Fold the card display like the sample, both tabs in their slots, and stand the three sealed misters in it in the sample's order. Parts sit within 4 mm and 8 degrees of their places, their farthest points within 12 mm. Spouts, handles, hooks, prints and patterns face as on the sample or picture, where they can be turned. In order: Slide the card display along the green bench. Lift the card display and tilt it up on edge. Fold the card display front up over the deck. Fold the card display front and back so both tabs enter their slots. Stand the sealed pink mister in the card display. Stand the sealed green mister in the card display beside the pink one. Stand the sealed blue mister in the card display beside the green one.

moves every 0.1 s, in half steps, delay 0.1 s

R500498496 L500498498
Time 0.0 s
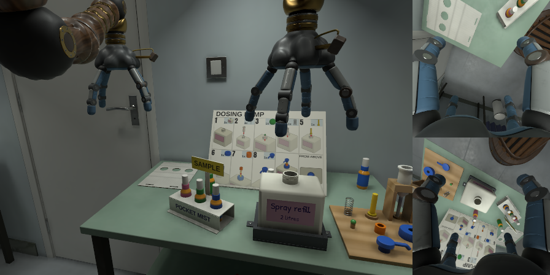C515 R552526387500600500415500553196t500390679i609500679m500609679r391500679e489461304 L435523447500600500585500447195t500610679i610500679m500390679r390500679e439486349

R500498498
R502496500 L502496496
R504492504502500500500 L502496496
R504488510504502500500e508500508
R506486516506502500500e512502510
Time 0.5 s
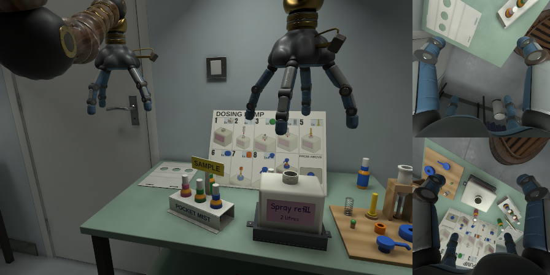C515 R553525389500600501416500554196t500390679i609500679m500609679r391500679e489460305 L435523447500600500585500447195t500610679i610500679m500390679r390500679e439486349

R511482520506502498500e514500512
R511476524506502498500e516498516
R511472528508502500500e518498518
R513470532508504500500e522500517
R515468536508504498500e524500517
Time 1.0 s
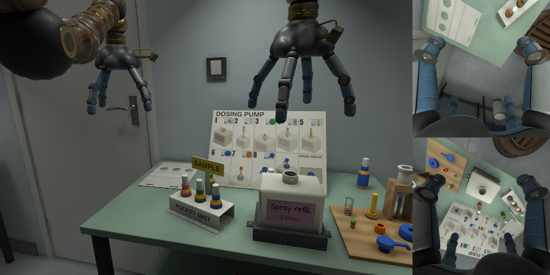C515 R555519396502600506417498556196t500390679i609500679m500609679r391500679e493461307 L435523447500600500585500447195t500610679i610500679m500390679r390500679e439486349

R515464538510502498500e526500517
R515460538512502498500e526500517
R515458540512504498500e529500519
R515458542512504498500e533500519
R515456540512504498500e537500519
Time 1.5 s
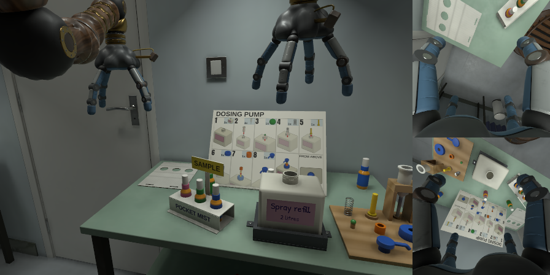C515 R559508409504599515419495558196t500390679i609500679m500609679r391500679e500461312 L435523447500600500585500447195t500610679i610500679m500390679r390500679e439486349

R515456540512504498500e539500519
R515456540512502498500e539502519
R513456538510502498500e541502519
R511458534510502498500e542502517
R509462532510502498500e544502515
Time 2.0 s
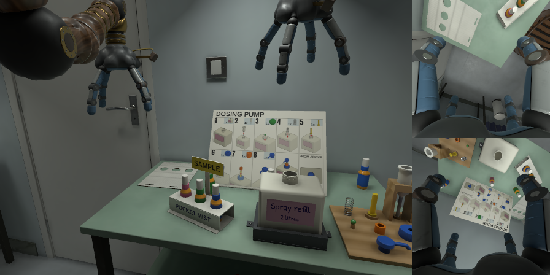C515 R563496421508597524420492560196t500390679i609500679m500609679r391500679e510462316 L435523447500600500585500447195t500610679i610500679m500390679r390500679e439486349

R509464530508502498500e544502513
R509468526508502498500e546502513
R507474524508502498500e546504511
R505480520e546504509
R502484514504500498500e548502507
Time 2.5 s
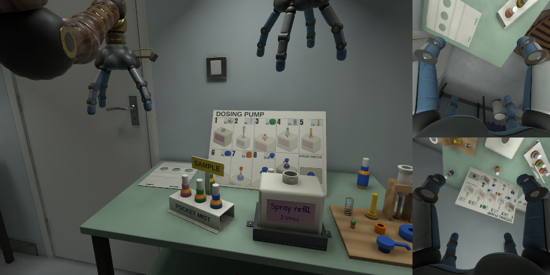C515 R565488430511595529421490561196t500390679i609500679m500609679r391500679e522463319 L435523447500600500585500447195t500610679i610500679m500390679r390500679e439486349

R500490510e548504503
R498498508502502500500e548504503
R500504504500502500500e548504503
R500508500498502500500e548504501
R502512496498504502500e548502499
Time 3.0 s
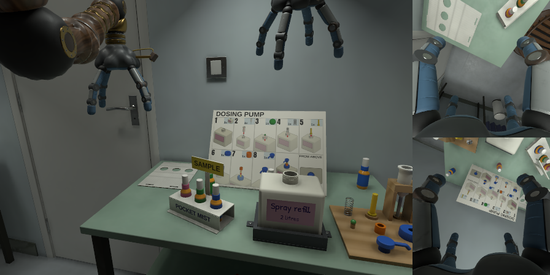C515 R565487433513595529422492562196t500390679i609500679m500609679r391500679e535465319 L435523447500600500585500447195t500610679i610500679m500390679r390500679e439486349

R504514494498508504500e548500499
R506514490498512506500e548500499
R508516488498514506500e548500499
R512516488496514508500e548498499
R514516486496516510500e548494499
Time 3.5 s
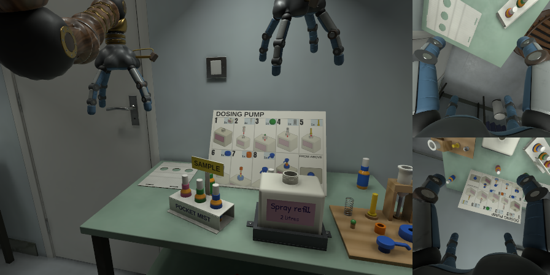C515 R566492432513596525430491570196t500390679i609500679m500609679r391500679e548466318 L435523447500600500585500447195t500610679i610500679m500390679r390500679e439486349

R516516484496518510500e546494497
R515518480496520510500e546496497
R517520478494520510500e544496495
R517520476494518510500e542494495
R517520476494518510500e540494495
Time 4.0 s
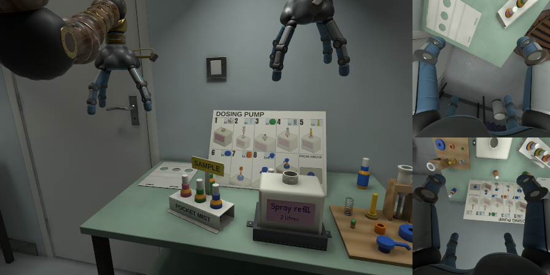C515 R570498427509598519445489583196t500390679i609500679m500609679r391500679e560466316 L435522447500600500585500447195t500610679i610500679m500390679r390500679e439486349

R517522474492518508500e538494495
R517520474492518506500e536494495
R517520472494518506500e534494493
R515520472492516506500e532494491
R513520472492514506500e530494493
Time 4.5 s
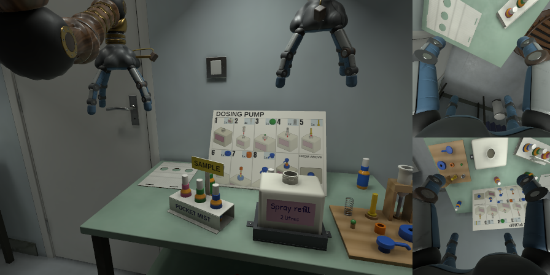C515 R574504420505599511461492592196t500390679i609500679m500609679r391500679e570466312 L435522447500600500585500447195t500610679i610500679m500390679r390500679e439486349

R513520472492514506500e528494493
R513518474492514506500e524494493
R511516476494512504500e522494495
R509514478494510502500e520496495
R509512478494510502500e516496498
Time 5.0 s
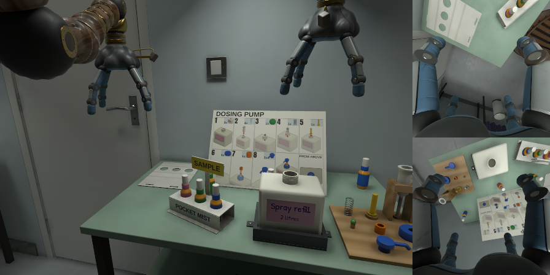C515 R577510413502600504474497597196t500390679i609500679m500609679r391500679e577466309 L435523447500600500585500447195t500610679i610500679m500390679r390500679e439486349

R508510482496508502500e514496498
R506508484496506502500e512494500
R506506488496504502500e508494502
R504504490498502502500e506494502
hold
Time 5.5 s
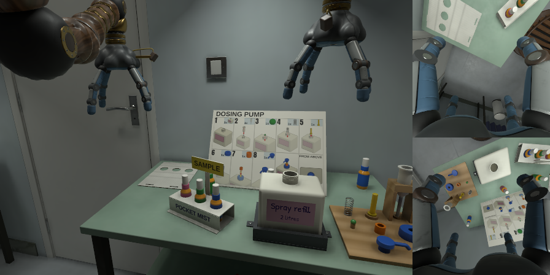C515 R579513409500600500480500598196t500390679i609500679m500609679r391500679e581466307 L435522447500600500585500447195t500610679i610500679m500390679r390500679e439486349

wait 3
R502498496
R502496494
hold
hold
L500498492502500498500i499500500m500501500r501500500
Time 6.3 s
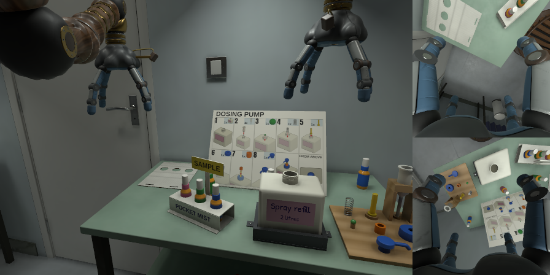C515 R579513409500600500480500598196t500390679i609500679m500609679r391500679e581466307 L435523447500600500585500447195t500610679i610500679m500390679r390500679e439486349

L499502464506506492500t500494500i494500500m500506500r506500500
L500506432510510484500t500488500i488500500m500512500r512500500
R502498494 L508508410511514476500t500488500i488500500m500512500r512500500
L517508399509518470500t500491500i489500500m500511500r511500500
L531510405505518468500t500494500i489500500m500511500r511500500
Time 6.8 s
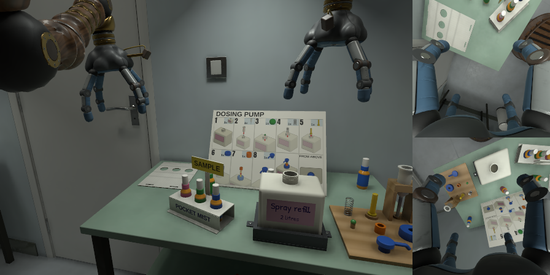C515 R579513409500600500480500598196t500390679i609500679m500609679r391500679e581466306 L436524435512599506580494441178t500599679i599500679m500401679r401500679e438491334

R502498498500502500500 L548512417501516466500t500495500i489500500m500511500r511500500
L562512430497514464500t500495500i489500500m500511500r511500500
L572512440493512464500t500493500i489500500m500511500r511500500
L581510446491512464500t500492500i489500500m500511500r511500500
L585510452489512462500t500491500i489500500m500511500r511500500
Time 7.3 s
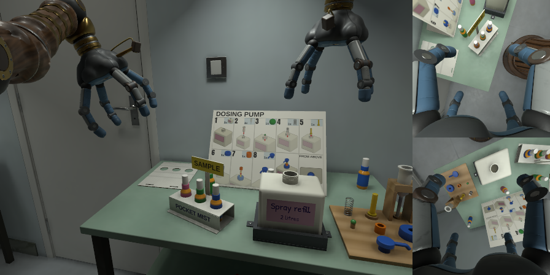C515 R580513409500600500481500598196t500390679i609500679m500609679r391500679e581466307 L451527413543590503565471430153t500590679i583500679m500417679r417500679e438494313

L589508458489512462500t500491500i488500500m500512500r511500500
L593506465489510462500t500491500i488500500m500512500r512500500
L595508473487510462500t500491500i488500500m500512500r512500500
L597508479487510464500t500491500i488500500m500512500r512500500
R502500498 L598504483489510464500t500491500i488500500m500512500r512500500
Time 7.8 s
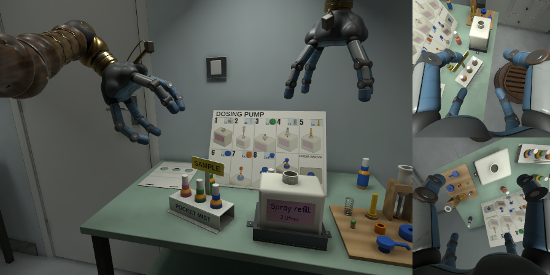C515 R580513408500600500481500598196t500390679i609500679m500609679r391500679e581466307 L477529403571570489543445428122t500576679i566500679m500434679r434500679e439494308

L598504489489510462500t500489500i488500500m500512500r512500500
L596504495489510462500t500488500i487500500m500513500r513500500
L594502503491512464500t500488500i487500500m500513500r513500500
L592498511493512464500t500487500i487500500m500513500r513500500
L587496520493514466500t500487500i487500500m500513500r513500500
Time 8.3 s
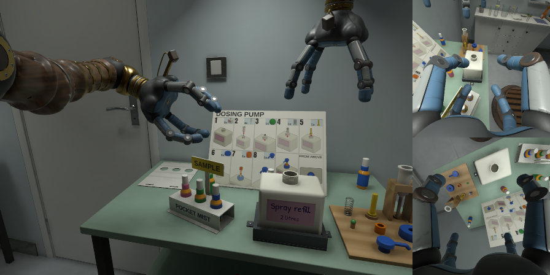C515 R580513409500600500481500598196t500390679i609500679m500609679r391500679e581466307 L504529401588541474513428432088t500559679i548500679m500452679r451500679e440494314

R502498496 L579494532493516468500t500487500i487500500m500513500r513500500
L571492544495518470500t500487500i487500500m500513500r513500500
L555490549497520474500t500487499i494500499m500506499r506500499
L543486551499520478500t500487499i494500499m500506499r506500499
L533484549502518482500t500495499i495500498m500505498r505500498
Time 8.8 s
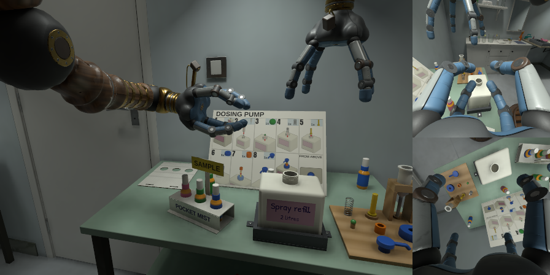C515 R580513409500600500481500598196t500390679i609500679m500609679r391500679e581466306 L524527410590511457480425437050t500539679i531500679m500469679r469500679e444489341

L523486541502516488500t500491496i481500492m500519492r519500492
L515488536502514492500t500498500i499500500m500501500r501500500
L511488526502510494500t500498501
hold
Lt500499500i503500501m500497501r498500501
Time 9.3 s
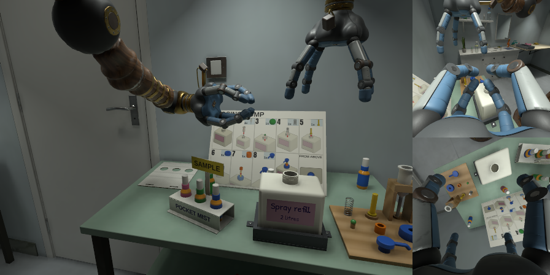C515 R580513409500600500481500598196t500390679i609500679m500609679r391500679e581466306 L530523422583500444461429442034t500530678i523500677m500477677r476500677e451475370

Lt500490495i484500492m500516492r516500492
Lt500498501i501500501m500499501r499500501
Lt500496499i494500498m500505498r505500498
Lt500491496i489500494m500511494r511500494
R502500498 L502496496t500502501i506500502m500494502r494500502
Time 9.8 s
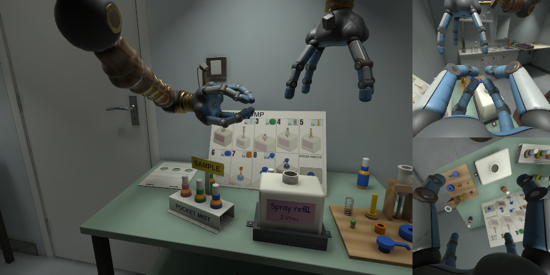C515 R580513408500600500481500598196t500390679i609500679m500609679r391500679e581466306 L530523422583500444461429441028t500526678i522500677m500478676r478500676e451475370

L502494494
hold
hold
Li502500501m500498501r498500501
hold
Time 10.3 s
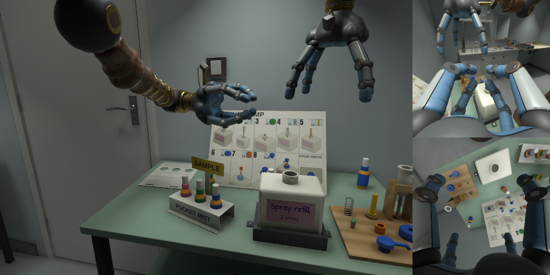C515 R580513409500600500481500598196t500390679i609500679m500609679r391500679e581466306 L531523422583500444461429441035t500528679i527500678m500473678r473500678e451475369

B502505503
B505513509
B509523516
B513532522
B516540527
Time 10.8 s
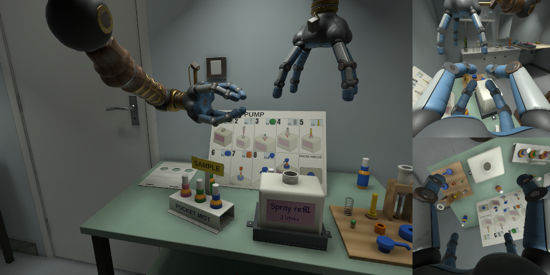C515 R571513417499600500478500598196t500390679i609500679m500609679r391500679e576466314 L521522429585501447463429440036t500528679i528500679m500472679r472500679e444475374

B517546532
R496498500 B519551536
B520554538
B521556539
B521556539
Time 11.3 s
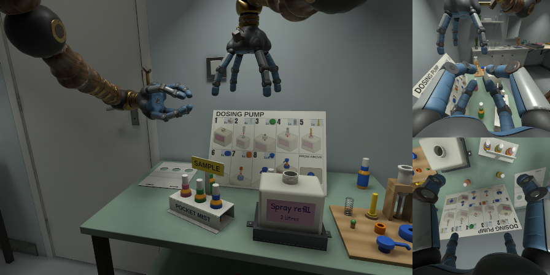C515 R529513452500600500465500594196t500390679i609500679m500609679r391500679e551466348 L478523457591500459471429435036t500528679i528500679m500472679r472500679e413475390

B520555539
B519553537
L502496494 B518548534
B517542530
B514535525
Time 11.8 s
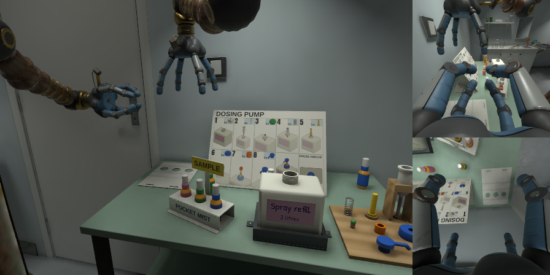C515 R481513482500600499452501588196t500390679i609500679m500609679r391500679e517466382 L430523479596500473481429432036t500528679i528500679m500472679r472500679e374475403

B511527519
B507518513
B503509506
hold
hold
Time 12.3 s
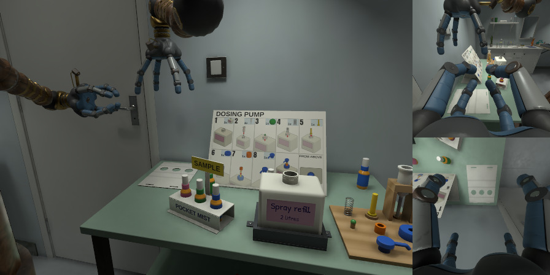C515 R462513491500600499447501585196t500390679i609500679m500609679r391500679e501466395 L411523485597500478484429431036t500528679i528500679m500472679r472500679e356476407

hold
hold
hold
hold
hold
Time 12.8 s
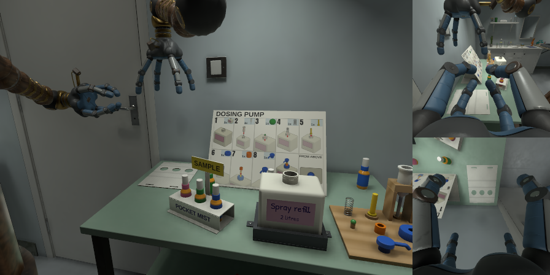C515 R463513490500600500447500585196t500390679i609500679m500609679r391500679e501466395 L412523485598500478484429431036t500528679i528500679m500472679r472500679e356475408

hold
hold
hold
R502500498 L502500496
R500506498e498502506 L500506498e498500514
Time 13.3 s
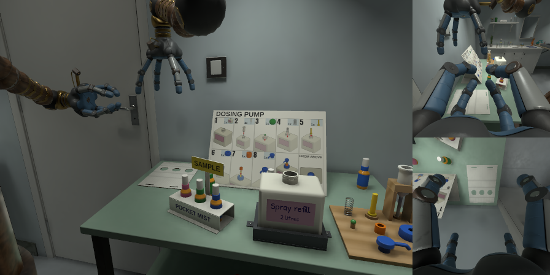C515 R463513490500600500447500585196t500390679i609500679m500609679r391500679e500466395 L412523485597500478484429431036t500528679i528500679m500472679r472500679e356475407

R500514498e498512506 L500512498e498510512
R500522498e500520506 L502520496e500518510
R502530496e500526506 L502528496e500524510
R504538496e500534504 L502536496e500530512
R502542496e498538504 L502542496e498530516
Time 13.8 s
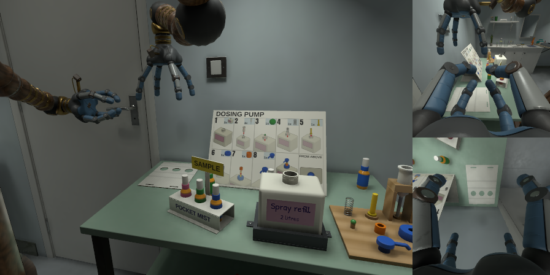C515 R463520490500600500447500585196t500390679i609500679m500609679r391500679e500471395 L412530485598500478485429431036t500528679i528500679m500472679r472500679e356480408

R502548498e498538504 L502548496e499526522
R502546498e498536504 L502544498e499526520
R502540498e498536506 L502538496e498530512
R502536496e498534506 L502534496e498532510
R502536496e500534506 L502536496e500532512
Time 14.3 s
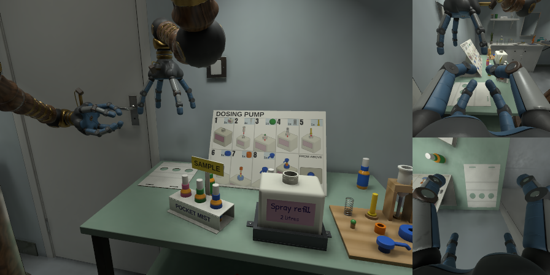C515 R463533490500600500447500585196t500390679i609500679m500609679r391500679e500483395 L412542485597500478484429431036t500528679i528500679m500472679r472500679e356490409

R502538496e500536506 L502538496e500532512
R502536498e498536506 L502534496e500534510
R502538498e498534506 L502536498e500532512
R500538498e500534506 L502536496e498532512
R502540496e500536506 L502538496e498530512
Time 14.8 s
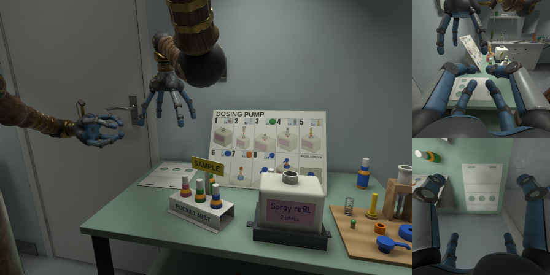C515 R463544490500600500447500585196t500390679i609500679m500609679r391500679e500494395 L412554485597500478484429431036t500528679i528500679m500472679r472500679e356502409

R502536496e500536506 L502536496e500532512
R502536498e498536506 L502534496e500534510
R502538498e498536506 L502536496e498532512
R500538498e500534506 L500536498e498532512
R502540498e500536506 L500538498e500532512
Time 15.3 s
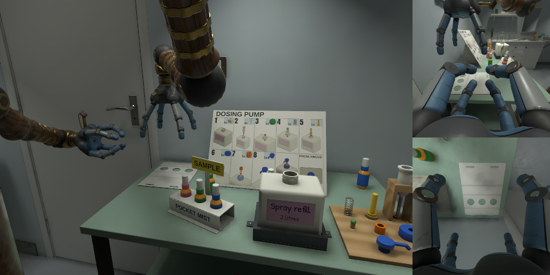C515 R463555490500600500447500585196t500390679i609500679m500609679r391500679e500505395 L412565485597500478484429431036t500528679i528500679m500472679r472500679e356513409

R502538498e498536506 L502536496e500534510
R502538496e498536504 L504536496e500532510
R502534496e500534504 L502536496e500532510
R502536496e500534506 L502536496e498532510
R500538498e498534506 L502536496e498532512
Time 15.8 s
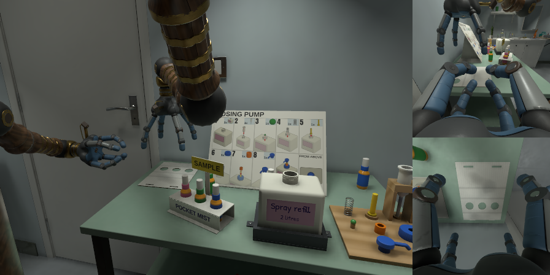C515 R463566490500600500447500585196t500390679i609500679m500609679r391500679e500517395 L412576485597500478484429431036t500528679i528500679m500472679r472500679e356524409

R500538498e498534506 L500536498e500532512
R502538498e498536506 L500536498e500532512
R502538498e498536504 L502536496e498532510
R502536498e500534504 L502536496e498532510
R502536498e500534506 L502534498e500532510
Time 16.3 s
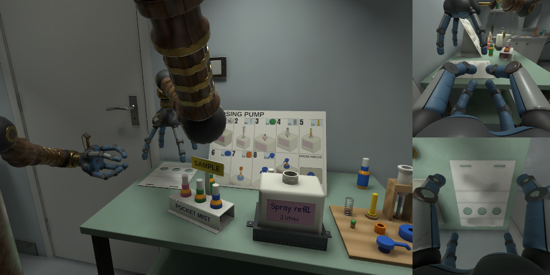C515 R463578490500600500447500585196t500390679i609500679m500609679r391500679e500528395 L412587485597500478484429431036t500528679i528500679m500472679r472500679e356535409

R502538498e500536504 L502536498e500532510
R502536496e498536504 L502536496e500534508
R502530496e500534506 L502530496e500536504
R500522498e500530508 L502520496e500538500
R500514498e500518508 L500514498e500522504
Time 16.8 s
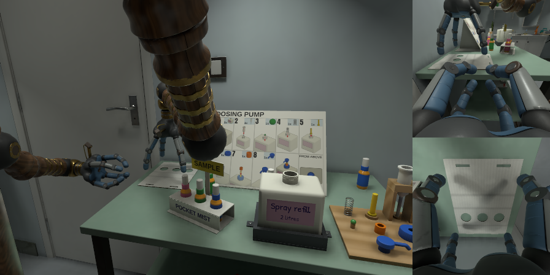C515 R463588490500600500447500585196t500390679i609500679m500609679r391500679e500539395 L412597485597500478484429431036t500528679i528500679m500472679r472500679e356547409

R502506498e498506506 Le500504510
hold
L502498496
hold
hold
R500504498 L504500498
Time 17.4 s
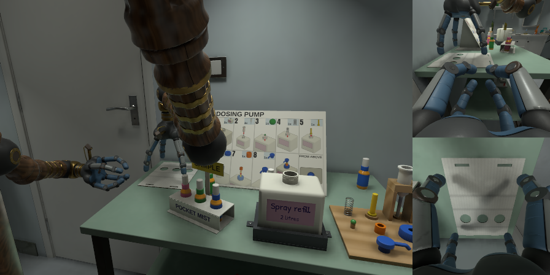C515 R463589490500600500447500585196t500390679i609500679m500609679r391500679e500542395 L412598485597500478484429431036t500528679i528500679m500472679r472500679e356551408

R500524498 L510508498
R500542500 L516516498
R502542500 L518522498
R502532498 L518520498500502500500
R502520496502500500500 L512510498
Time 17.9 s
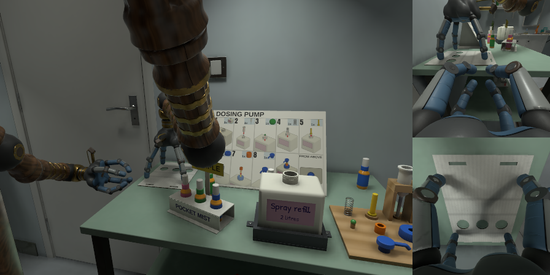C515 R463597491500600499447501585196t500390679i609500679m500609679r391500679e500543394 L415603485597500477484429431036t500528679i528500679m500472679r472500679e357549411

R502510498
hold
hold
R502502498
hold
R498502498
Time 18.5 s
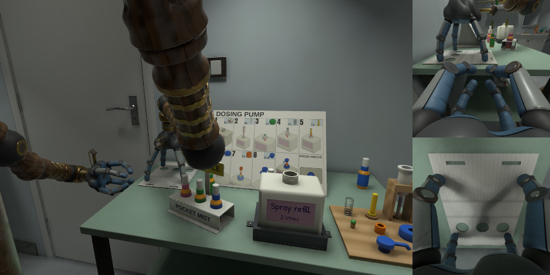C515 R463599491500600500447500585196t500390679i610500679m500610679r390500679e499544393 L416604485597500477484429431036t500528679i528500679m500472679r472500679e357546414

R486502500
R468504505
R448504511
R436502514
R442502512
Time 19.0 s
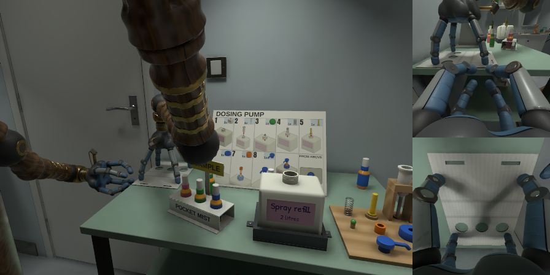C515 R455599493500600500448500585196t500390679i610500679m500610679r390500679e496542396 L416604485597500477484429431036t500528679i528500679m500472679r472500679e357546414

R458502507
R478502503
Rt500502500r501501500
Rt500502501i500501500
hold
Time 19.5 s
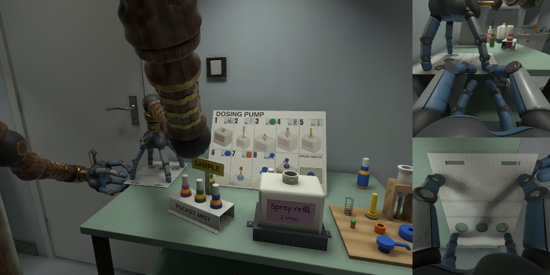C515 R447599495500600500447500585196t500390678i610500679m500610679r390500679e491539400 L416604485597500477484429431036t500528679i528500679m500472679r472500679e357546414

R500498496m501500500r501501501
R500478496 L504496496
R500454498t500503500i497500500m501497500r504500501 L508496496t500497500i497500500m500502500r502500500
R500434498t500508500i492500500m500491500r509500500 L518496494t500492500i492500500m500508500r508500500
R500428494t500511500i488500500m500488500r511499500 L528496491t500488500i488500500m500512500r512500500
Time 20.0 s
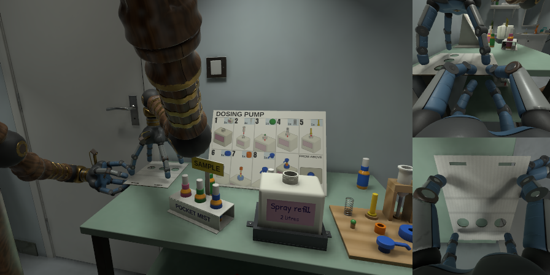C515 R447593495500600500447500585196t500393679i608501679m501608679r392501679e491538401 L417604485597500477484429431034t500527679i527500679m500473679r473500679e358547413

R500422492t500510500i489500500m499489500r510500500 L526496489t500488500i488500500m500512500r512500500
R498416492t500507500i489499500m499489500r510500500e507474524 L518496492t500496498i494500497m500506497r506500497
R496414490t500505500i489499500m500489500r510500500 Lt500487492i480500488m500520488r520500488
R496414486t500505500i489500500m500489500r510500500e513468528 L504496498502500500500t500478485i468500477m500532477r532500477
R494414486t500506499i489500500m500489500r510500499e543448541 L502488498510500498500i471500480m500528481r528500481
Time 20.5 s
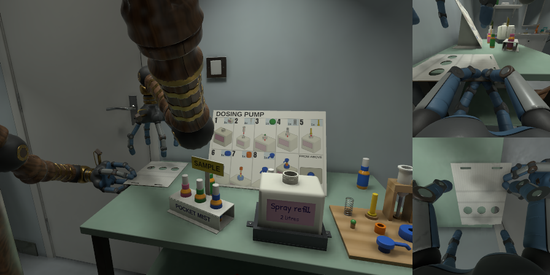C515 R446570493500600501447499585164t500406680i590500679m500590679r409500679e493534404 L422604484597500477484429431005t500513676i512501676m500488675r488500675e360549411

R496418486t500507499i489500500m500489500r510500499e565430548 L502480496516500496500t500481489i474499483m501525483r526501483
R500422484t500508500i489500500m500489500r511500500e565426544 L500476494522500495500t500482489m501525483r525501483
R498426482t500508500i489500500m500488500r512500500e553428539 L500476492526500493500i475498483
R494434482t500509500i488500500m500488500r513500500e539436533 L500476488530500493500i474498482m501526482
R494442482t500509500i488500500m500488500r512500500e529446527 L498478484532500491500
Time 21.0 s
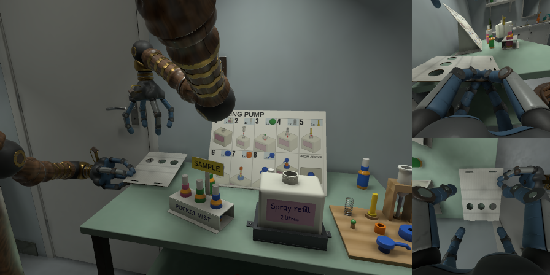C515 R444549489501600501448499585137t500418679i574500679m500574679r425500679e508518415 L422599483597500476481445419003t500511676i511501676m499489675r489499676e360552406

R496454482t500509500i488500500m500488500r512500500e523456521 L496480482534500491500
R496462484496500502500t500509500i488500500m500488500r512500500e516462516 L495480480534500491500
R494468482t500510500i488500500m500488500r512500500e512464514 L497480480534500491500t500479486i471498478m501530478r529502478
R493470480494500502500t500512500i488500500m500488500r512500500e510466514 L497484480534500491500t500481487i473498480m501528480r528502480
R493472480492500502500t500512500i487500500m500487500r512500500e508466514 L497486480532500491500t500478484i469498476m501531476r531502476
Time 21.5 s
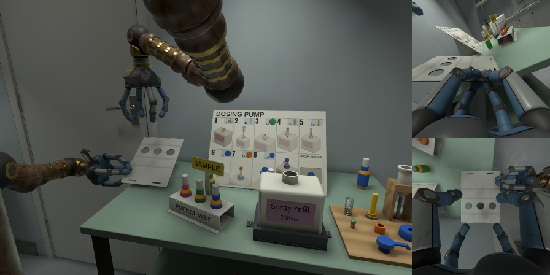C515 R442537484500600499447501585105t500432679i557500679m500556679r442500679e514506420 L420594478597501477478476406003t500511676i511501676m499489675r489499675e361557397

R491472480490500502500t500512500i487500500m500487500r512500500e508462516 L498486482532500491500t500475482i465498472m501535472r535502472
R491474480490500504500t500512500i487500500m500487500r512500500e508460516 L498486484534500491500t500474480i464498470m501536470r536502470
R491476480490500504500t500513500i487500500m500487500r512500500e510462512 L498486482532500491500t500476482i466498472m502534472r534503472
R493480480490500504500t500513500i487500500m500487500r512500500e504468512 L498486484532502491500
R493482480490500502500t500513500i489500500m500492500r512500500e502476508 L498490484534502491500t500474480i464497470m502536470r536503470
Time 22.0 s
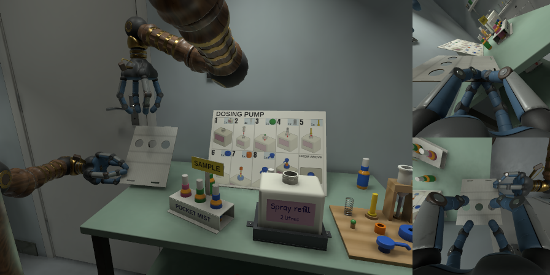C515 R439531479498600490447507585067t500452679i538500679m500538679r460500679e517496423 L419590474597500477477508403002t500511676i510501676m499489675r489499675e361560390

R493484480490500502500t500513500i494500500m500494500r506500500e498480508 L498490484534500491500
R494488482492500502500t500513500i496500500m500496500r506500500e500482506 L498490484532500491500
R496492484494500502500t500505498i490500496m500490496r509500497e504484504 L498490484532500491500
R498496486t500516492i473500486m500473486r528500487e508484502 L498490484534500491500
R500506488t500501499i498500499m500498499r502500499e510490500 L498494484534500493500
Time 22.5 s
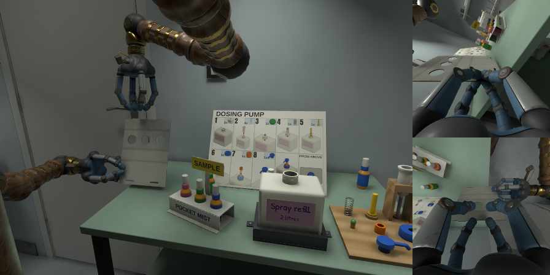C515 R437528474496599483447512584038t500468678i526500678m500526678r472500678e518491425 L418588470597500477479541411002t500511676i510501676m499489675r489499675e361562386

R500516490t500511497i490500495m500490495r510500495e508494500 L500494486532500493500
R500530492t500492504i515500507m500515507r486500506e512494498 L500496490520500495500
R500538492t500496502i507500503m500507503r494500503e516488498
R500544492t500495503i512500505m500511505r490500505e516488498 Lt500476482i466496472m502534472r534504472
R502546494e514490498 Lt500481487i473496480m502528480r527504480
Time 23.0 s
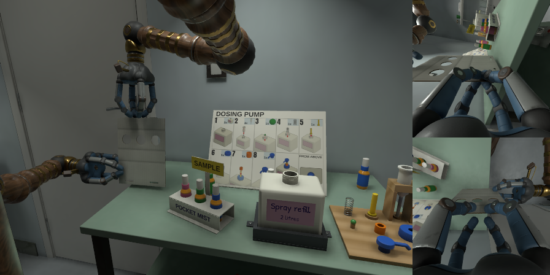C515 R437536472496599483447512584035t500470678i524500677m500524677r475500677e522488425 L418587468597500477481558420002t500511676i510501676m499489675r489499675e362563383

R502530494e508492500 Lt500483488i475496482m502525482r525504482
Rm500502501e502500500
Lr525505482
R502498498
hold
hold
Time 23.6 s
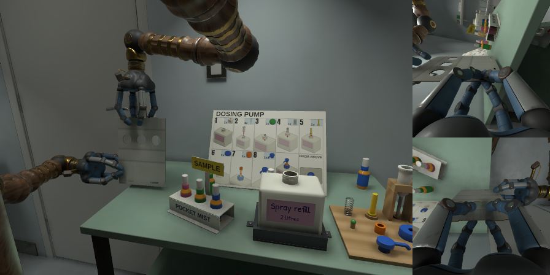C515 R437541472496599483447512584038t500471679i529500679m500529679r472500679e524486424 L418587468597500477481557420003t500511676i511501676m499489675r489499675e362564383

hold
L500498500
hold
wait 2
R500500496t500505500i496500500m500495500r505500500e500492502 Li475495482m503526482
R500502496t500510500i490500500m500489500r510500500e502488502
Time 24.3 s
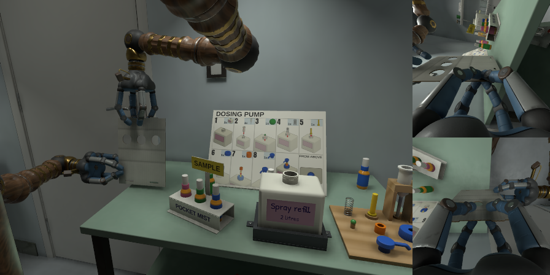C515 R437541472496598483447512584038t500471679i529500679m500529679r472500679e524486424 L418587468597500477481557420003t500511676i511501676m499489675r489499675e362563383

R502500498t500512500i488500500m500488500r512500500e500490502
Rt500505500i495500500m500494500r506500500e500492502
R502500498t500505500i494500500m500494500r506500500
R502502498502500500500t500505500i495500500m500494500r506500500 L500498496498500500500
R504502506508500498500t500505500 L500498494486500502500
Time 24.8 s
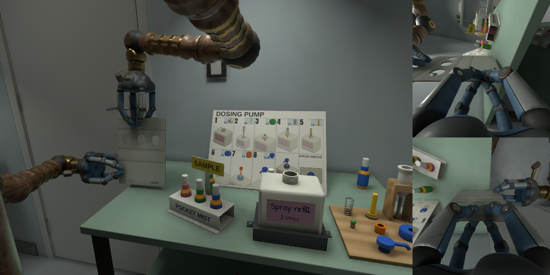C515 R437542472496599483447512584016t500482679i519500679m500518680r483500679e525484425 L418587468597500477481557420003t500511676i511501676m499489676r489499675e362563383

R504504514516500496500t500505500i494500499m500493499r507500499 L500498494474500507500t499482488i475494482r525506482
R506506518520500495500t500500499i494500500m500498499r502500499 L500498494470500507500
R506508518520500495500t500501499i498500499m500496498r504499498 L500498494470500507500
R506510518520500495500t500513492i482500488m501480487r520499487 L502498494468500507500
R506512518520500495500t500524484i468501474m501464473r536499473 L502498496468500507500
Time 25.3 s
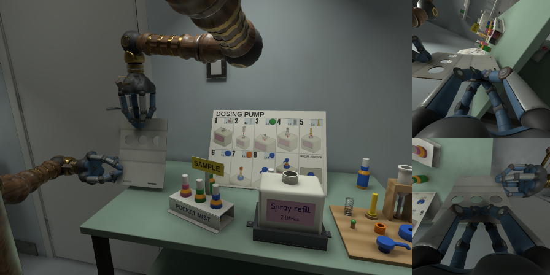C515 R438544477500600499448501585009t500486679i513499680m499514680r486501680e527483424 L417587467597500477478534409003t500511676i511501676m500489676r489499676e362564382

R506514518520500495500t500531477i458502463m501455461r545499461 L500498496468500509500
R506516518520500495500t500529479i460503466m501457463r543499463 L500498494468500509500
R506518518520500495500 L500500494468500507500
R506520518520500495500 L500498496468500507500
R506522518520500495500 L500498496468500507500
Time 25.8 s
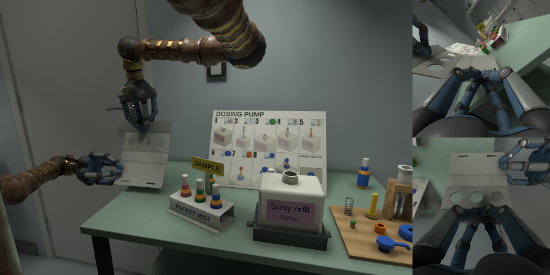C515 R440549484504599516447488584002t500490677i511498677m499511678r489501678e529484423 L417587466597500477477503403003t500511676i511501676m500489676r489499676e362564381

R506524518520500495500e502504498 L500498496468500507500
R504526516520500495500 L500498498468500507500t499482488i475493482m504526482r525507482
R504528516520500495500 L500498498466500509500
R506532516522500495500 L502498498466500509500
R506536516522500495500i461504466m502457463r543497463 L502498498466500509500t499482488r525508482
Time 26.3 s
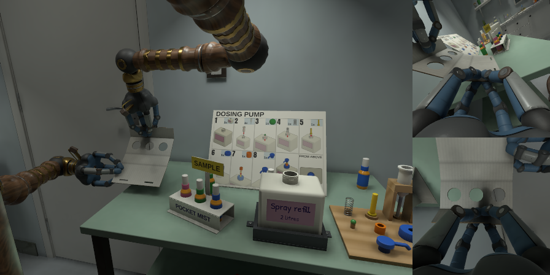C515 R441556490507594533446476581002t500490677i511498677m499511678r489501678e530487422 L417587466597500477478470407003t500511676i511501676m500489676r489499676e362564381

R504540514522502493500 L502500498464500509500t499480486i473492480m504528479r527508480
R504542512524502493500e494520496 L502500500464500507500t499478484i469493476m504531475r531507476
R504544510524500495500e498520494 L500500500464500507500t499475481i466493472m503535471r535507472
R502544508522498495500 L502498500464500509500t499474480i464493470m503536469r536507470
R502542506520500495500 L502498500466500509500t499474480m503536470
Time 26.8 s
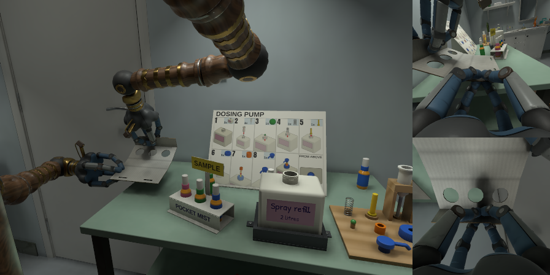C515 R442568495512585551445463575002t500490677i511499677m499511678r489501678e530492420 L417588467597500477481439423002t500511676i511501676m500489675r489499675e362564382

R502540502518500496500t499527480i461505466 L502500500466500509500t499474481
R502538502516500496500 L502500500468498509500
R502532502512500498500 L502500502470498507500
R502522500e494510498 L502500502474500505500
R502510498 L502498502476500507500
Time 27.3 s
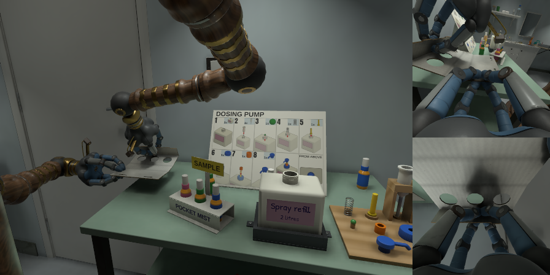C515 R443578497515578561444455570002t500490677i511499677m499511678r489501678e528500418 L417588467597500477487417445002t500511676i511501676m500489675r489499675e362564382

R498488490500500500500 L502498502476500507500
R496468482498500500500t499527480i461506467r542496463 L502498504476500507500
R493454468496500500500t499527480i461501466 L502498506474498507500t499474481i464491470r536509470
R489450450494498500500e510480504 L504498508474498507500
R484458438498498500500e508486502 L506496508474500507500
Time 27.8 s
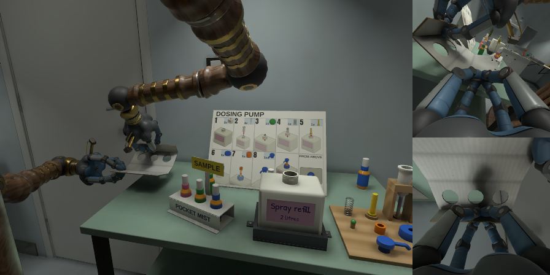C515 R442572493515578560444456571002t500489677i510499677m499511678r489501678e529498418 L417589468597500477492406466001t500511676i511501676m500490675r489499675e362563384

R482470434502500500500e502498500 L506496510476500507500
R484484442506500500500e498508498 L506496510478498505500
R489492454510500498500t499527480m503458464r542497465e494508500 L504496510478498505500
R493490466512500496500 L504498512478498507500
R495480476510500496500 L504498512478498507500
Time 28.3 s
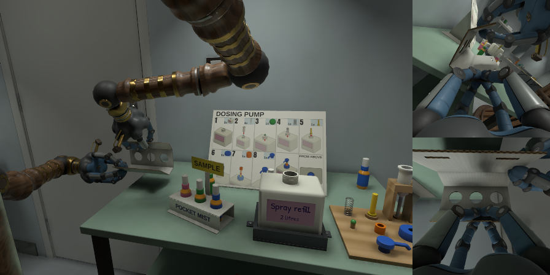C515 R439566479515574565444452568002t500489677i510499677m499511678r489501678e530497418 L418588471597500477497401488001t500511676i511501676m500490675r489499675e362562387

R497474480t499527480i461502465r541497465 L504498512480500505500
R497472480 L504500512480500505500t499475481i464490470r536510470
R497478480498500500500 L502500508484498504500
R498486484 L502498504490498504500
R500490490498498500500 L500500502
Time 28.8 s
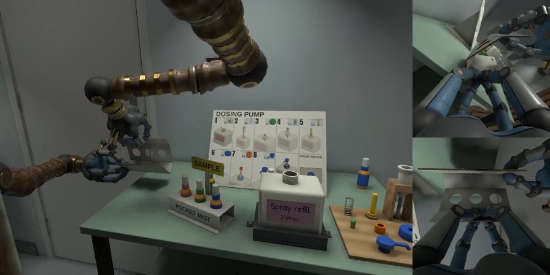C515 R438561475516572567443451566002t500489677i510499677m499511678r490501678e529497419 L419588474597500477501400505001t500511676i511502676m500490675r489499675e362561390

Rt499527480i460502464 L498502500496498502500t499474481i464488469r536511470
hold
hold
hold
R502494498502500500500 L498504498502500500500
R504496500 L498506498506500500500
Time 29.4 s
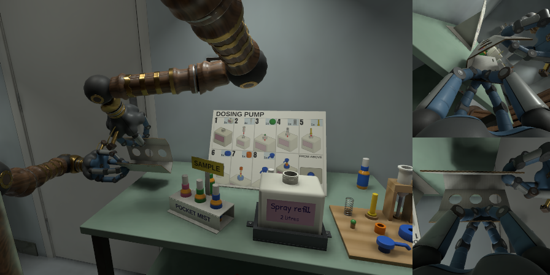C515 R437561474516573566443452567002t500489677i510499677m499511678r490501678e529497419 L420588475597500477501400506001t500511676i511502676m501490675r489499675e362561390

R504500504504498500500t499527481i459502463m503459465r541496466 L498508498514500498500t499474480i463487468m502535471r536512469
R506504512e504492500 L498510496522500495500
R509506520498498500500 L498514494528500495500
R509510528494498502500 L498514492532500493500
R511514534490500502500 L498512492532500493500
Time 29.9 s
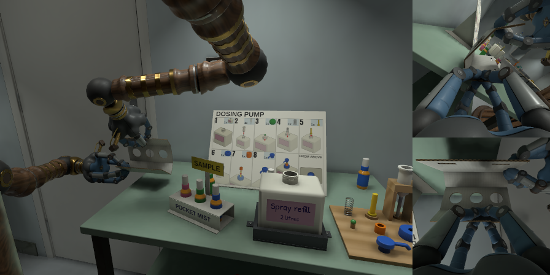C515 R438562478516572567443451566002t500489677i510498677m499511678r489500678e529496419 L419590474597500477497401488001t500511676i511502676m500490675r489499675e362560391

R511516538484500504500t499521486i467502473m503467476r532497476 L500512490534500493500
R511520542480498505500t500507495i488501492m501488493r512499493e504492502 L500510490536500491500
R513522540480498505500t500499500i501500500m500501500r499500500e502490504 L500510490532500493500t499474480i464487469r536512469
R507512520t500499500i501500500m500501500 L500506494522500495500
R500500496502500502500t500499500i501500500m500501500r499500500 L500504496512502498500t499476482i467487472m504533474r534512472
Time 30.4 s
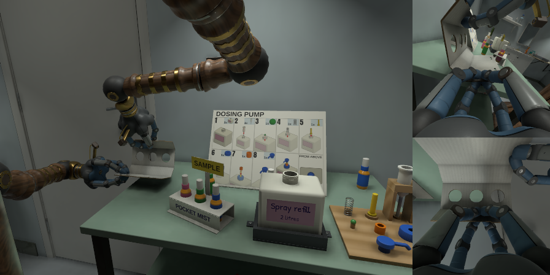C515 R441568488514582555444460573005t500487678i511498677m499512679r488501679e530495419 L419594472597500477490410457001t500511676i510500676m499490675r489500675e362561390

R495492476t500498499i501500499m501501499r499500499 L500506496510502498500t499479485i471487477m505529478r530513476
R493486462t500494500i505500500m501506499r495499499 L500512496514500498500t499483488i475486481m505524482r526514481
R489476446498500500500t500487500i512501500m502514499r487499499 L500516496520500495500t499481487i473486479m505526481r528514479
R488468438496500500500t500481500i517501501m501521499r483499500e502494502 L500518496522500495500t499478484i469487475m505530477r532513475
R491476454494500500500t500481501i521501502m501520501r481500501 L502518496518500498500t499475481i466487471m505534472r535512470
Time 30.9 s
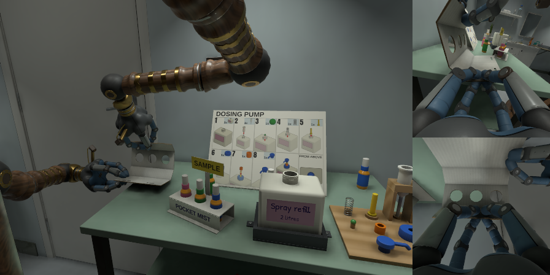C515 R439566481513582555445460573018t500481678i517498677m499518678r482500678e531496418 L418598472597500477486418444002t500511676i511500676m499489675r489500676e361560391

R495486476490500502500t500482501i521501501m500519501r481500501 L502516496516500498500t499474480i464488469m505535470r537512468
R498494494486500502500t500483501i521501501m500518501r481500501 L500514496512500498500t499478484i470487476m505530477r531513475
R502498502480500505500t500483500i520501500m500518500r480500500 L500512498510500498500t499482488i476486482m506524483r526514481
R502498508474500507500t500482500i520500500m500519500r480500500 L500510498508500498500t499482488
R504498512470500507500t500482500i519500500m500519500r480500500 L502508498506500500500t499482488i475486481
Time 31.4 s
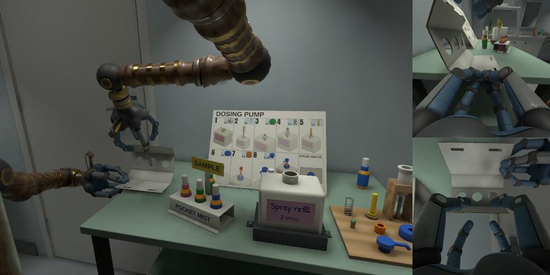C515 R438562475511588545446467577075t500452679i546500679m500546678r454500679e531495418 L418603471597500477484427433002t500511676i510500676m499489675r489500676e361560393

R506498516468500507500t500482500i519500500m500519500r481500500e492490506 Lt499482488r526513480
R507496520466500509500t500482500i519500500m500519500r481500500e488490508 Lt499480486i473486479m506526480r528513478
R509496526466500509500t500486500i516500500m500516500r484500500e482494510 Lt499478484i469486475m506530477r532513474
R509500530466500509500e474496513 Lt499475481i466487471m505534472r535512470
R509500536466500509500 Lt498474480i464487469m505535471r537512468
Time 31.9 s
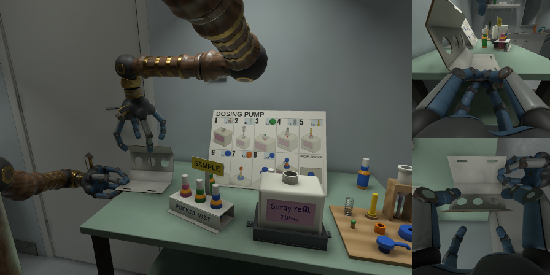C515 R439563480504599516447489584130t500425679i574500679m500574679r426500679e529493420 L418604471597500477484429431002t500511676i511501676m499490675r489500676e361559394

R511500536468500509500 Lt498474480
R507498520482500504500 Lt498474481m506535471
Lt498474481
Lt498474480
R502498498500500500500 Lt498474480
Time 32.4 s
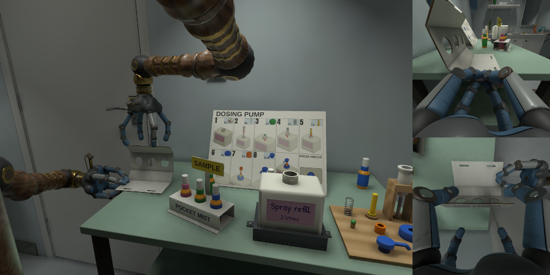C515 R440563486499600493447505585138t500422679i579500679m500579679r421500679e522492423 L418604471597500477483429431001t500511676i510501676m499490675r489500676e361559394

Lt498474481
Lt498474481
Lt498474480
Lt498474480
Lt498474480
R500498496 Lt498474480
Lt498474480
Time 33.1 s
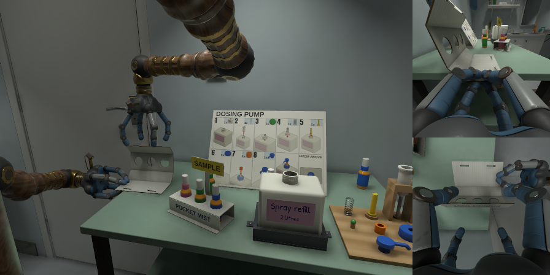C515 R440563486499600493447505585138t500422679i579500679m500579679r421500679e521492424 L418604471597500477484429431001t500511676i510501676m499490675r489500676e361559394

Lt498474480m507535471
Lt498474480
Lt498474480
R504502514496502502500 Lt498474480
R511510544486502504500 Lt498474480
R514516560482500504500 Lt498474480
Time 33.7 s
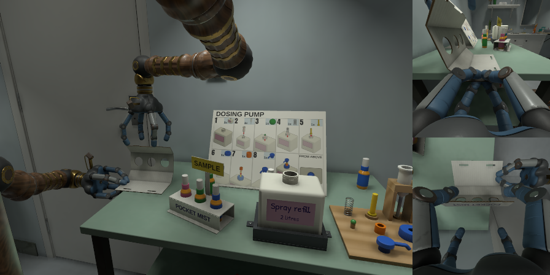C515 R441563489498599490448507585138t500421679i579500679m500579679r421500679e520492424 L418604471597500477484429431001t500511676i510501676m499490675r489500676e361559394

R514516558482500504500 Lt498474481
R511514546484500504500 L500500496t498474480
R504514516 Lt498474480
R498516484500500500500e498506500 Lt498474480
R493514458500500500500e520514493 Lt498474480
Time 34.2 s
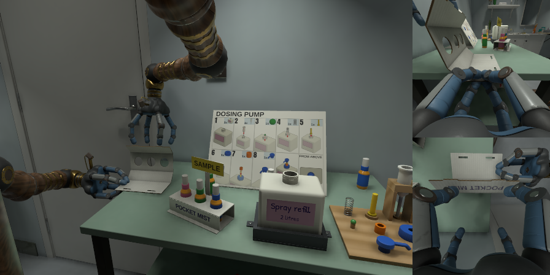C515 R443568499494597476447518583138t500421679i579500679m500579679r421500679e504490429 L418604471597500477483429431001t500511676i510501676m499490675r489500676e361559393

R488512442496500500500e526522485 Lt498474481
R484518432494500502500e524530483 Lt498474481i465486470
R484528426494500502500e524536481 Lt498474481
R484544422492500502500e519544477 Lt498474481
R484556424492500502500e511548478 Lt498474481m508535471
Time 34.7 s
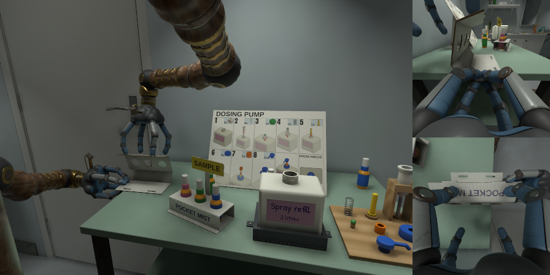C515 R439575482493596472447520582138t500421679i579500679m500579679r421500679e513496425 L418604471597500477484429431001t500511676i510500676m499490675r489500676e361559393

R486568434492500502500e501548478 Lt498474481
R489574446494500502500t500503500i498500500m500497500r502500500e495546478 Lt498474481
R493554464506500498500t500509500i492501500m500492500r508500500 Lt498474481
R495526478520500493500t500501500i500501500m500487500r512500500 Lt498474480
R498510486526500495500m500488500r512500500 Lt498474480
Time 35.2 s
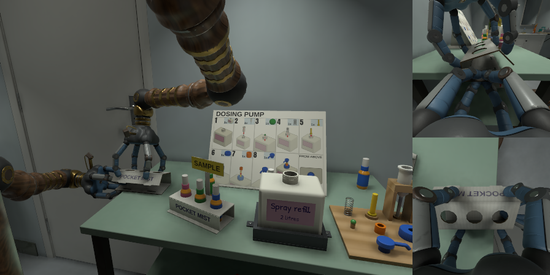C515 R435591468494596472447521582131t500424679i577500679m500574679r425500679e516508418 L418604471597500477484429431001t500511676i510501676m499490675r489500676e361559393

R500508488526500495500m500500501r506500500 Lt498474480
R500506488524500495500t500506500i493500500m501499500r501499500 Lt498474480
R498506488522500495500t500510500i486500500m501496500r503499500 Lt498474481r537513468
R498504492514500498500t500513499i483500499m501490498r508498499 Lt498474481
R500502496m502489499r510498499 Lt498474480
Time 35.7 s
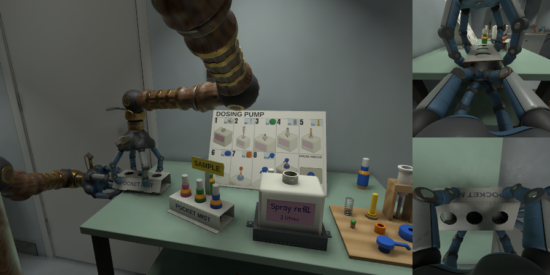C515 R435593465498600494448504585124t500426679i573499679m499570679r430501679e523511414 L418604471597500477484429431001t500511676i510501676m499490675r489500676e361559394

Rt500507499i492501499m502488498r512498498 Lt498474480
Ri494502500 Lt497474480
Rt500504500i495502500m502489499r511498499 Lt497474480
Rr510498499 Lt497474480
Lt497474480
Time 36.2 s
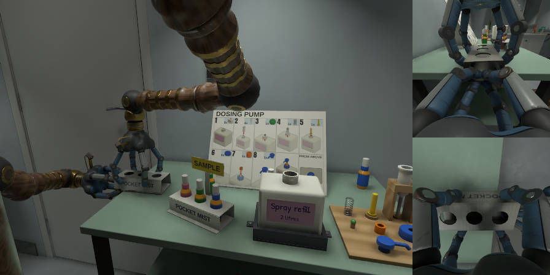C515 R435593466498600494448504585119t500429679i569499679m499567678r432500678e524511414 L418604471597500477484429431001t500511676i510501676m499490675r489500676e361559394

Rt500505500i493503500m502489499r510498499 Lt497474480
R502500498502498498500t500506500i492503500m502488499r511498499 Lt497474480m509535471
R502502500r512498499 Lt497474480
R502502500502500500500 Lt497474480
R502504500504500500500i492502499 Lt497474480
Rt500506499r510498499 Lt497474480
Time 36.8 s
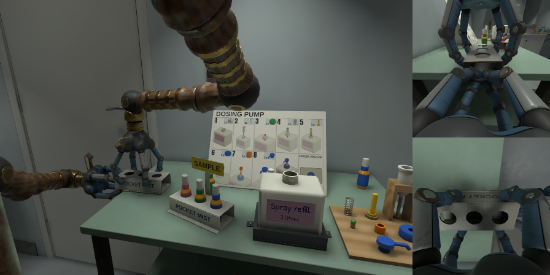C515 R435594466499600496448503585116t500430679i568499679m499566679r434500679e524511414 L418604471597500477484429431001t500511676i510501676m499490675r489500676e361559394

R502504500502500498500 Lt497474480
Re498496504 Lt497474480
R500504498502500500500 Lt497474480
Rr509497499 Lt497474480
Lt497474480
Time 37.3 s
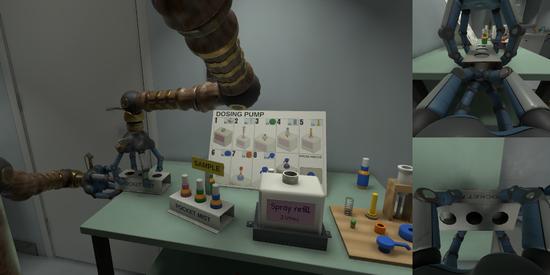C515 R435594467499600498448502585116t500430678i568499678m499566679r434500679e524511414 L418604471597500477484429431001t500511676i510501676m499490675r489500676e361559393

Rt500508499i489503499m503486498r513497498 Lt497474480
Rt500511499i484503498m503482497r517497497 Lt497474480r537513467
R502506496t500512499r518497497 Lt497474480
Ri484503498m503482497 Lt497474480
R500506496 Lt497474480
R500508496502500498500 Lt497474480
Ri484504498 Lt497474480
Lt497474480m510534471
R500508496502500500500 Lt497474480
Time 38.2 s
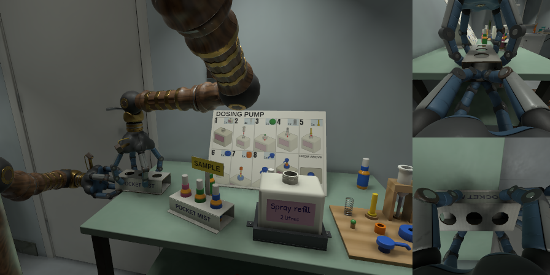C515 R435594466500600498448502585114t500431678i567499678m498565678r435501678e524511414 L418604471597500477484429431002t500511676i510501676m499490675r489500676e361559393

Lt497474480
Lt497474480
Rt500515498i479504497m504476495r523495495 Lt497474480
R500510496t500517497i475504496m505473494r527495494 Lt497474480
Rt500518497i474504495m505472493r528495493 Lt497474480
R500512494504500500500 Lt497474480
Ri475505496r528495494 Lt497474480
R500512494 Lt497474480i465485469
R500514494 Lt497474480
Lt497474480
Ri474501496m502472494r528499494 Lt497474480
Lt497474480
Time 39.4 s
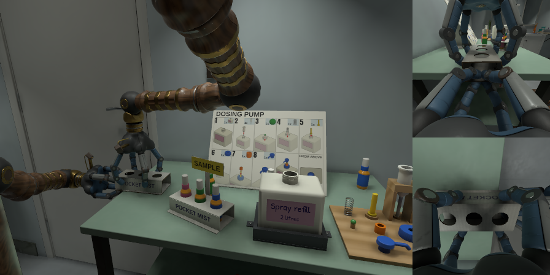C515 R435594466499600498448501585112t500433678i566499678m498564678r435501678e524511414 L418604471597500477484429431002t500511676i510500676m499490675r489500676e361559394

Lt497474480
Rt500520496i473505494m505469492r530494492 Lt497474480
Rt500522496i470506493m506467491r533493491 Lt497474480
R502514494504498498500m507466491r534493491 Lt497474480i465485470
Rt500520496 Lt497474480
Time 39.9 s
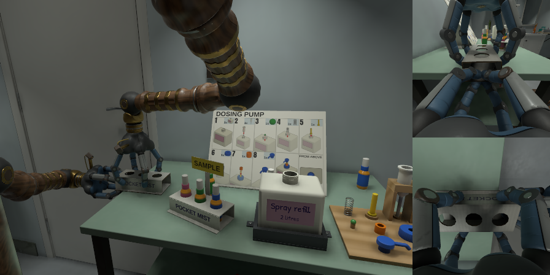C515 R435595466499600499448501586105t500436677i559496677m495560677r440504677e524511414 L418604471597500477484429431002t500511676i510501676m499490675r489500675e361559393

R500512494i474507493m508468491r531492491 Lt497474480
R500512494502500500500m509468491 Lt497474480m511534471r537514467
Ri475508493r531491491 Lt497474480
R502514494 Lt497474480
Lt497474480
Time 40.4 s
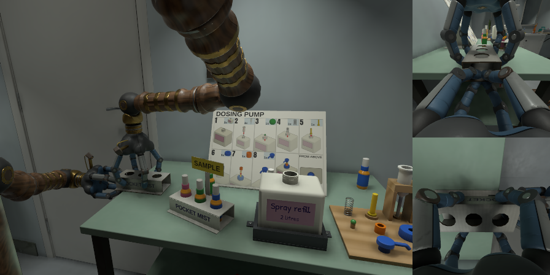C515 R435595466500600500448500586104t500437677i559496677m494560677r440504677e524511413 L418604471597500477484429431002t500511676i511500676m499490675r489500675e361559393

Rt500519496i473504493m506469491r531496491 Lt497474480
Lt497474480
L500498498t497474480
R500512494 Lt497474480
Rr530494492 Lt497474481
Lt497474481
Ri475507494r530493492 Lt497479485i469489475m507530477r533510473
Lt499492495i488496493m504512493r513504492
R502510494 Lt500501500i501500500m500499500r499500500
R502508494 Lt500501500
Lt500502500i502499500m501498500r498501500
R500506494i475508494r530492492 L498500500t500502499i502499499m501498499r498501499
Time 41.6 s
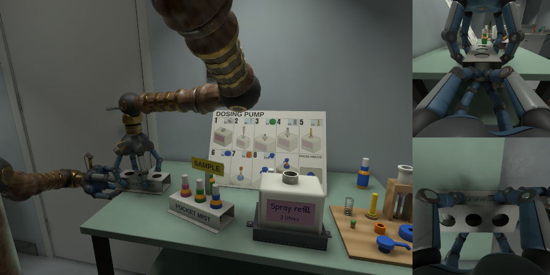C515 R435595466500600500449500586103t500437677i557494677m494559677r440506677e524512413 L418603471597500477484429431006t500513677i513501677m499487676r486499676e361559393

L492500500t500505500i506499500m501495500r495501500
R506502496 L480500503t500509500i511498501m501490501r491500501
R514498494 L470500507t500510501i512498502m501490502r491500502
R530496495i475509493r530491492 L470494507t500506501i508499502m500493502r494500502
R544496495 L474490505502500500500t500502502i503500502m500496502r497500502
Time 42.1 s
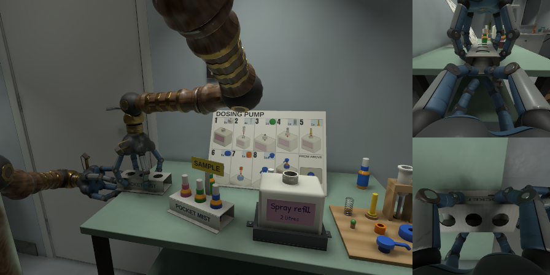C515 R437595465500600500448500585103t500437677i558494677m494559677r441506677e525512413 L413604473597500477484429432026t500524677i524500678m500478677r478500677e359558395

R550496495 L478480503
R546498493 L480470505500500500500r499500501
R532502495i474510493m507470492r530490492e522496491 L480460503
R516506498t500515497i479505495m504476494r524495494 L480450503
R506506498t500506500i492503499m502491499r509497499 L482442502
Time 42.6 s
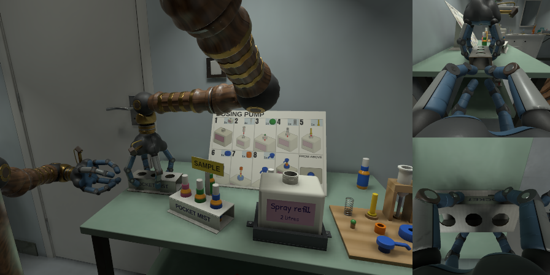C515 R448595465500600501448499585103t500437677i558494677m494559677r441506677e535512408 L407596474597501477484429431029t500525679i525500679m500475679r476500679e357558395

R504506498t500499500i501500500m500501500r499500500 L484440502
Rt500499500 L492460500
Rt500498500i502500500m501502500r499499500
Rt500498500i502501500m501502500r498499500
Rt500495500i506501500m502506500r494498500
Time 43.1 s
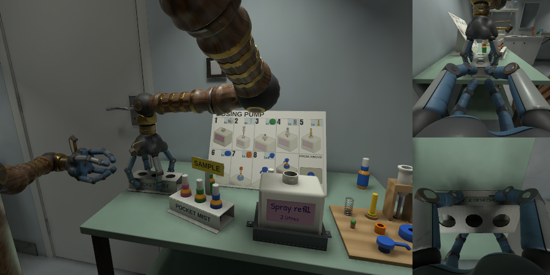C515 R448596465500600501448500585108t500434678i560493677m493562677r439507677e535512408 L404586475597501477484429431029t500525679i525500679m500475679r476500679e357560392

Rt500488501i516504501m504514501r485495501
Rt500485501i518505501m505515501r483494501
Rt500492501i513505501m504511501r489496501
hold
R500496498t500502500i501501500
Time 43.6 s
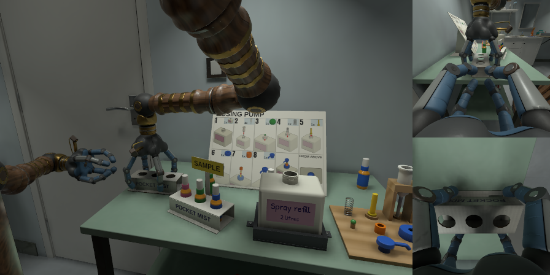C515 R448596465500600501448500585137t500421679i577499678m499577678r422501678e535512408 L404586475597500477484429431029t500525679i525500679m500475679r476500679e357560392

R500486498m501501500r500499500
R502470498
R502456498
R508450498t500504500i495500500m500495500r505500500
R524448493t500510500i489500500m500489500r511500500e524474499
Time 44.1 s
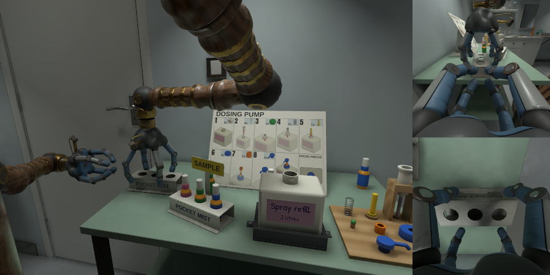C515 R448589465500600501448499585136t500422679i578500678m500577678r422500678e536510409 L404586475597500477484429431029t500525679i525500679m500475679r476500679e357559392

R548450487t500512500i487500500m500487500r513500500e542472489
R571450480t500512500i488500500m500488500r512500500e559476472
R585454476t500512500i488500500m500488500r512500500e569480460
R591456476t500512500i488500500m500488500r512500500e571478456
R593460473t500512500i488500500m500488500r511500500e569478452
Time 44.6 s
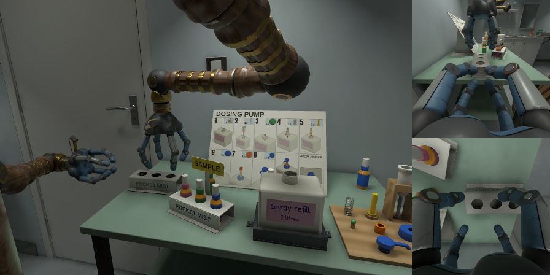C515 R465575460500600502448499585102t500439679i561500679m500561679r439500678e550503403 L404586475597500477484429431029t500525679i525500679m500475679r476500679e357559392

R595462471t500512500i488500500m500489500r511500500e567478446
R595464469t500512500i488500500m500489500r511500500e564478442
R593468467t500512500i489500500m500489500r511500500e560480440
R595472467t500512500i489500500m500489500r511500500e556480436
R597476467t500512500i488500500m500489500r511500500e554480433
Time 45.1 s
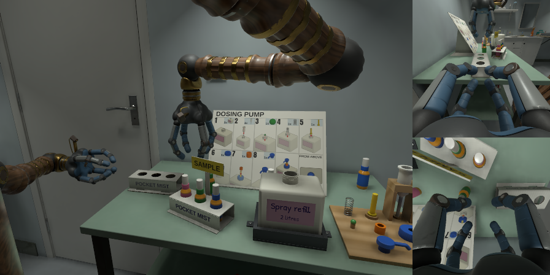C515 R492565452500600501448499585067t500458679i544500679m500544679r455500679e570497386 L404586475597500477484429431029t500525679i525500679m500475679r476500679e357559392

R597482465t500505500i489500500m500489500r511500500e548482431
R597488465t500505500i495500500m500495500r504500500e544484429
R597492465498500500500i496500500m500495500r505500500e540484427
R597498467t500505499i494500498m500494498r505500498e534486427
R595502469t500501500i499500500m500499500r501500500e530488427
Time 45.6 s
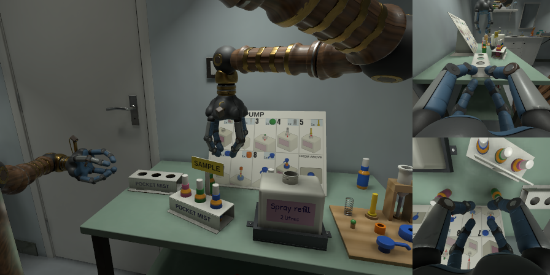C515 R520562443499600501448499585046t500468679i533500679m500533679r466500679e584492364 L404586475597500477484429431029t500525679i525500679m500475679r476500679e357559392

R593508469i500501500m500499500r501500500e524490433
R589512474r500500501
R579516478
R568520482
R554528487
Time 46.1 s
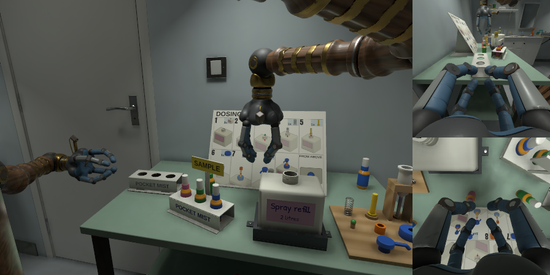C515 R545566436499600500448499585043t500469679i532500678m500532678r468500679e591490344 L404586475597500477484429431029t500525679i525500679m500475679r476500679e357559392

R536534491
R518538494e496510498
R504534496
R498526498
R498518498
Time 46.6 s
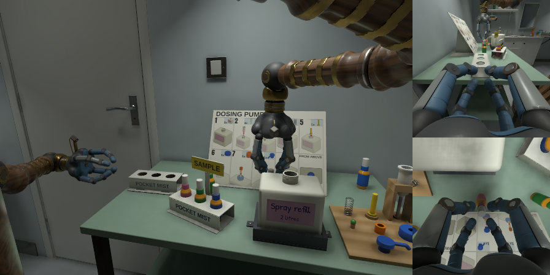C515 R552575435499600500448500585043t500469679i532500678m500532678r468500679e591493338 L404586475597500477484429431029t500525679i525500679m500475679r476500679e357559393

R498508500
hold
hold
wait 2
R496496498
hold
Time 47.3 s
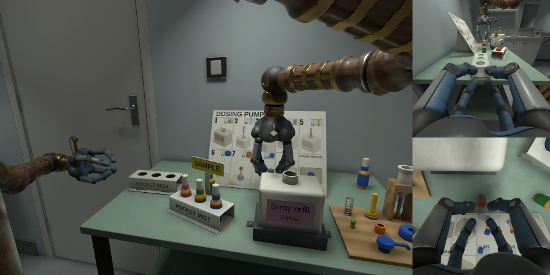C515 R552577435500600500448500585043t500469679i532500678m500532678r468500679e590495338 L404586475597500477484429431029t500525679i525500679m500475679r476500679e357559393

hold
R496500496t500502500i499500500m500499500r501500500
R496500494t500507500i494500500m500494500r507500500
Rt500512500i489500500m500489500r512500500
Rt500512500i489500500m500489500r512500500
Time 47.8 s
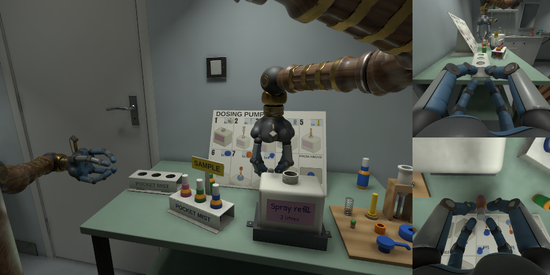C515 R551577434500600500448500585037t500473679i529500679m500529679r471500679e590495338 L404586475597500477484429431029t500525679i525500679m500475679r476500679e357559393

Rt500512500i488500500m500488500r512500500
R498496498t500505500i490500500m500493500r506500500
R496488500t500504500i495500500m500495500r506500500
R492480502t500502499i499500499m500497499r503500499
R480474509t500508496i492500495m500489494r511500494
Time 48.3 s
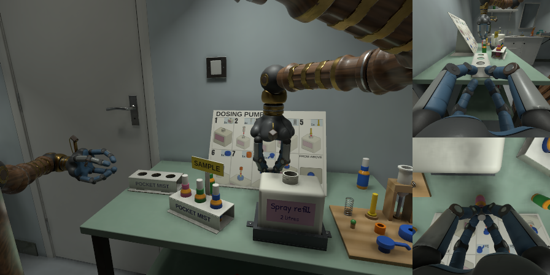C515 R551576434500600500448500585016t500484680i517500680m500519680r482500680e591495338 L404586475597500477484429431029t500525679i525500679m500475679r476500679e357559393

R467468519t500514492i483500489m500481488r519500488
R453464529t500517490i478500486m500476485r523500485
R441462536r522500486e492484564
R431458542i480500488e486484576
R425454546t500515491e478488585
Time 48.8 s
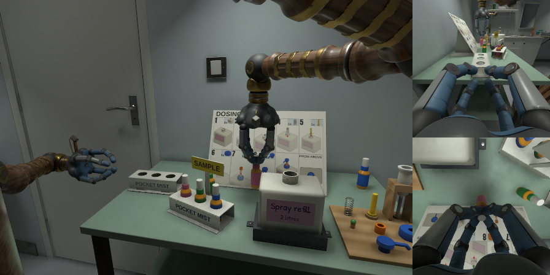C515 R539567442500600500448500585013t500485679i516500678m500518679r484500679e590492348 L404586475597500477484429431029t500525679i525500679m500475679r476500679e357559393

R421454548e474488587 L498498498
R419454548e470486587
R417456546e464486587
R415460544e460488585
R411470536e456492581
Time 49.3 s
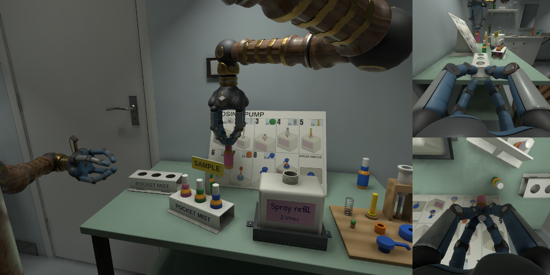C515 R517555456500600500448500585013t500485679i516500678m500518679r484500679e582488371 L404586475597500477484429431029t500525679i525500679m500475679r476500679e357559392

R405478527e454496575
R400488519e450502571
R398500511e446508567
R396508507e444512564
R398510505e440516560
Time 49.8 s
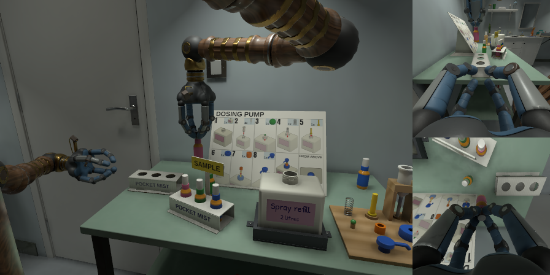C515 R490552462500600500448500585013t500485679i516500678m500518679r484500679e569487392 L404586475597500477484429431029t500525679i525500679m500475679r476500679e357559392

R398512505e436516558
R400512507e433512556
R402514507e431512554
R406514507e431514548
R416514506e435510542
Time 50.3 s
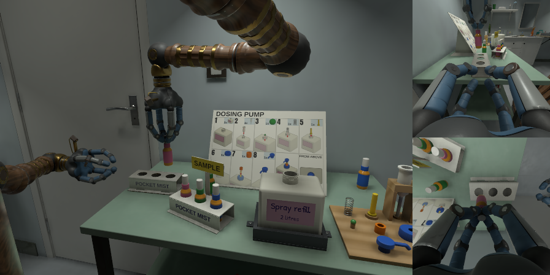C515 R462556465500600500448500585013t500485679i516500678m500518679r484500679e551490408 L404586475597500477484429431029t500525679i525500679m500475679r476500679e357559392

R426512506e441506536
R436512504
R444510504
R452510503
R462512503
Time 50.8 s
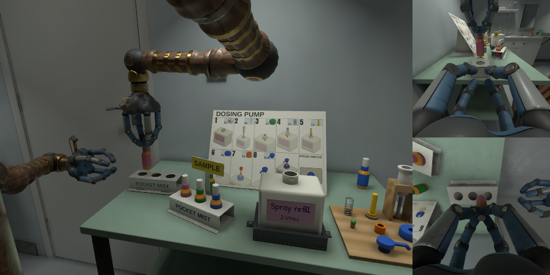C515 R442560467500600500448500585013t500485679i516500678m500518679r484500679e535492417 L404586475597500477484429431029t500525679i525500679m500475679r476500679e357559392

R476512501
R486512500
hold
Ri481499489m499477486r521501487
hold
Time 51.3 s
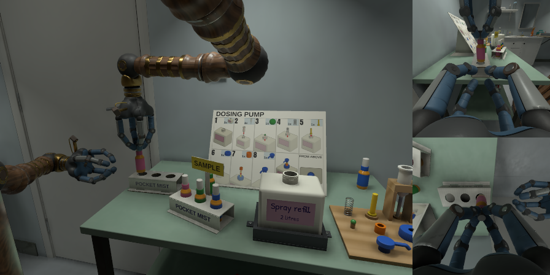C515 R437563467500600500448500585013t500485679i516500678m500518679r484500679e530494419 L404586475597500477484429431029t500525679i525500679m500475679r476500679e357559392

hold
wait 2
R504500496
hold
hold
R502498498
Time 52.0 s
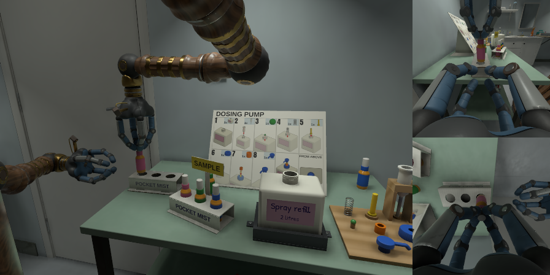C515 R438563467500600500448500585013t500485679i516500678m500518679r484500679e530495419 L404586475597500477484429431029t500525679i525500679m500475679r476500679e357559392

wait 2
R504502498
R504508498500500502500
R504512498
R502514498e502502498
R502518498
R500520496
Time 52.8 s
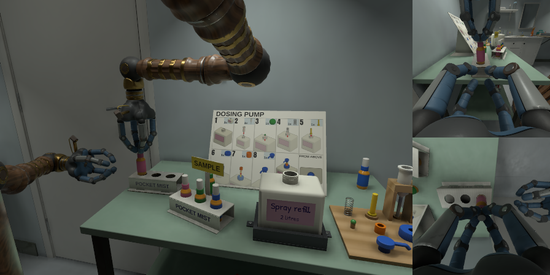C515 R438566467499600500448499585013t500485679i516500678m500518679r484500679e531496418 L404586475597500477484429431029t500525679i525500679m500475679r476500679e357559392

R500526496
R502530498
R502536498
R500538496
R500522496
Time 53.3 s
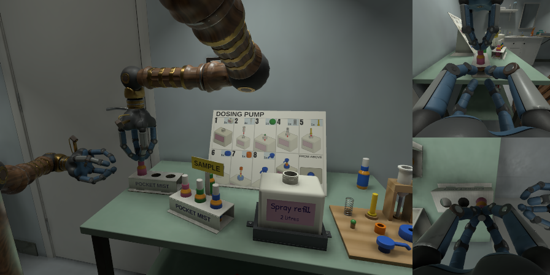C515 R438574467499600500448500585013t500485679i516500678m500518679r484500679e530500417 L404586475597500477484429431029t500525679i525500679m500475679r476500679e357559392

R502504498
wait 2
Rt500508496i490499495m499488494r511501494
R502502498t500499500i499500500m500499500r501500500
Ri501500500m500501500r499500500
R502500498t500499500i502500500m500502500r499500500
R502490498t500499499i502500499m500502499r498500499
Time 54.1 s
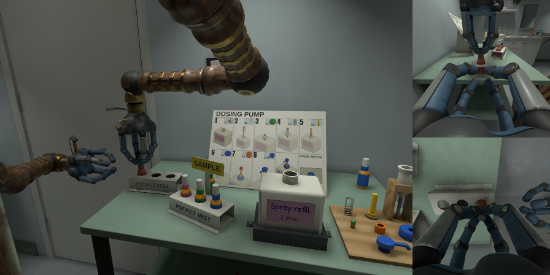C515 R438577467499600500448499585016t500484679i518500679m500519679r483500679e530501416 L404586475597500477484429431029t500525679i525500679m500475679r476500679e357559393

R502478498t500498499i502500499m500502499r497500499e502486506
R506466496t500490499i508500499m500508499r491500499e508480506
R516460494t500485500i514500500m500513500r487500500e516482500
R538464485500504500500t500488501i511500501m500511501e534488487
R563470478500508500500m500506501e553492475
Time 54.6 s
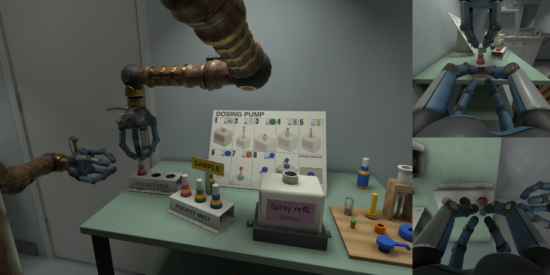C515 R439571467499600501448499585031t500475678i525500677m500526678r475500678e532498417 L404586475597500477484429431029t500525679i525500679m500475679r476500679e357559392

R583476474500510500500t500498500e569494462
R593478471500510500500e575494454
R597480471498510500500e575496448
R599484471498512498500e571494446
R599488471498512498500e568496440
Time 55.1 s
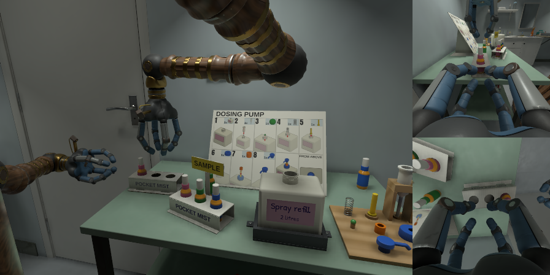C515 R462564460499600501456498590044t500468679i531500678m500532679r468500678e552496405 L404586475597500477484429431029t500525679i525500679m500475679r476500679e357559392

R599490471498510498500e564500436
R597496471498510498500e560498436
R591504474498510500500e554498437
R579514472498510500500e544504439
R565522468500508498500e534508443
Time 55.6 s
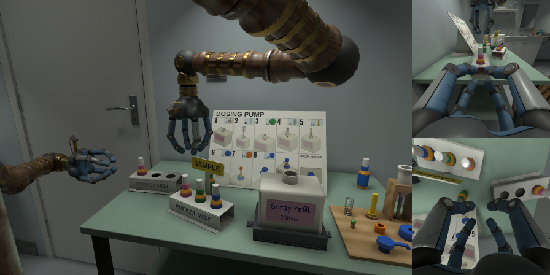C515 R489563453499600500466499594044t500468679i531500678m500532679r468500678e570496386 L404586475597500477484429431029t500525679i525500679m500475679r476500679e357559392

R549530469500506498500e525510453
R535536473500506498500e515516464
R518538484
R506536494
R500532498
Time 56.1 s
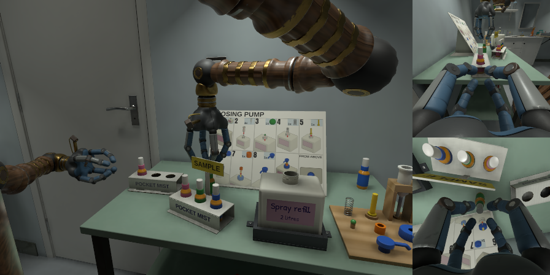C515 R502572446500600501471499596044t500468679i531500678m500532679r468500679e577499373 L404586475597500477484429431029t500525679i525500679m500475679r476500679e357559392

R498522498
R498510498
R500502498
hold
hold
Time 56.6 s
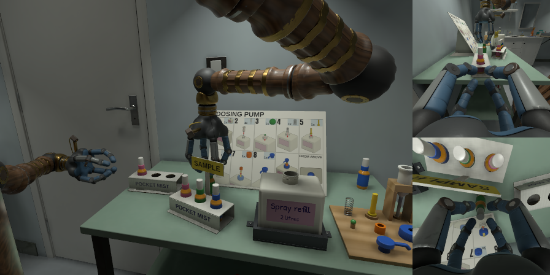C515 R502577446500600500471500596044t500468679i531500678m500532679r468500679e576502372 L404586475597500477484429431029t500525679i525500679m500475679r476500679e357559392

hold
hold
R498498498
R496498498
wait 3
R502500498t500505500i495500500m500494500r505500500
R504502496t500511500i490500500m500488500r510500500
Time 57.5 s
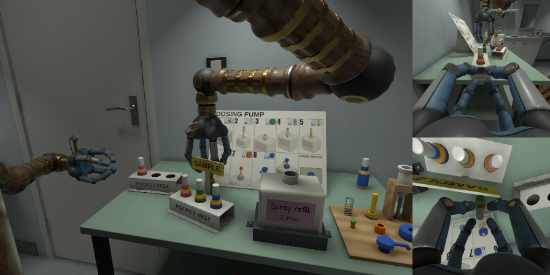C515 R502577446500600500471500596044t500468679i531500678m500532679r468500679e576502372 L404586475597500477484429431029t500525679i525500679m500475679r476500679e357559392

R504502496t500511500i489500500m500487499r511500500
Rt500512500i488500500m500487499r512500500
Rt500510500i489500500m500494499r511500500
R498496498t500505500i495500500m500495500r505500500
R498488500t500501499i498500499m500499499r503500499
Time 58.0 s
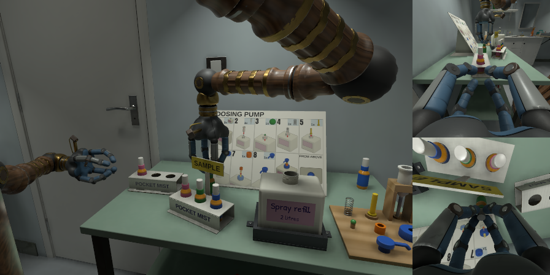C515 R502578445500600500471500596016t500483680i518500680m500518679r482500680e576502372 L404586475597500477484429431029t500525679i525500679m500475679r476500679e357559392

R494480502t500506496i490499494m500489495r508500495
R482470510500496500500t500512493i482499489m500482489r516500490
R469466523500494500500t500516491i477499486m500477486r522500487
R455462533500494500500i478500486r521501487e474478559
R441458538500492500500
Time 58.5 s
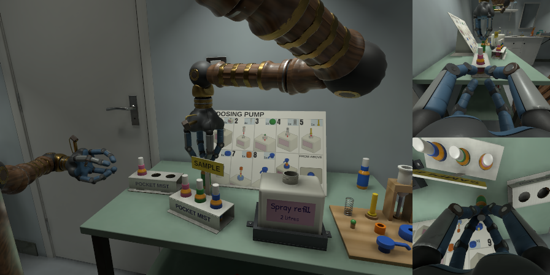C515 R497571449500600500468500595013t500484679i516500679m500516678r484499678e575500377 L404586475597500477484429431029t500525679i525500679m500475679r476500679e357559392

R429452538500488500500m501479487
R417452534500486500500
R411458524500488500500e444478576
R408468516500488500500e442480570
R412478512502488500500e442490560
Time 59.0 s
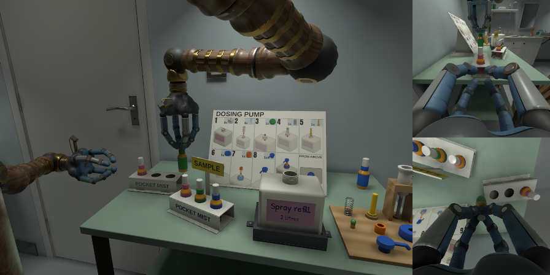C515 R476559459500600500458500591013t500484679i516501679m500516678r484500678e562494397 L404586475597500477484429431029t500525679i525500679m500475679r476500679e357559392

R418490508502488500500e443498550
R430498510500490502500e447500541
R442506514500492502500e453504533
R454514513502494502500e461506525
R466518509502494500500t500510494i485499491m502485491r514501492
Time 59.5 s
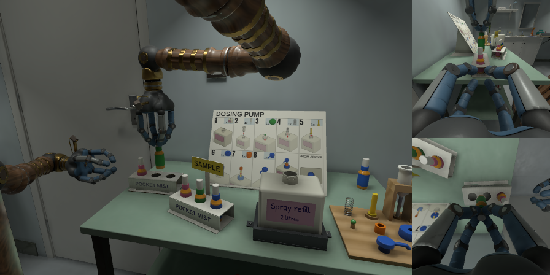C515 R455559463500600500449501586013t500484679i516501679m500516678r484500678e547492410 L404586475597500477484429431029t500525679i525500679m500475679r476500679e357559392

R480520505t500512493i483499490m502483490r516501491
R490518502t500510494i485499491m502485491r514501492
R498510500
hold
hold
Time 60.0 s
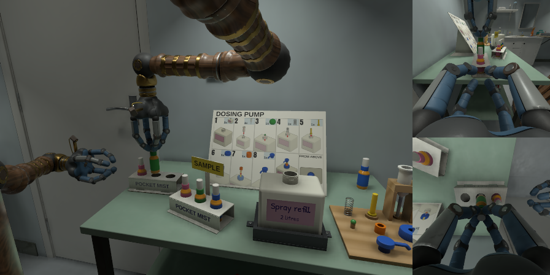C515 R451563464501600500447500585013t500484678i517500679m500517678r484500678e542494413 L404586475597500477484429431029t500525679i525500679m500475679r476500679e357559392

hold
hold
hold
R502498496
R504498496
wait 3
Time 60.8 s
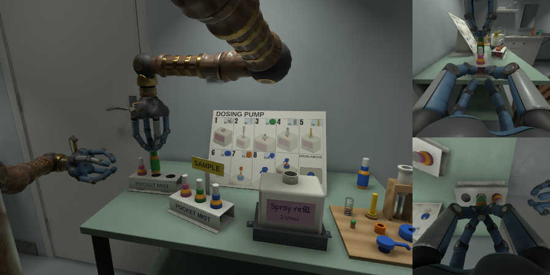C515 R452563464500600500448500585013t500484678i517500679m500517678r484500678e542494413 L404586475597500477484429431029t500525679i525500679m500475679r476500679e357559392

R500504498498500502500
R502510498496500502500
R502514500
R502514500
R500518498
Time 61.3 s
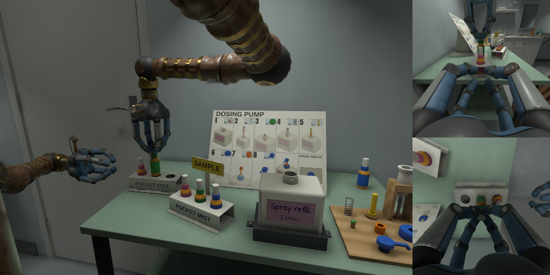C515 R452566464500600498447501585013t500484678i517500679m500517678r484500678e542495412 L404586475597500477484429431029t500525679i525500679m500475679r476500679e357559392

R500522496
R500526496
R502530498
R502536498e496514496
R500536496e496514496
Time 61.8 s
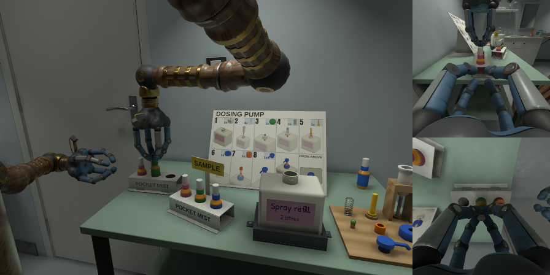C515 R452574464500600498448501585013t500484678i517500679m500517678r484500678e541499411 L404586475597500477484429431029t500525679i525500679m500475679r476500679e357559392

R500522496t500511494i484499491m501484491r514500492e496510498
Rr513500492
Rt500512493i483500490m501483490r515500491
Rt500514492i480500489m502481489r517501490
Rt500511494i484500491m501485491r514500492
Rt500504498i495500497m500495497r505500497
R502500498t500499500i501500500m500501500r499500500
Rt500498500i501500500m500501500r499500500
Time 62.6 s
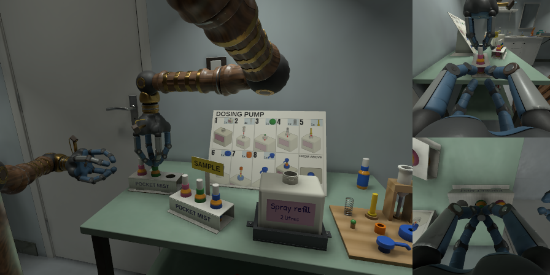C515 R452577464499600498447501585015t500483679i518500679m500517678r483500678e541501410 L404586475597500477484429431029t500525679i525500679m500475679r476500679e357559392

R502498498t500498500i502500500m500502500r498500500
R500488498t500498500i502500500m500502500r498500500
R502476498t500498500r498500500
R504460498t500492500i507500500m500508500r492500500
R510450498t500487500i513500500m500513500r487500500
R536452495t500483500i517500500m500518500r482500500e530476491
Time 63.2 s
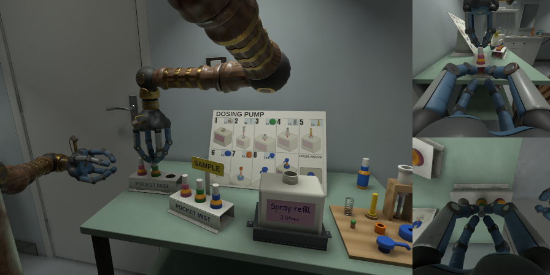C515 R452572464499600499447501585022t500479679i521500679m500521678r480500678e542499411 L404586475597500477484429431029t500525679i525500679m500475679r476500679e357559392

R562456492t500484500i517500500m500517501r483500501e547474479
R584462490r488500501e561478464
R598470485e567486452
R604476483e569486446
R602482481e566486442
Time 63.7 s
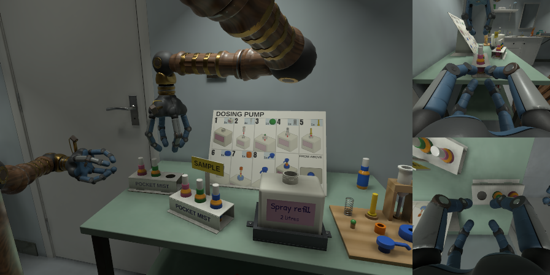C515 R470561462499600499447500585063t500459679i541500679m500541679r460500679e556493403 L404586475597500477484429431029t500525679i525500679m500475679r476500679e357559392

R601484479e560488440
R601486479e558486438
R601488479e554486437
R601488477e550488435
R601488477e546488433
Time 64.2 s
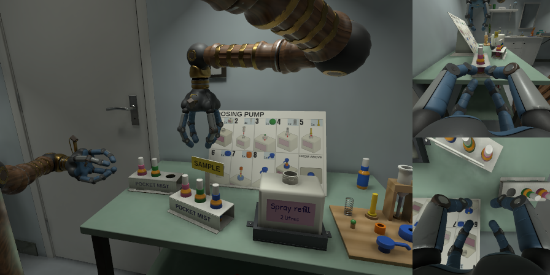C515 R499557457499600499447500585064t500458679i541500679m500541679r459500679e574489384 L404586475597500477484429431029t500525679i525500679m500475679r476500679e357559392

R601490475e542486433
R601492475e538488433
R601492475e534488435
R601492475500500498500e530486437
R599492475e526486439
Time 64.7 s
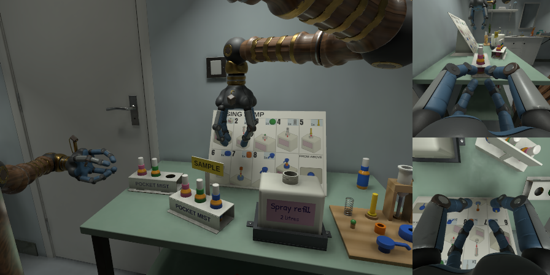C515 R528555450499600499447501585064t500458679i541500679m500541679r459500679e586486364 L404586475597500477484429431029t500525679i525500679m500475679r476500679e357559392

R599492475e524486437
R599492475e520486441
R599494475e517488446
R599494475e513492452
R601496475502500498500e511488456
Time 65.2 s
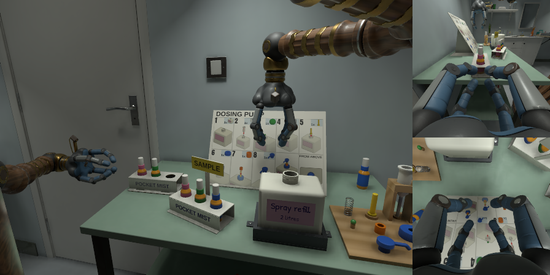C515 R557554444499600499447500585064t500458679i541500679m500541679r459500679e593482346 L404586475597500477484429431029t500525679i525500679m500475679r476500679e357559393

R599496477e509488460
R599496477e507488468
R600498481e505490476
R602498483e504492484
R602500487e502492492
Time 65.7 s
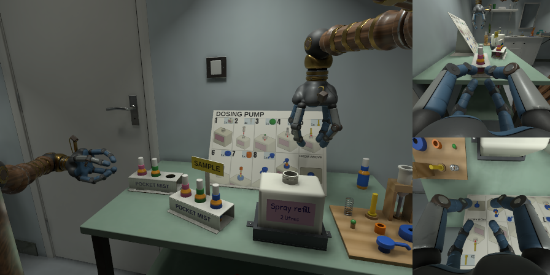C515 R586553438499600500447500585064t500458679i541500679m500541679r459500679e595479334 L404586475597500477484429431029t500525679i525500679m500475679r476500679e357559393

R602504491e500496504
R600506499e500494516
R598510509e499494532
R597514519e493502544
R589520532e490502566
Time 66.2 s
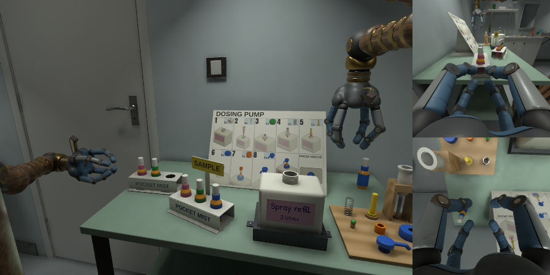C515 R615555437499600499447500585064t500458679i541500679m500541679r459500679e596477335 L404586475597500477484429431029t500525679i525500679m500475679r476500679e357560392

R577528542
R559534548
R543538551
R527542545502500496500
R515544534
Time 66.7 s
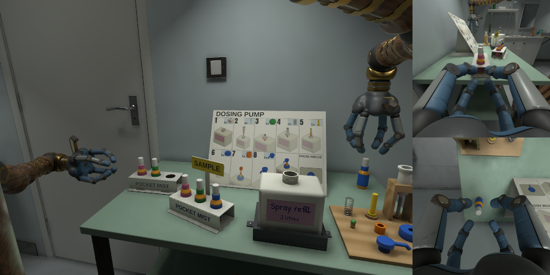C515 R636564449498600499447500585064t500458679i541500679m500541679r459500679e591480356 L404586475597500477484429431029t500525679i525500679m500475679r476500679e357559393

R507542520
R498538508
R496532502
R496522500
R494510498
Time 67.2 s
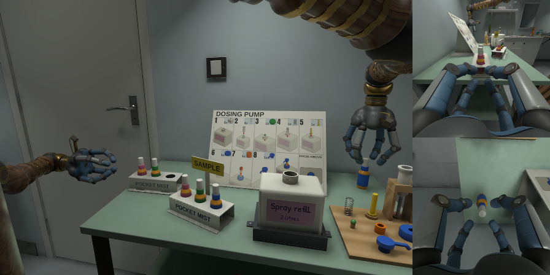C515 R639576454499600500447500585064t500458679i541500679m500541679r459500679e586485365 L404586475597500477484429431029t500525679i525500679m500475679r476500679e357559392

hold
hold
hold
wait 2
R494496500
Re496494512
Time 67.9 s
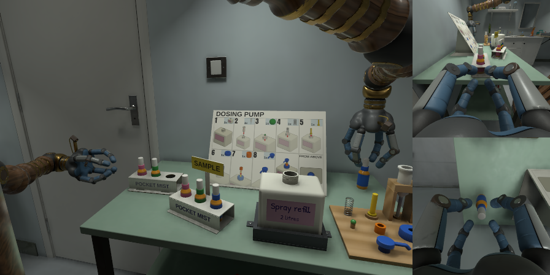C515 R638577454500600500447500585064t500458679i541500679m500541679r459500679e586486365 L404586475597500477484429431029t500525679i525500679m500475679r476500679e357559392

hold
hold
hold
R498498494t500505500i495500500m500494500r506500500
R496498490t500511500i489500500m500488500r512500500
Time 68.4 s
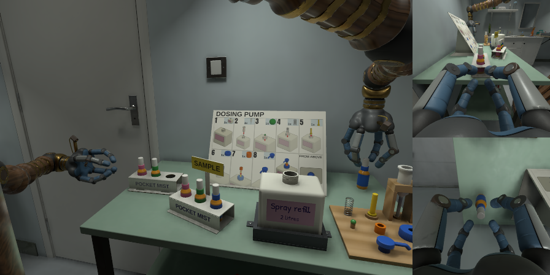C515 R638577454500600500447500585064t500458679i541500679m500541679r459500679e586485365 L404586475597500477484429431029t500525679i525500679m500475679r476500679e357559392

R496498492t500512500i489500500m500488500r512500500
Rt500512500i488500500m500487500r513500500
Rt500512500i488500500m500487499r513500499
Rt500512500i488500500m500487499r513500499
Rt500512500i487500500m500487500r513500500
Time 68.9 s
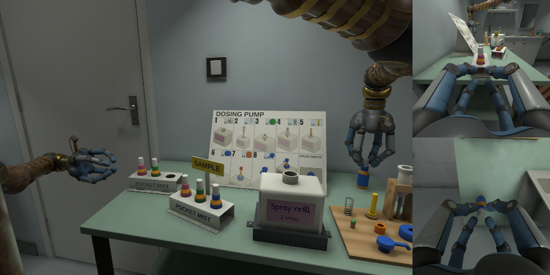C515 R638578453500600500447500585029t500476679i526500679m500524679r476500679e586486364 L404586475597500477484429431029t500525679i525500679m500475679r476500679e357559392

R498494496t500502499i497500499m500497499r503500499
R496486496t500506497i490500495m500490495r510500495
R494478494t500511493i484500490m500483489r517500489
R484470486t500513493i483500490m500482489r518500489
R471464475t500509495i488500493m500486492r514501492
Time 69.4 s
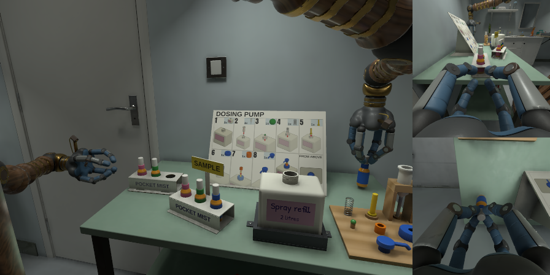C515 R637575452500600500447500585014t500483678i517500678m500516678r484500678e587485362 L404586475597500477484429431029t500525679i525500679m500475679r476500679e357559392

R457462465
R443460458t500510494i486500492m500484491r515500491e520490433
R429462452t500512494i484500491m499482490r518500490e518490427
R419462452t500513492i482500489m499480488r520500488e514492434
R411468456e510494444
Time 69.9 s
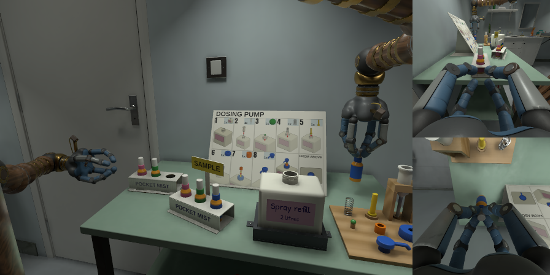C515 R622565442501600501447500585013t500484678i517500677m500516678r484500678e593482343 L404586475597500477484429431029t500525679i525500679m500475679r476500679e357559393

R405470463e507496456
R401474473i482499490e503500468
R397478481e500506482
R396484491e498508498
R396488499e498504512
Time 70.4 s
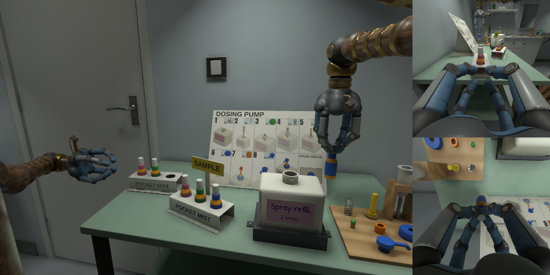C515 R596558434501600501447500585013t500484678i517500677m500516678r484500678e595481329 L404586475597500477484429431029t500525679i525500679m500475679r476500679e357559393

R394490507e497508524
R394490511e495510534
R394492515e493512542
R394494519e491512552
R397496523e490510558
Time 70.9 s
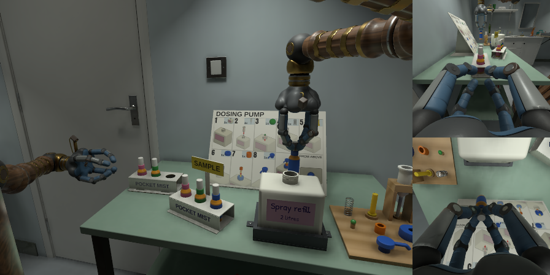C515 R567556437501600500447500585013t500484678i517500677m500516678r484500678e594483334 L404586475597500477484429431029t500525679i525500679m500475679r476500679e357559393

R399496523e488510560
R399494525e484510566
R397494525e480512571
R397496525e478510573
R399496525
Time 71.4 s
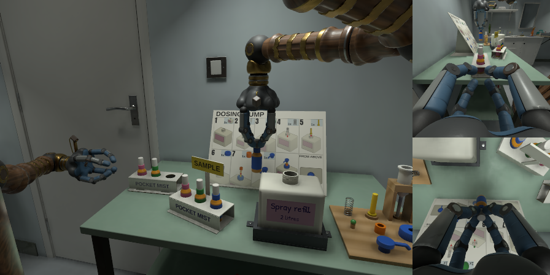C515 R539555444500600500447500585013t500484678i517500677m500516678r484500678e591486351 L404586475597500477484429431029t500525679i525500679m500475679r476500679e357559393

R401496525
R399496525
R399496525i483499491e460510579
R399498523e458504579
R399498523e452506579
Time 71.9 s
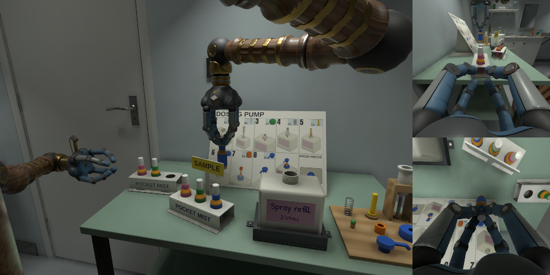C515 R511555451500600500447500585013t500484678i517500678m500516678r484500678e582489372 L404586475597500477484429431029t500525679i525500679m500475679r476500679e357559392

R399498521e448510575
R403500521e446510571
R406504519e444508568
R414506514t500512493i485499491m499482489r518500489
R424506512t500509495i490499494m499486492r514500492
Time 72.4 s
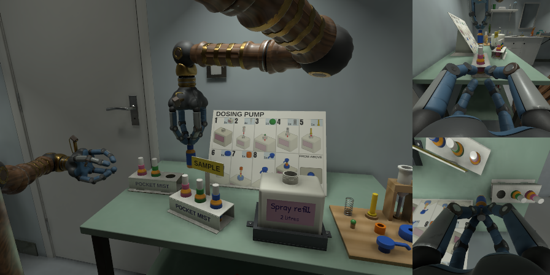C515 R483556457500600500447500585013t500484678i517500678m500516678r484500678e567490392 L404586475597500477484429431029t500525679i525500679m500475679r476500679e357559392

R434508512
R442510510
R454514505
R466518503e474508519
R480520501e484506510
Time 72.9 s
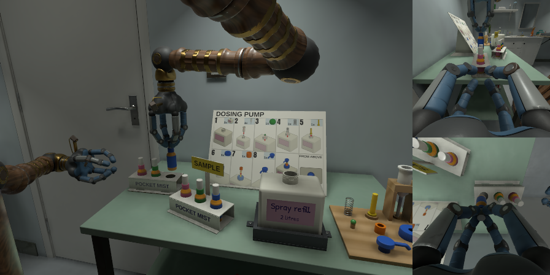C515 R467560460500600500447500585013t500483678i517500678m500516678r484499678e555494403 L404586475597500477484429431029t500525679i525500679m500475679r476500679e357559392

R492518498t500510495i488499494m499485492
R498510498t500509495i490499495m499486492
hold
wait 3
R502498498
R504500498
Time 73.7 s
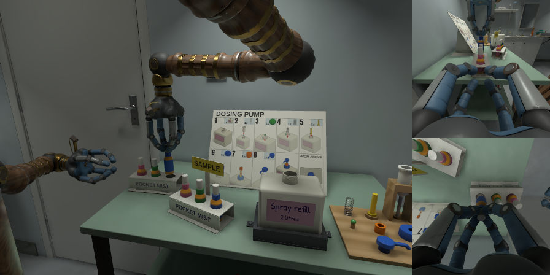C515 R465563461500600500447500585014t500483678i517500678m500516678r484499678e553495404 L404586475597500477484429431029t500525679i525500679m500475679r476500679e357559392

hold
hold
hold
R500504498498500500500
R502510498494500500500
R502514498
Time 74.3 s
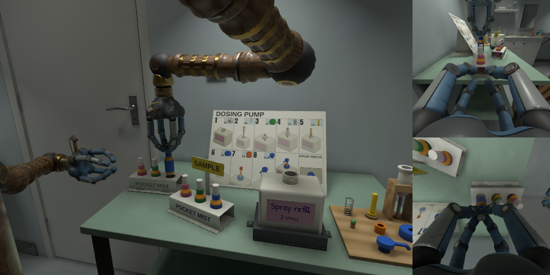C515 R466564461500600500447500585014t500483678i517500678m500516678r484499678e553495404 L404586475597500477484429431029t500525679i525500679m500475679r476500679e357559392

R502514500
R500516498
R500520498
R500526498
R502532496
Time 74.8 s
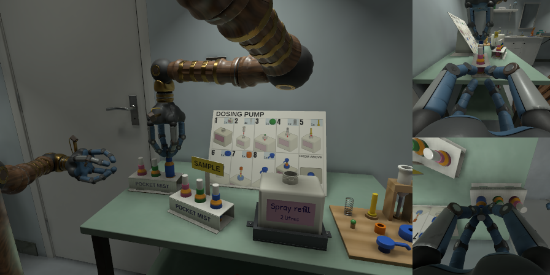C515 R466569461500600497447502585014t500483678i517500678m500516678r484499678e552498404 L404586475597500477484429431029t500525679i525500679m500475679r476500679e357559392

R502536496e496514496
R500536498e494514498
R500522498t500510494i489499494m499485491e496510498
Ri490499495m499486492
R500502498i489500494m499485491
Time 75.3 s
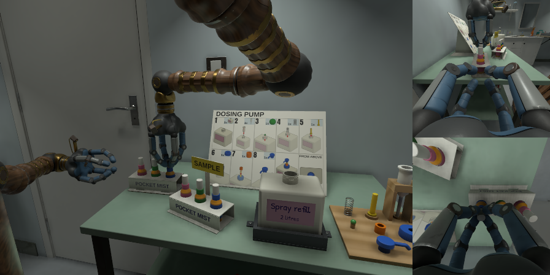C515 R466577461500600497447502585013t500483678i517500678m500516678r484499678e551501403 L404586475597500477484429431029t500525679i525500679m500475679r476500679e357559392

Rt500512493i487500493m499483490r517500490
Rt500510495i489500495m499486493r513500493
R500500498t500503499i496500499m500495498r505500498
Rt500499500i501500500m500501500r499500500
R500500498t500499500i501500500m500501500r499500500
R500498498t500498499i502500499m500502499r498500499
R500490498t500498500i502500500m500502500r498500500
R500478498t500494500i506500500m500507500r493500500
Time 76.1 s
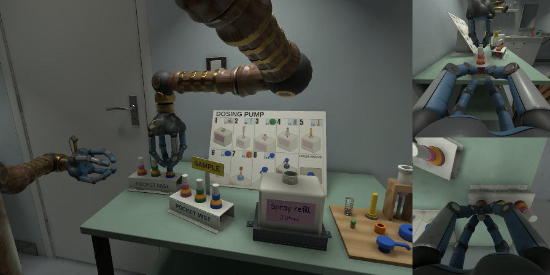C515 R466577460500600497447502585018t500481678i519500678m500518678r482499678e551502403 L404586475597500477484429431029t500525679i525500679m500475679r476500679e357559392

R500454498t500488501i512500501m500513501r487501501
R502434498
R502424506e504460516
R504424514e501456520
R507424528e495458522
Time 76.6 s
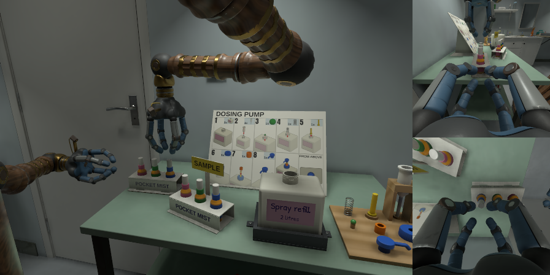C515 R466562462500600498447502585042t500469679i531500679m500531679r469500679e553495405 L404586475597500477484429431029t500525679i525500679m500475679r476500679e357559392

R509428534r499500500e493460522
R505456522
hold
R500498498
hold
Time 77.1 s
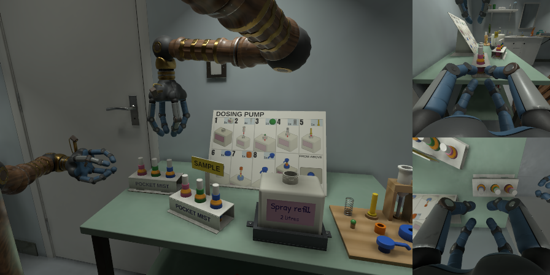C515 R467550467500600497447502585043t500468679i531500679m500531679r468500679e552487408 L404586475597500477484429431029t500525679i525500679m500475679r476500679e357559392

hold
hold
hold
hold
hold
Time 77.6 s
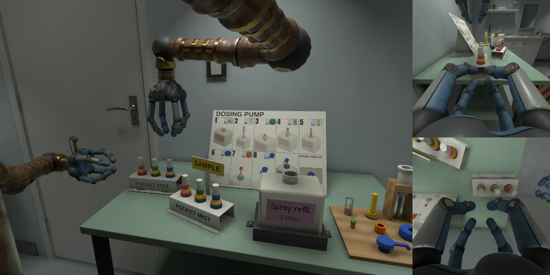C515 R467550467500600497447502585043t500468679i531500679m500531679r468500679e552487409 L404586475597500477484429431029t500525679i525500679m500475679r476500679e357559392

hold
hold
hold
hold
hold
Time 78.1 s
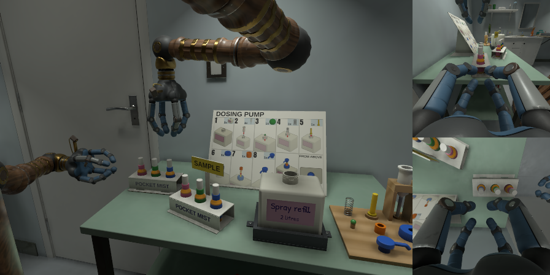C515 R467550467500600497447502585043t500468679i531500679m500531679r468500679e552487409 L404586475597500477484429431029t500525679i525500679m500475679r476500679e357559392

done
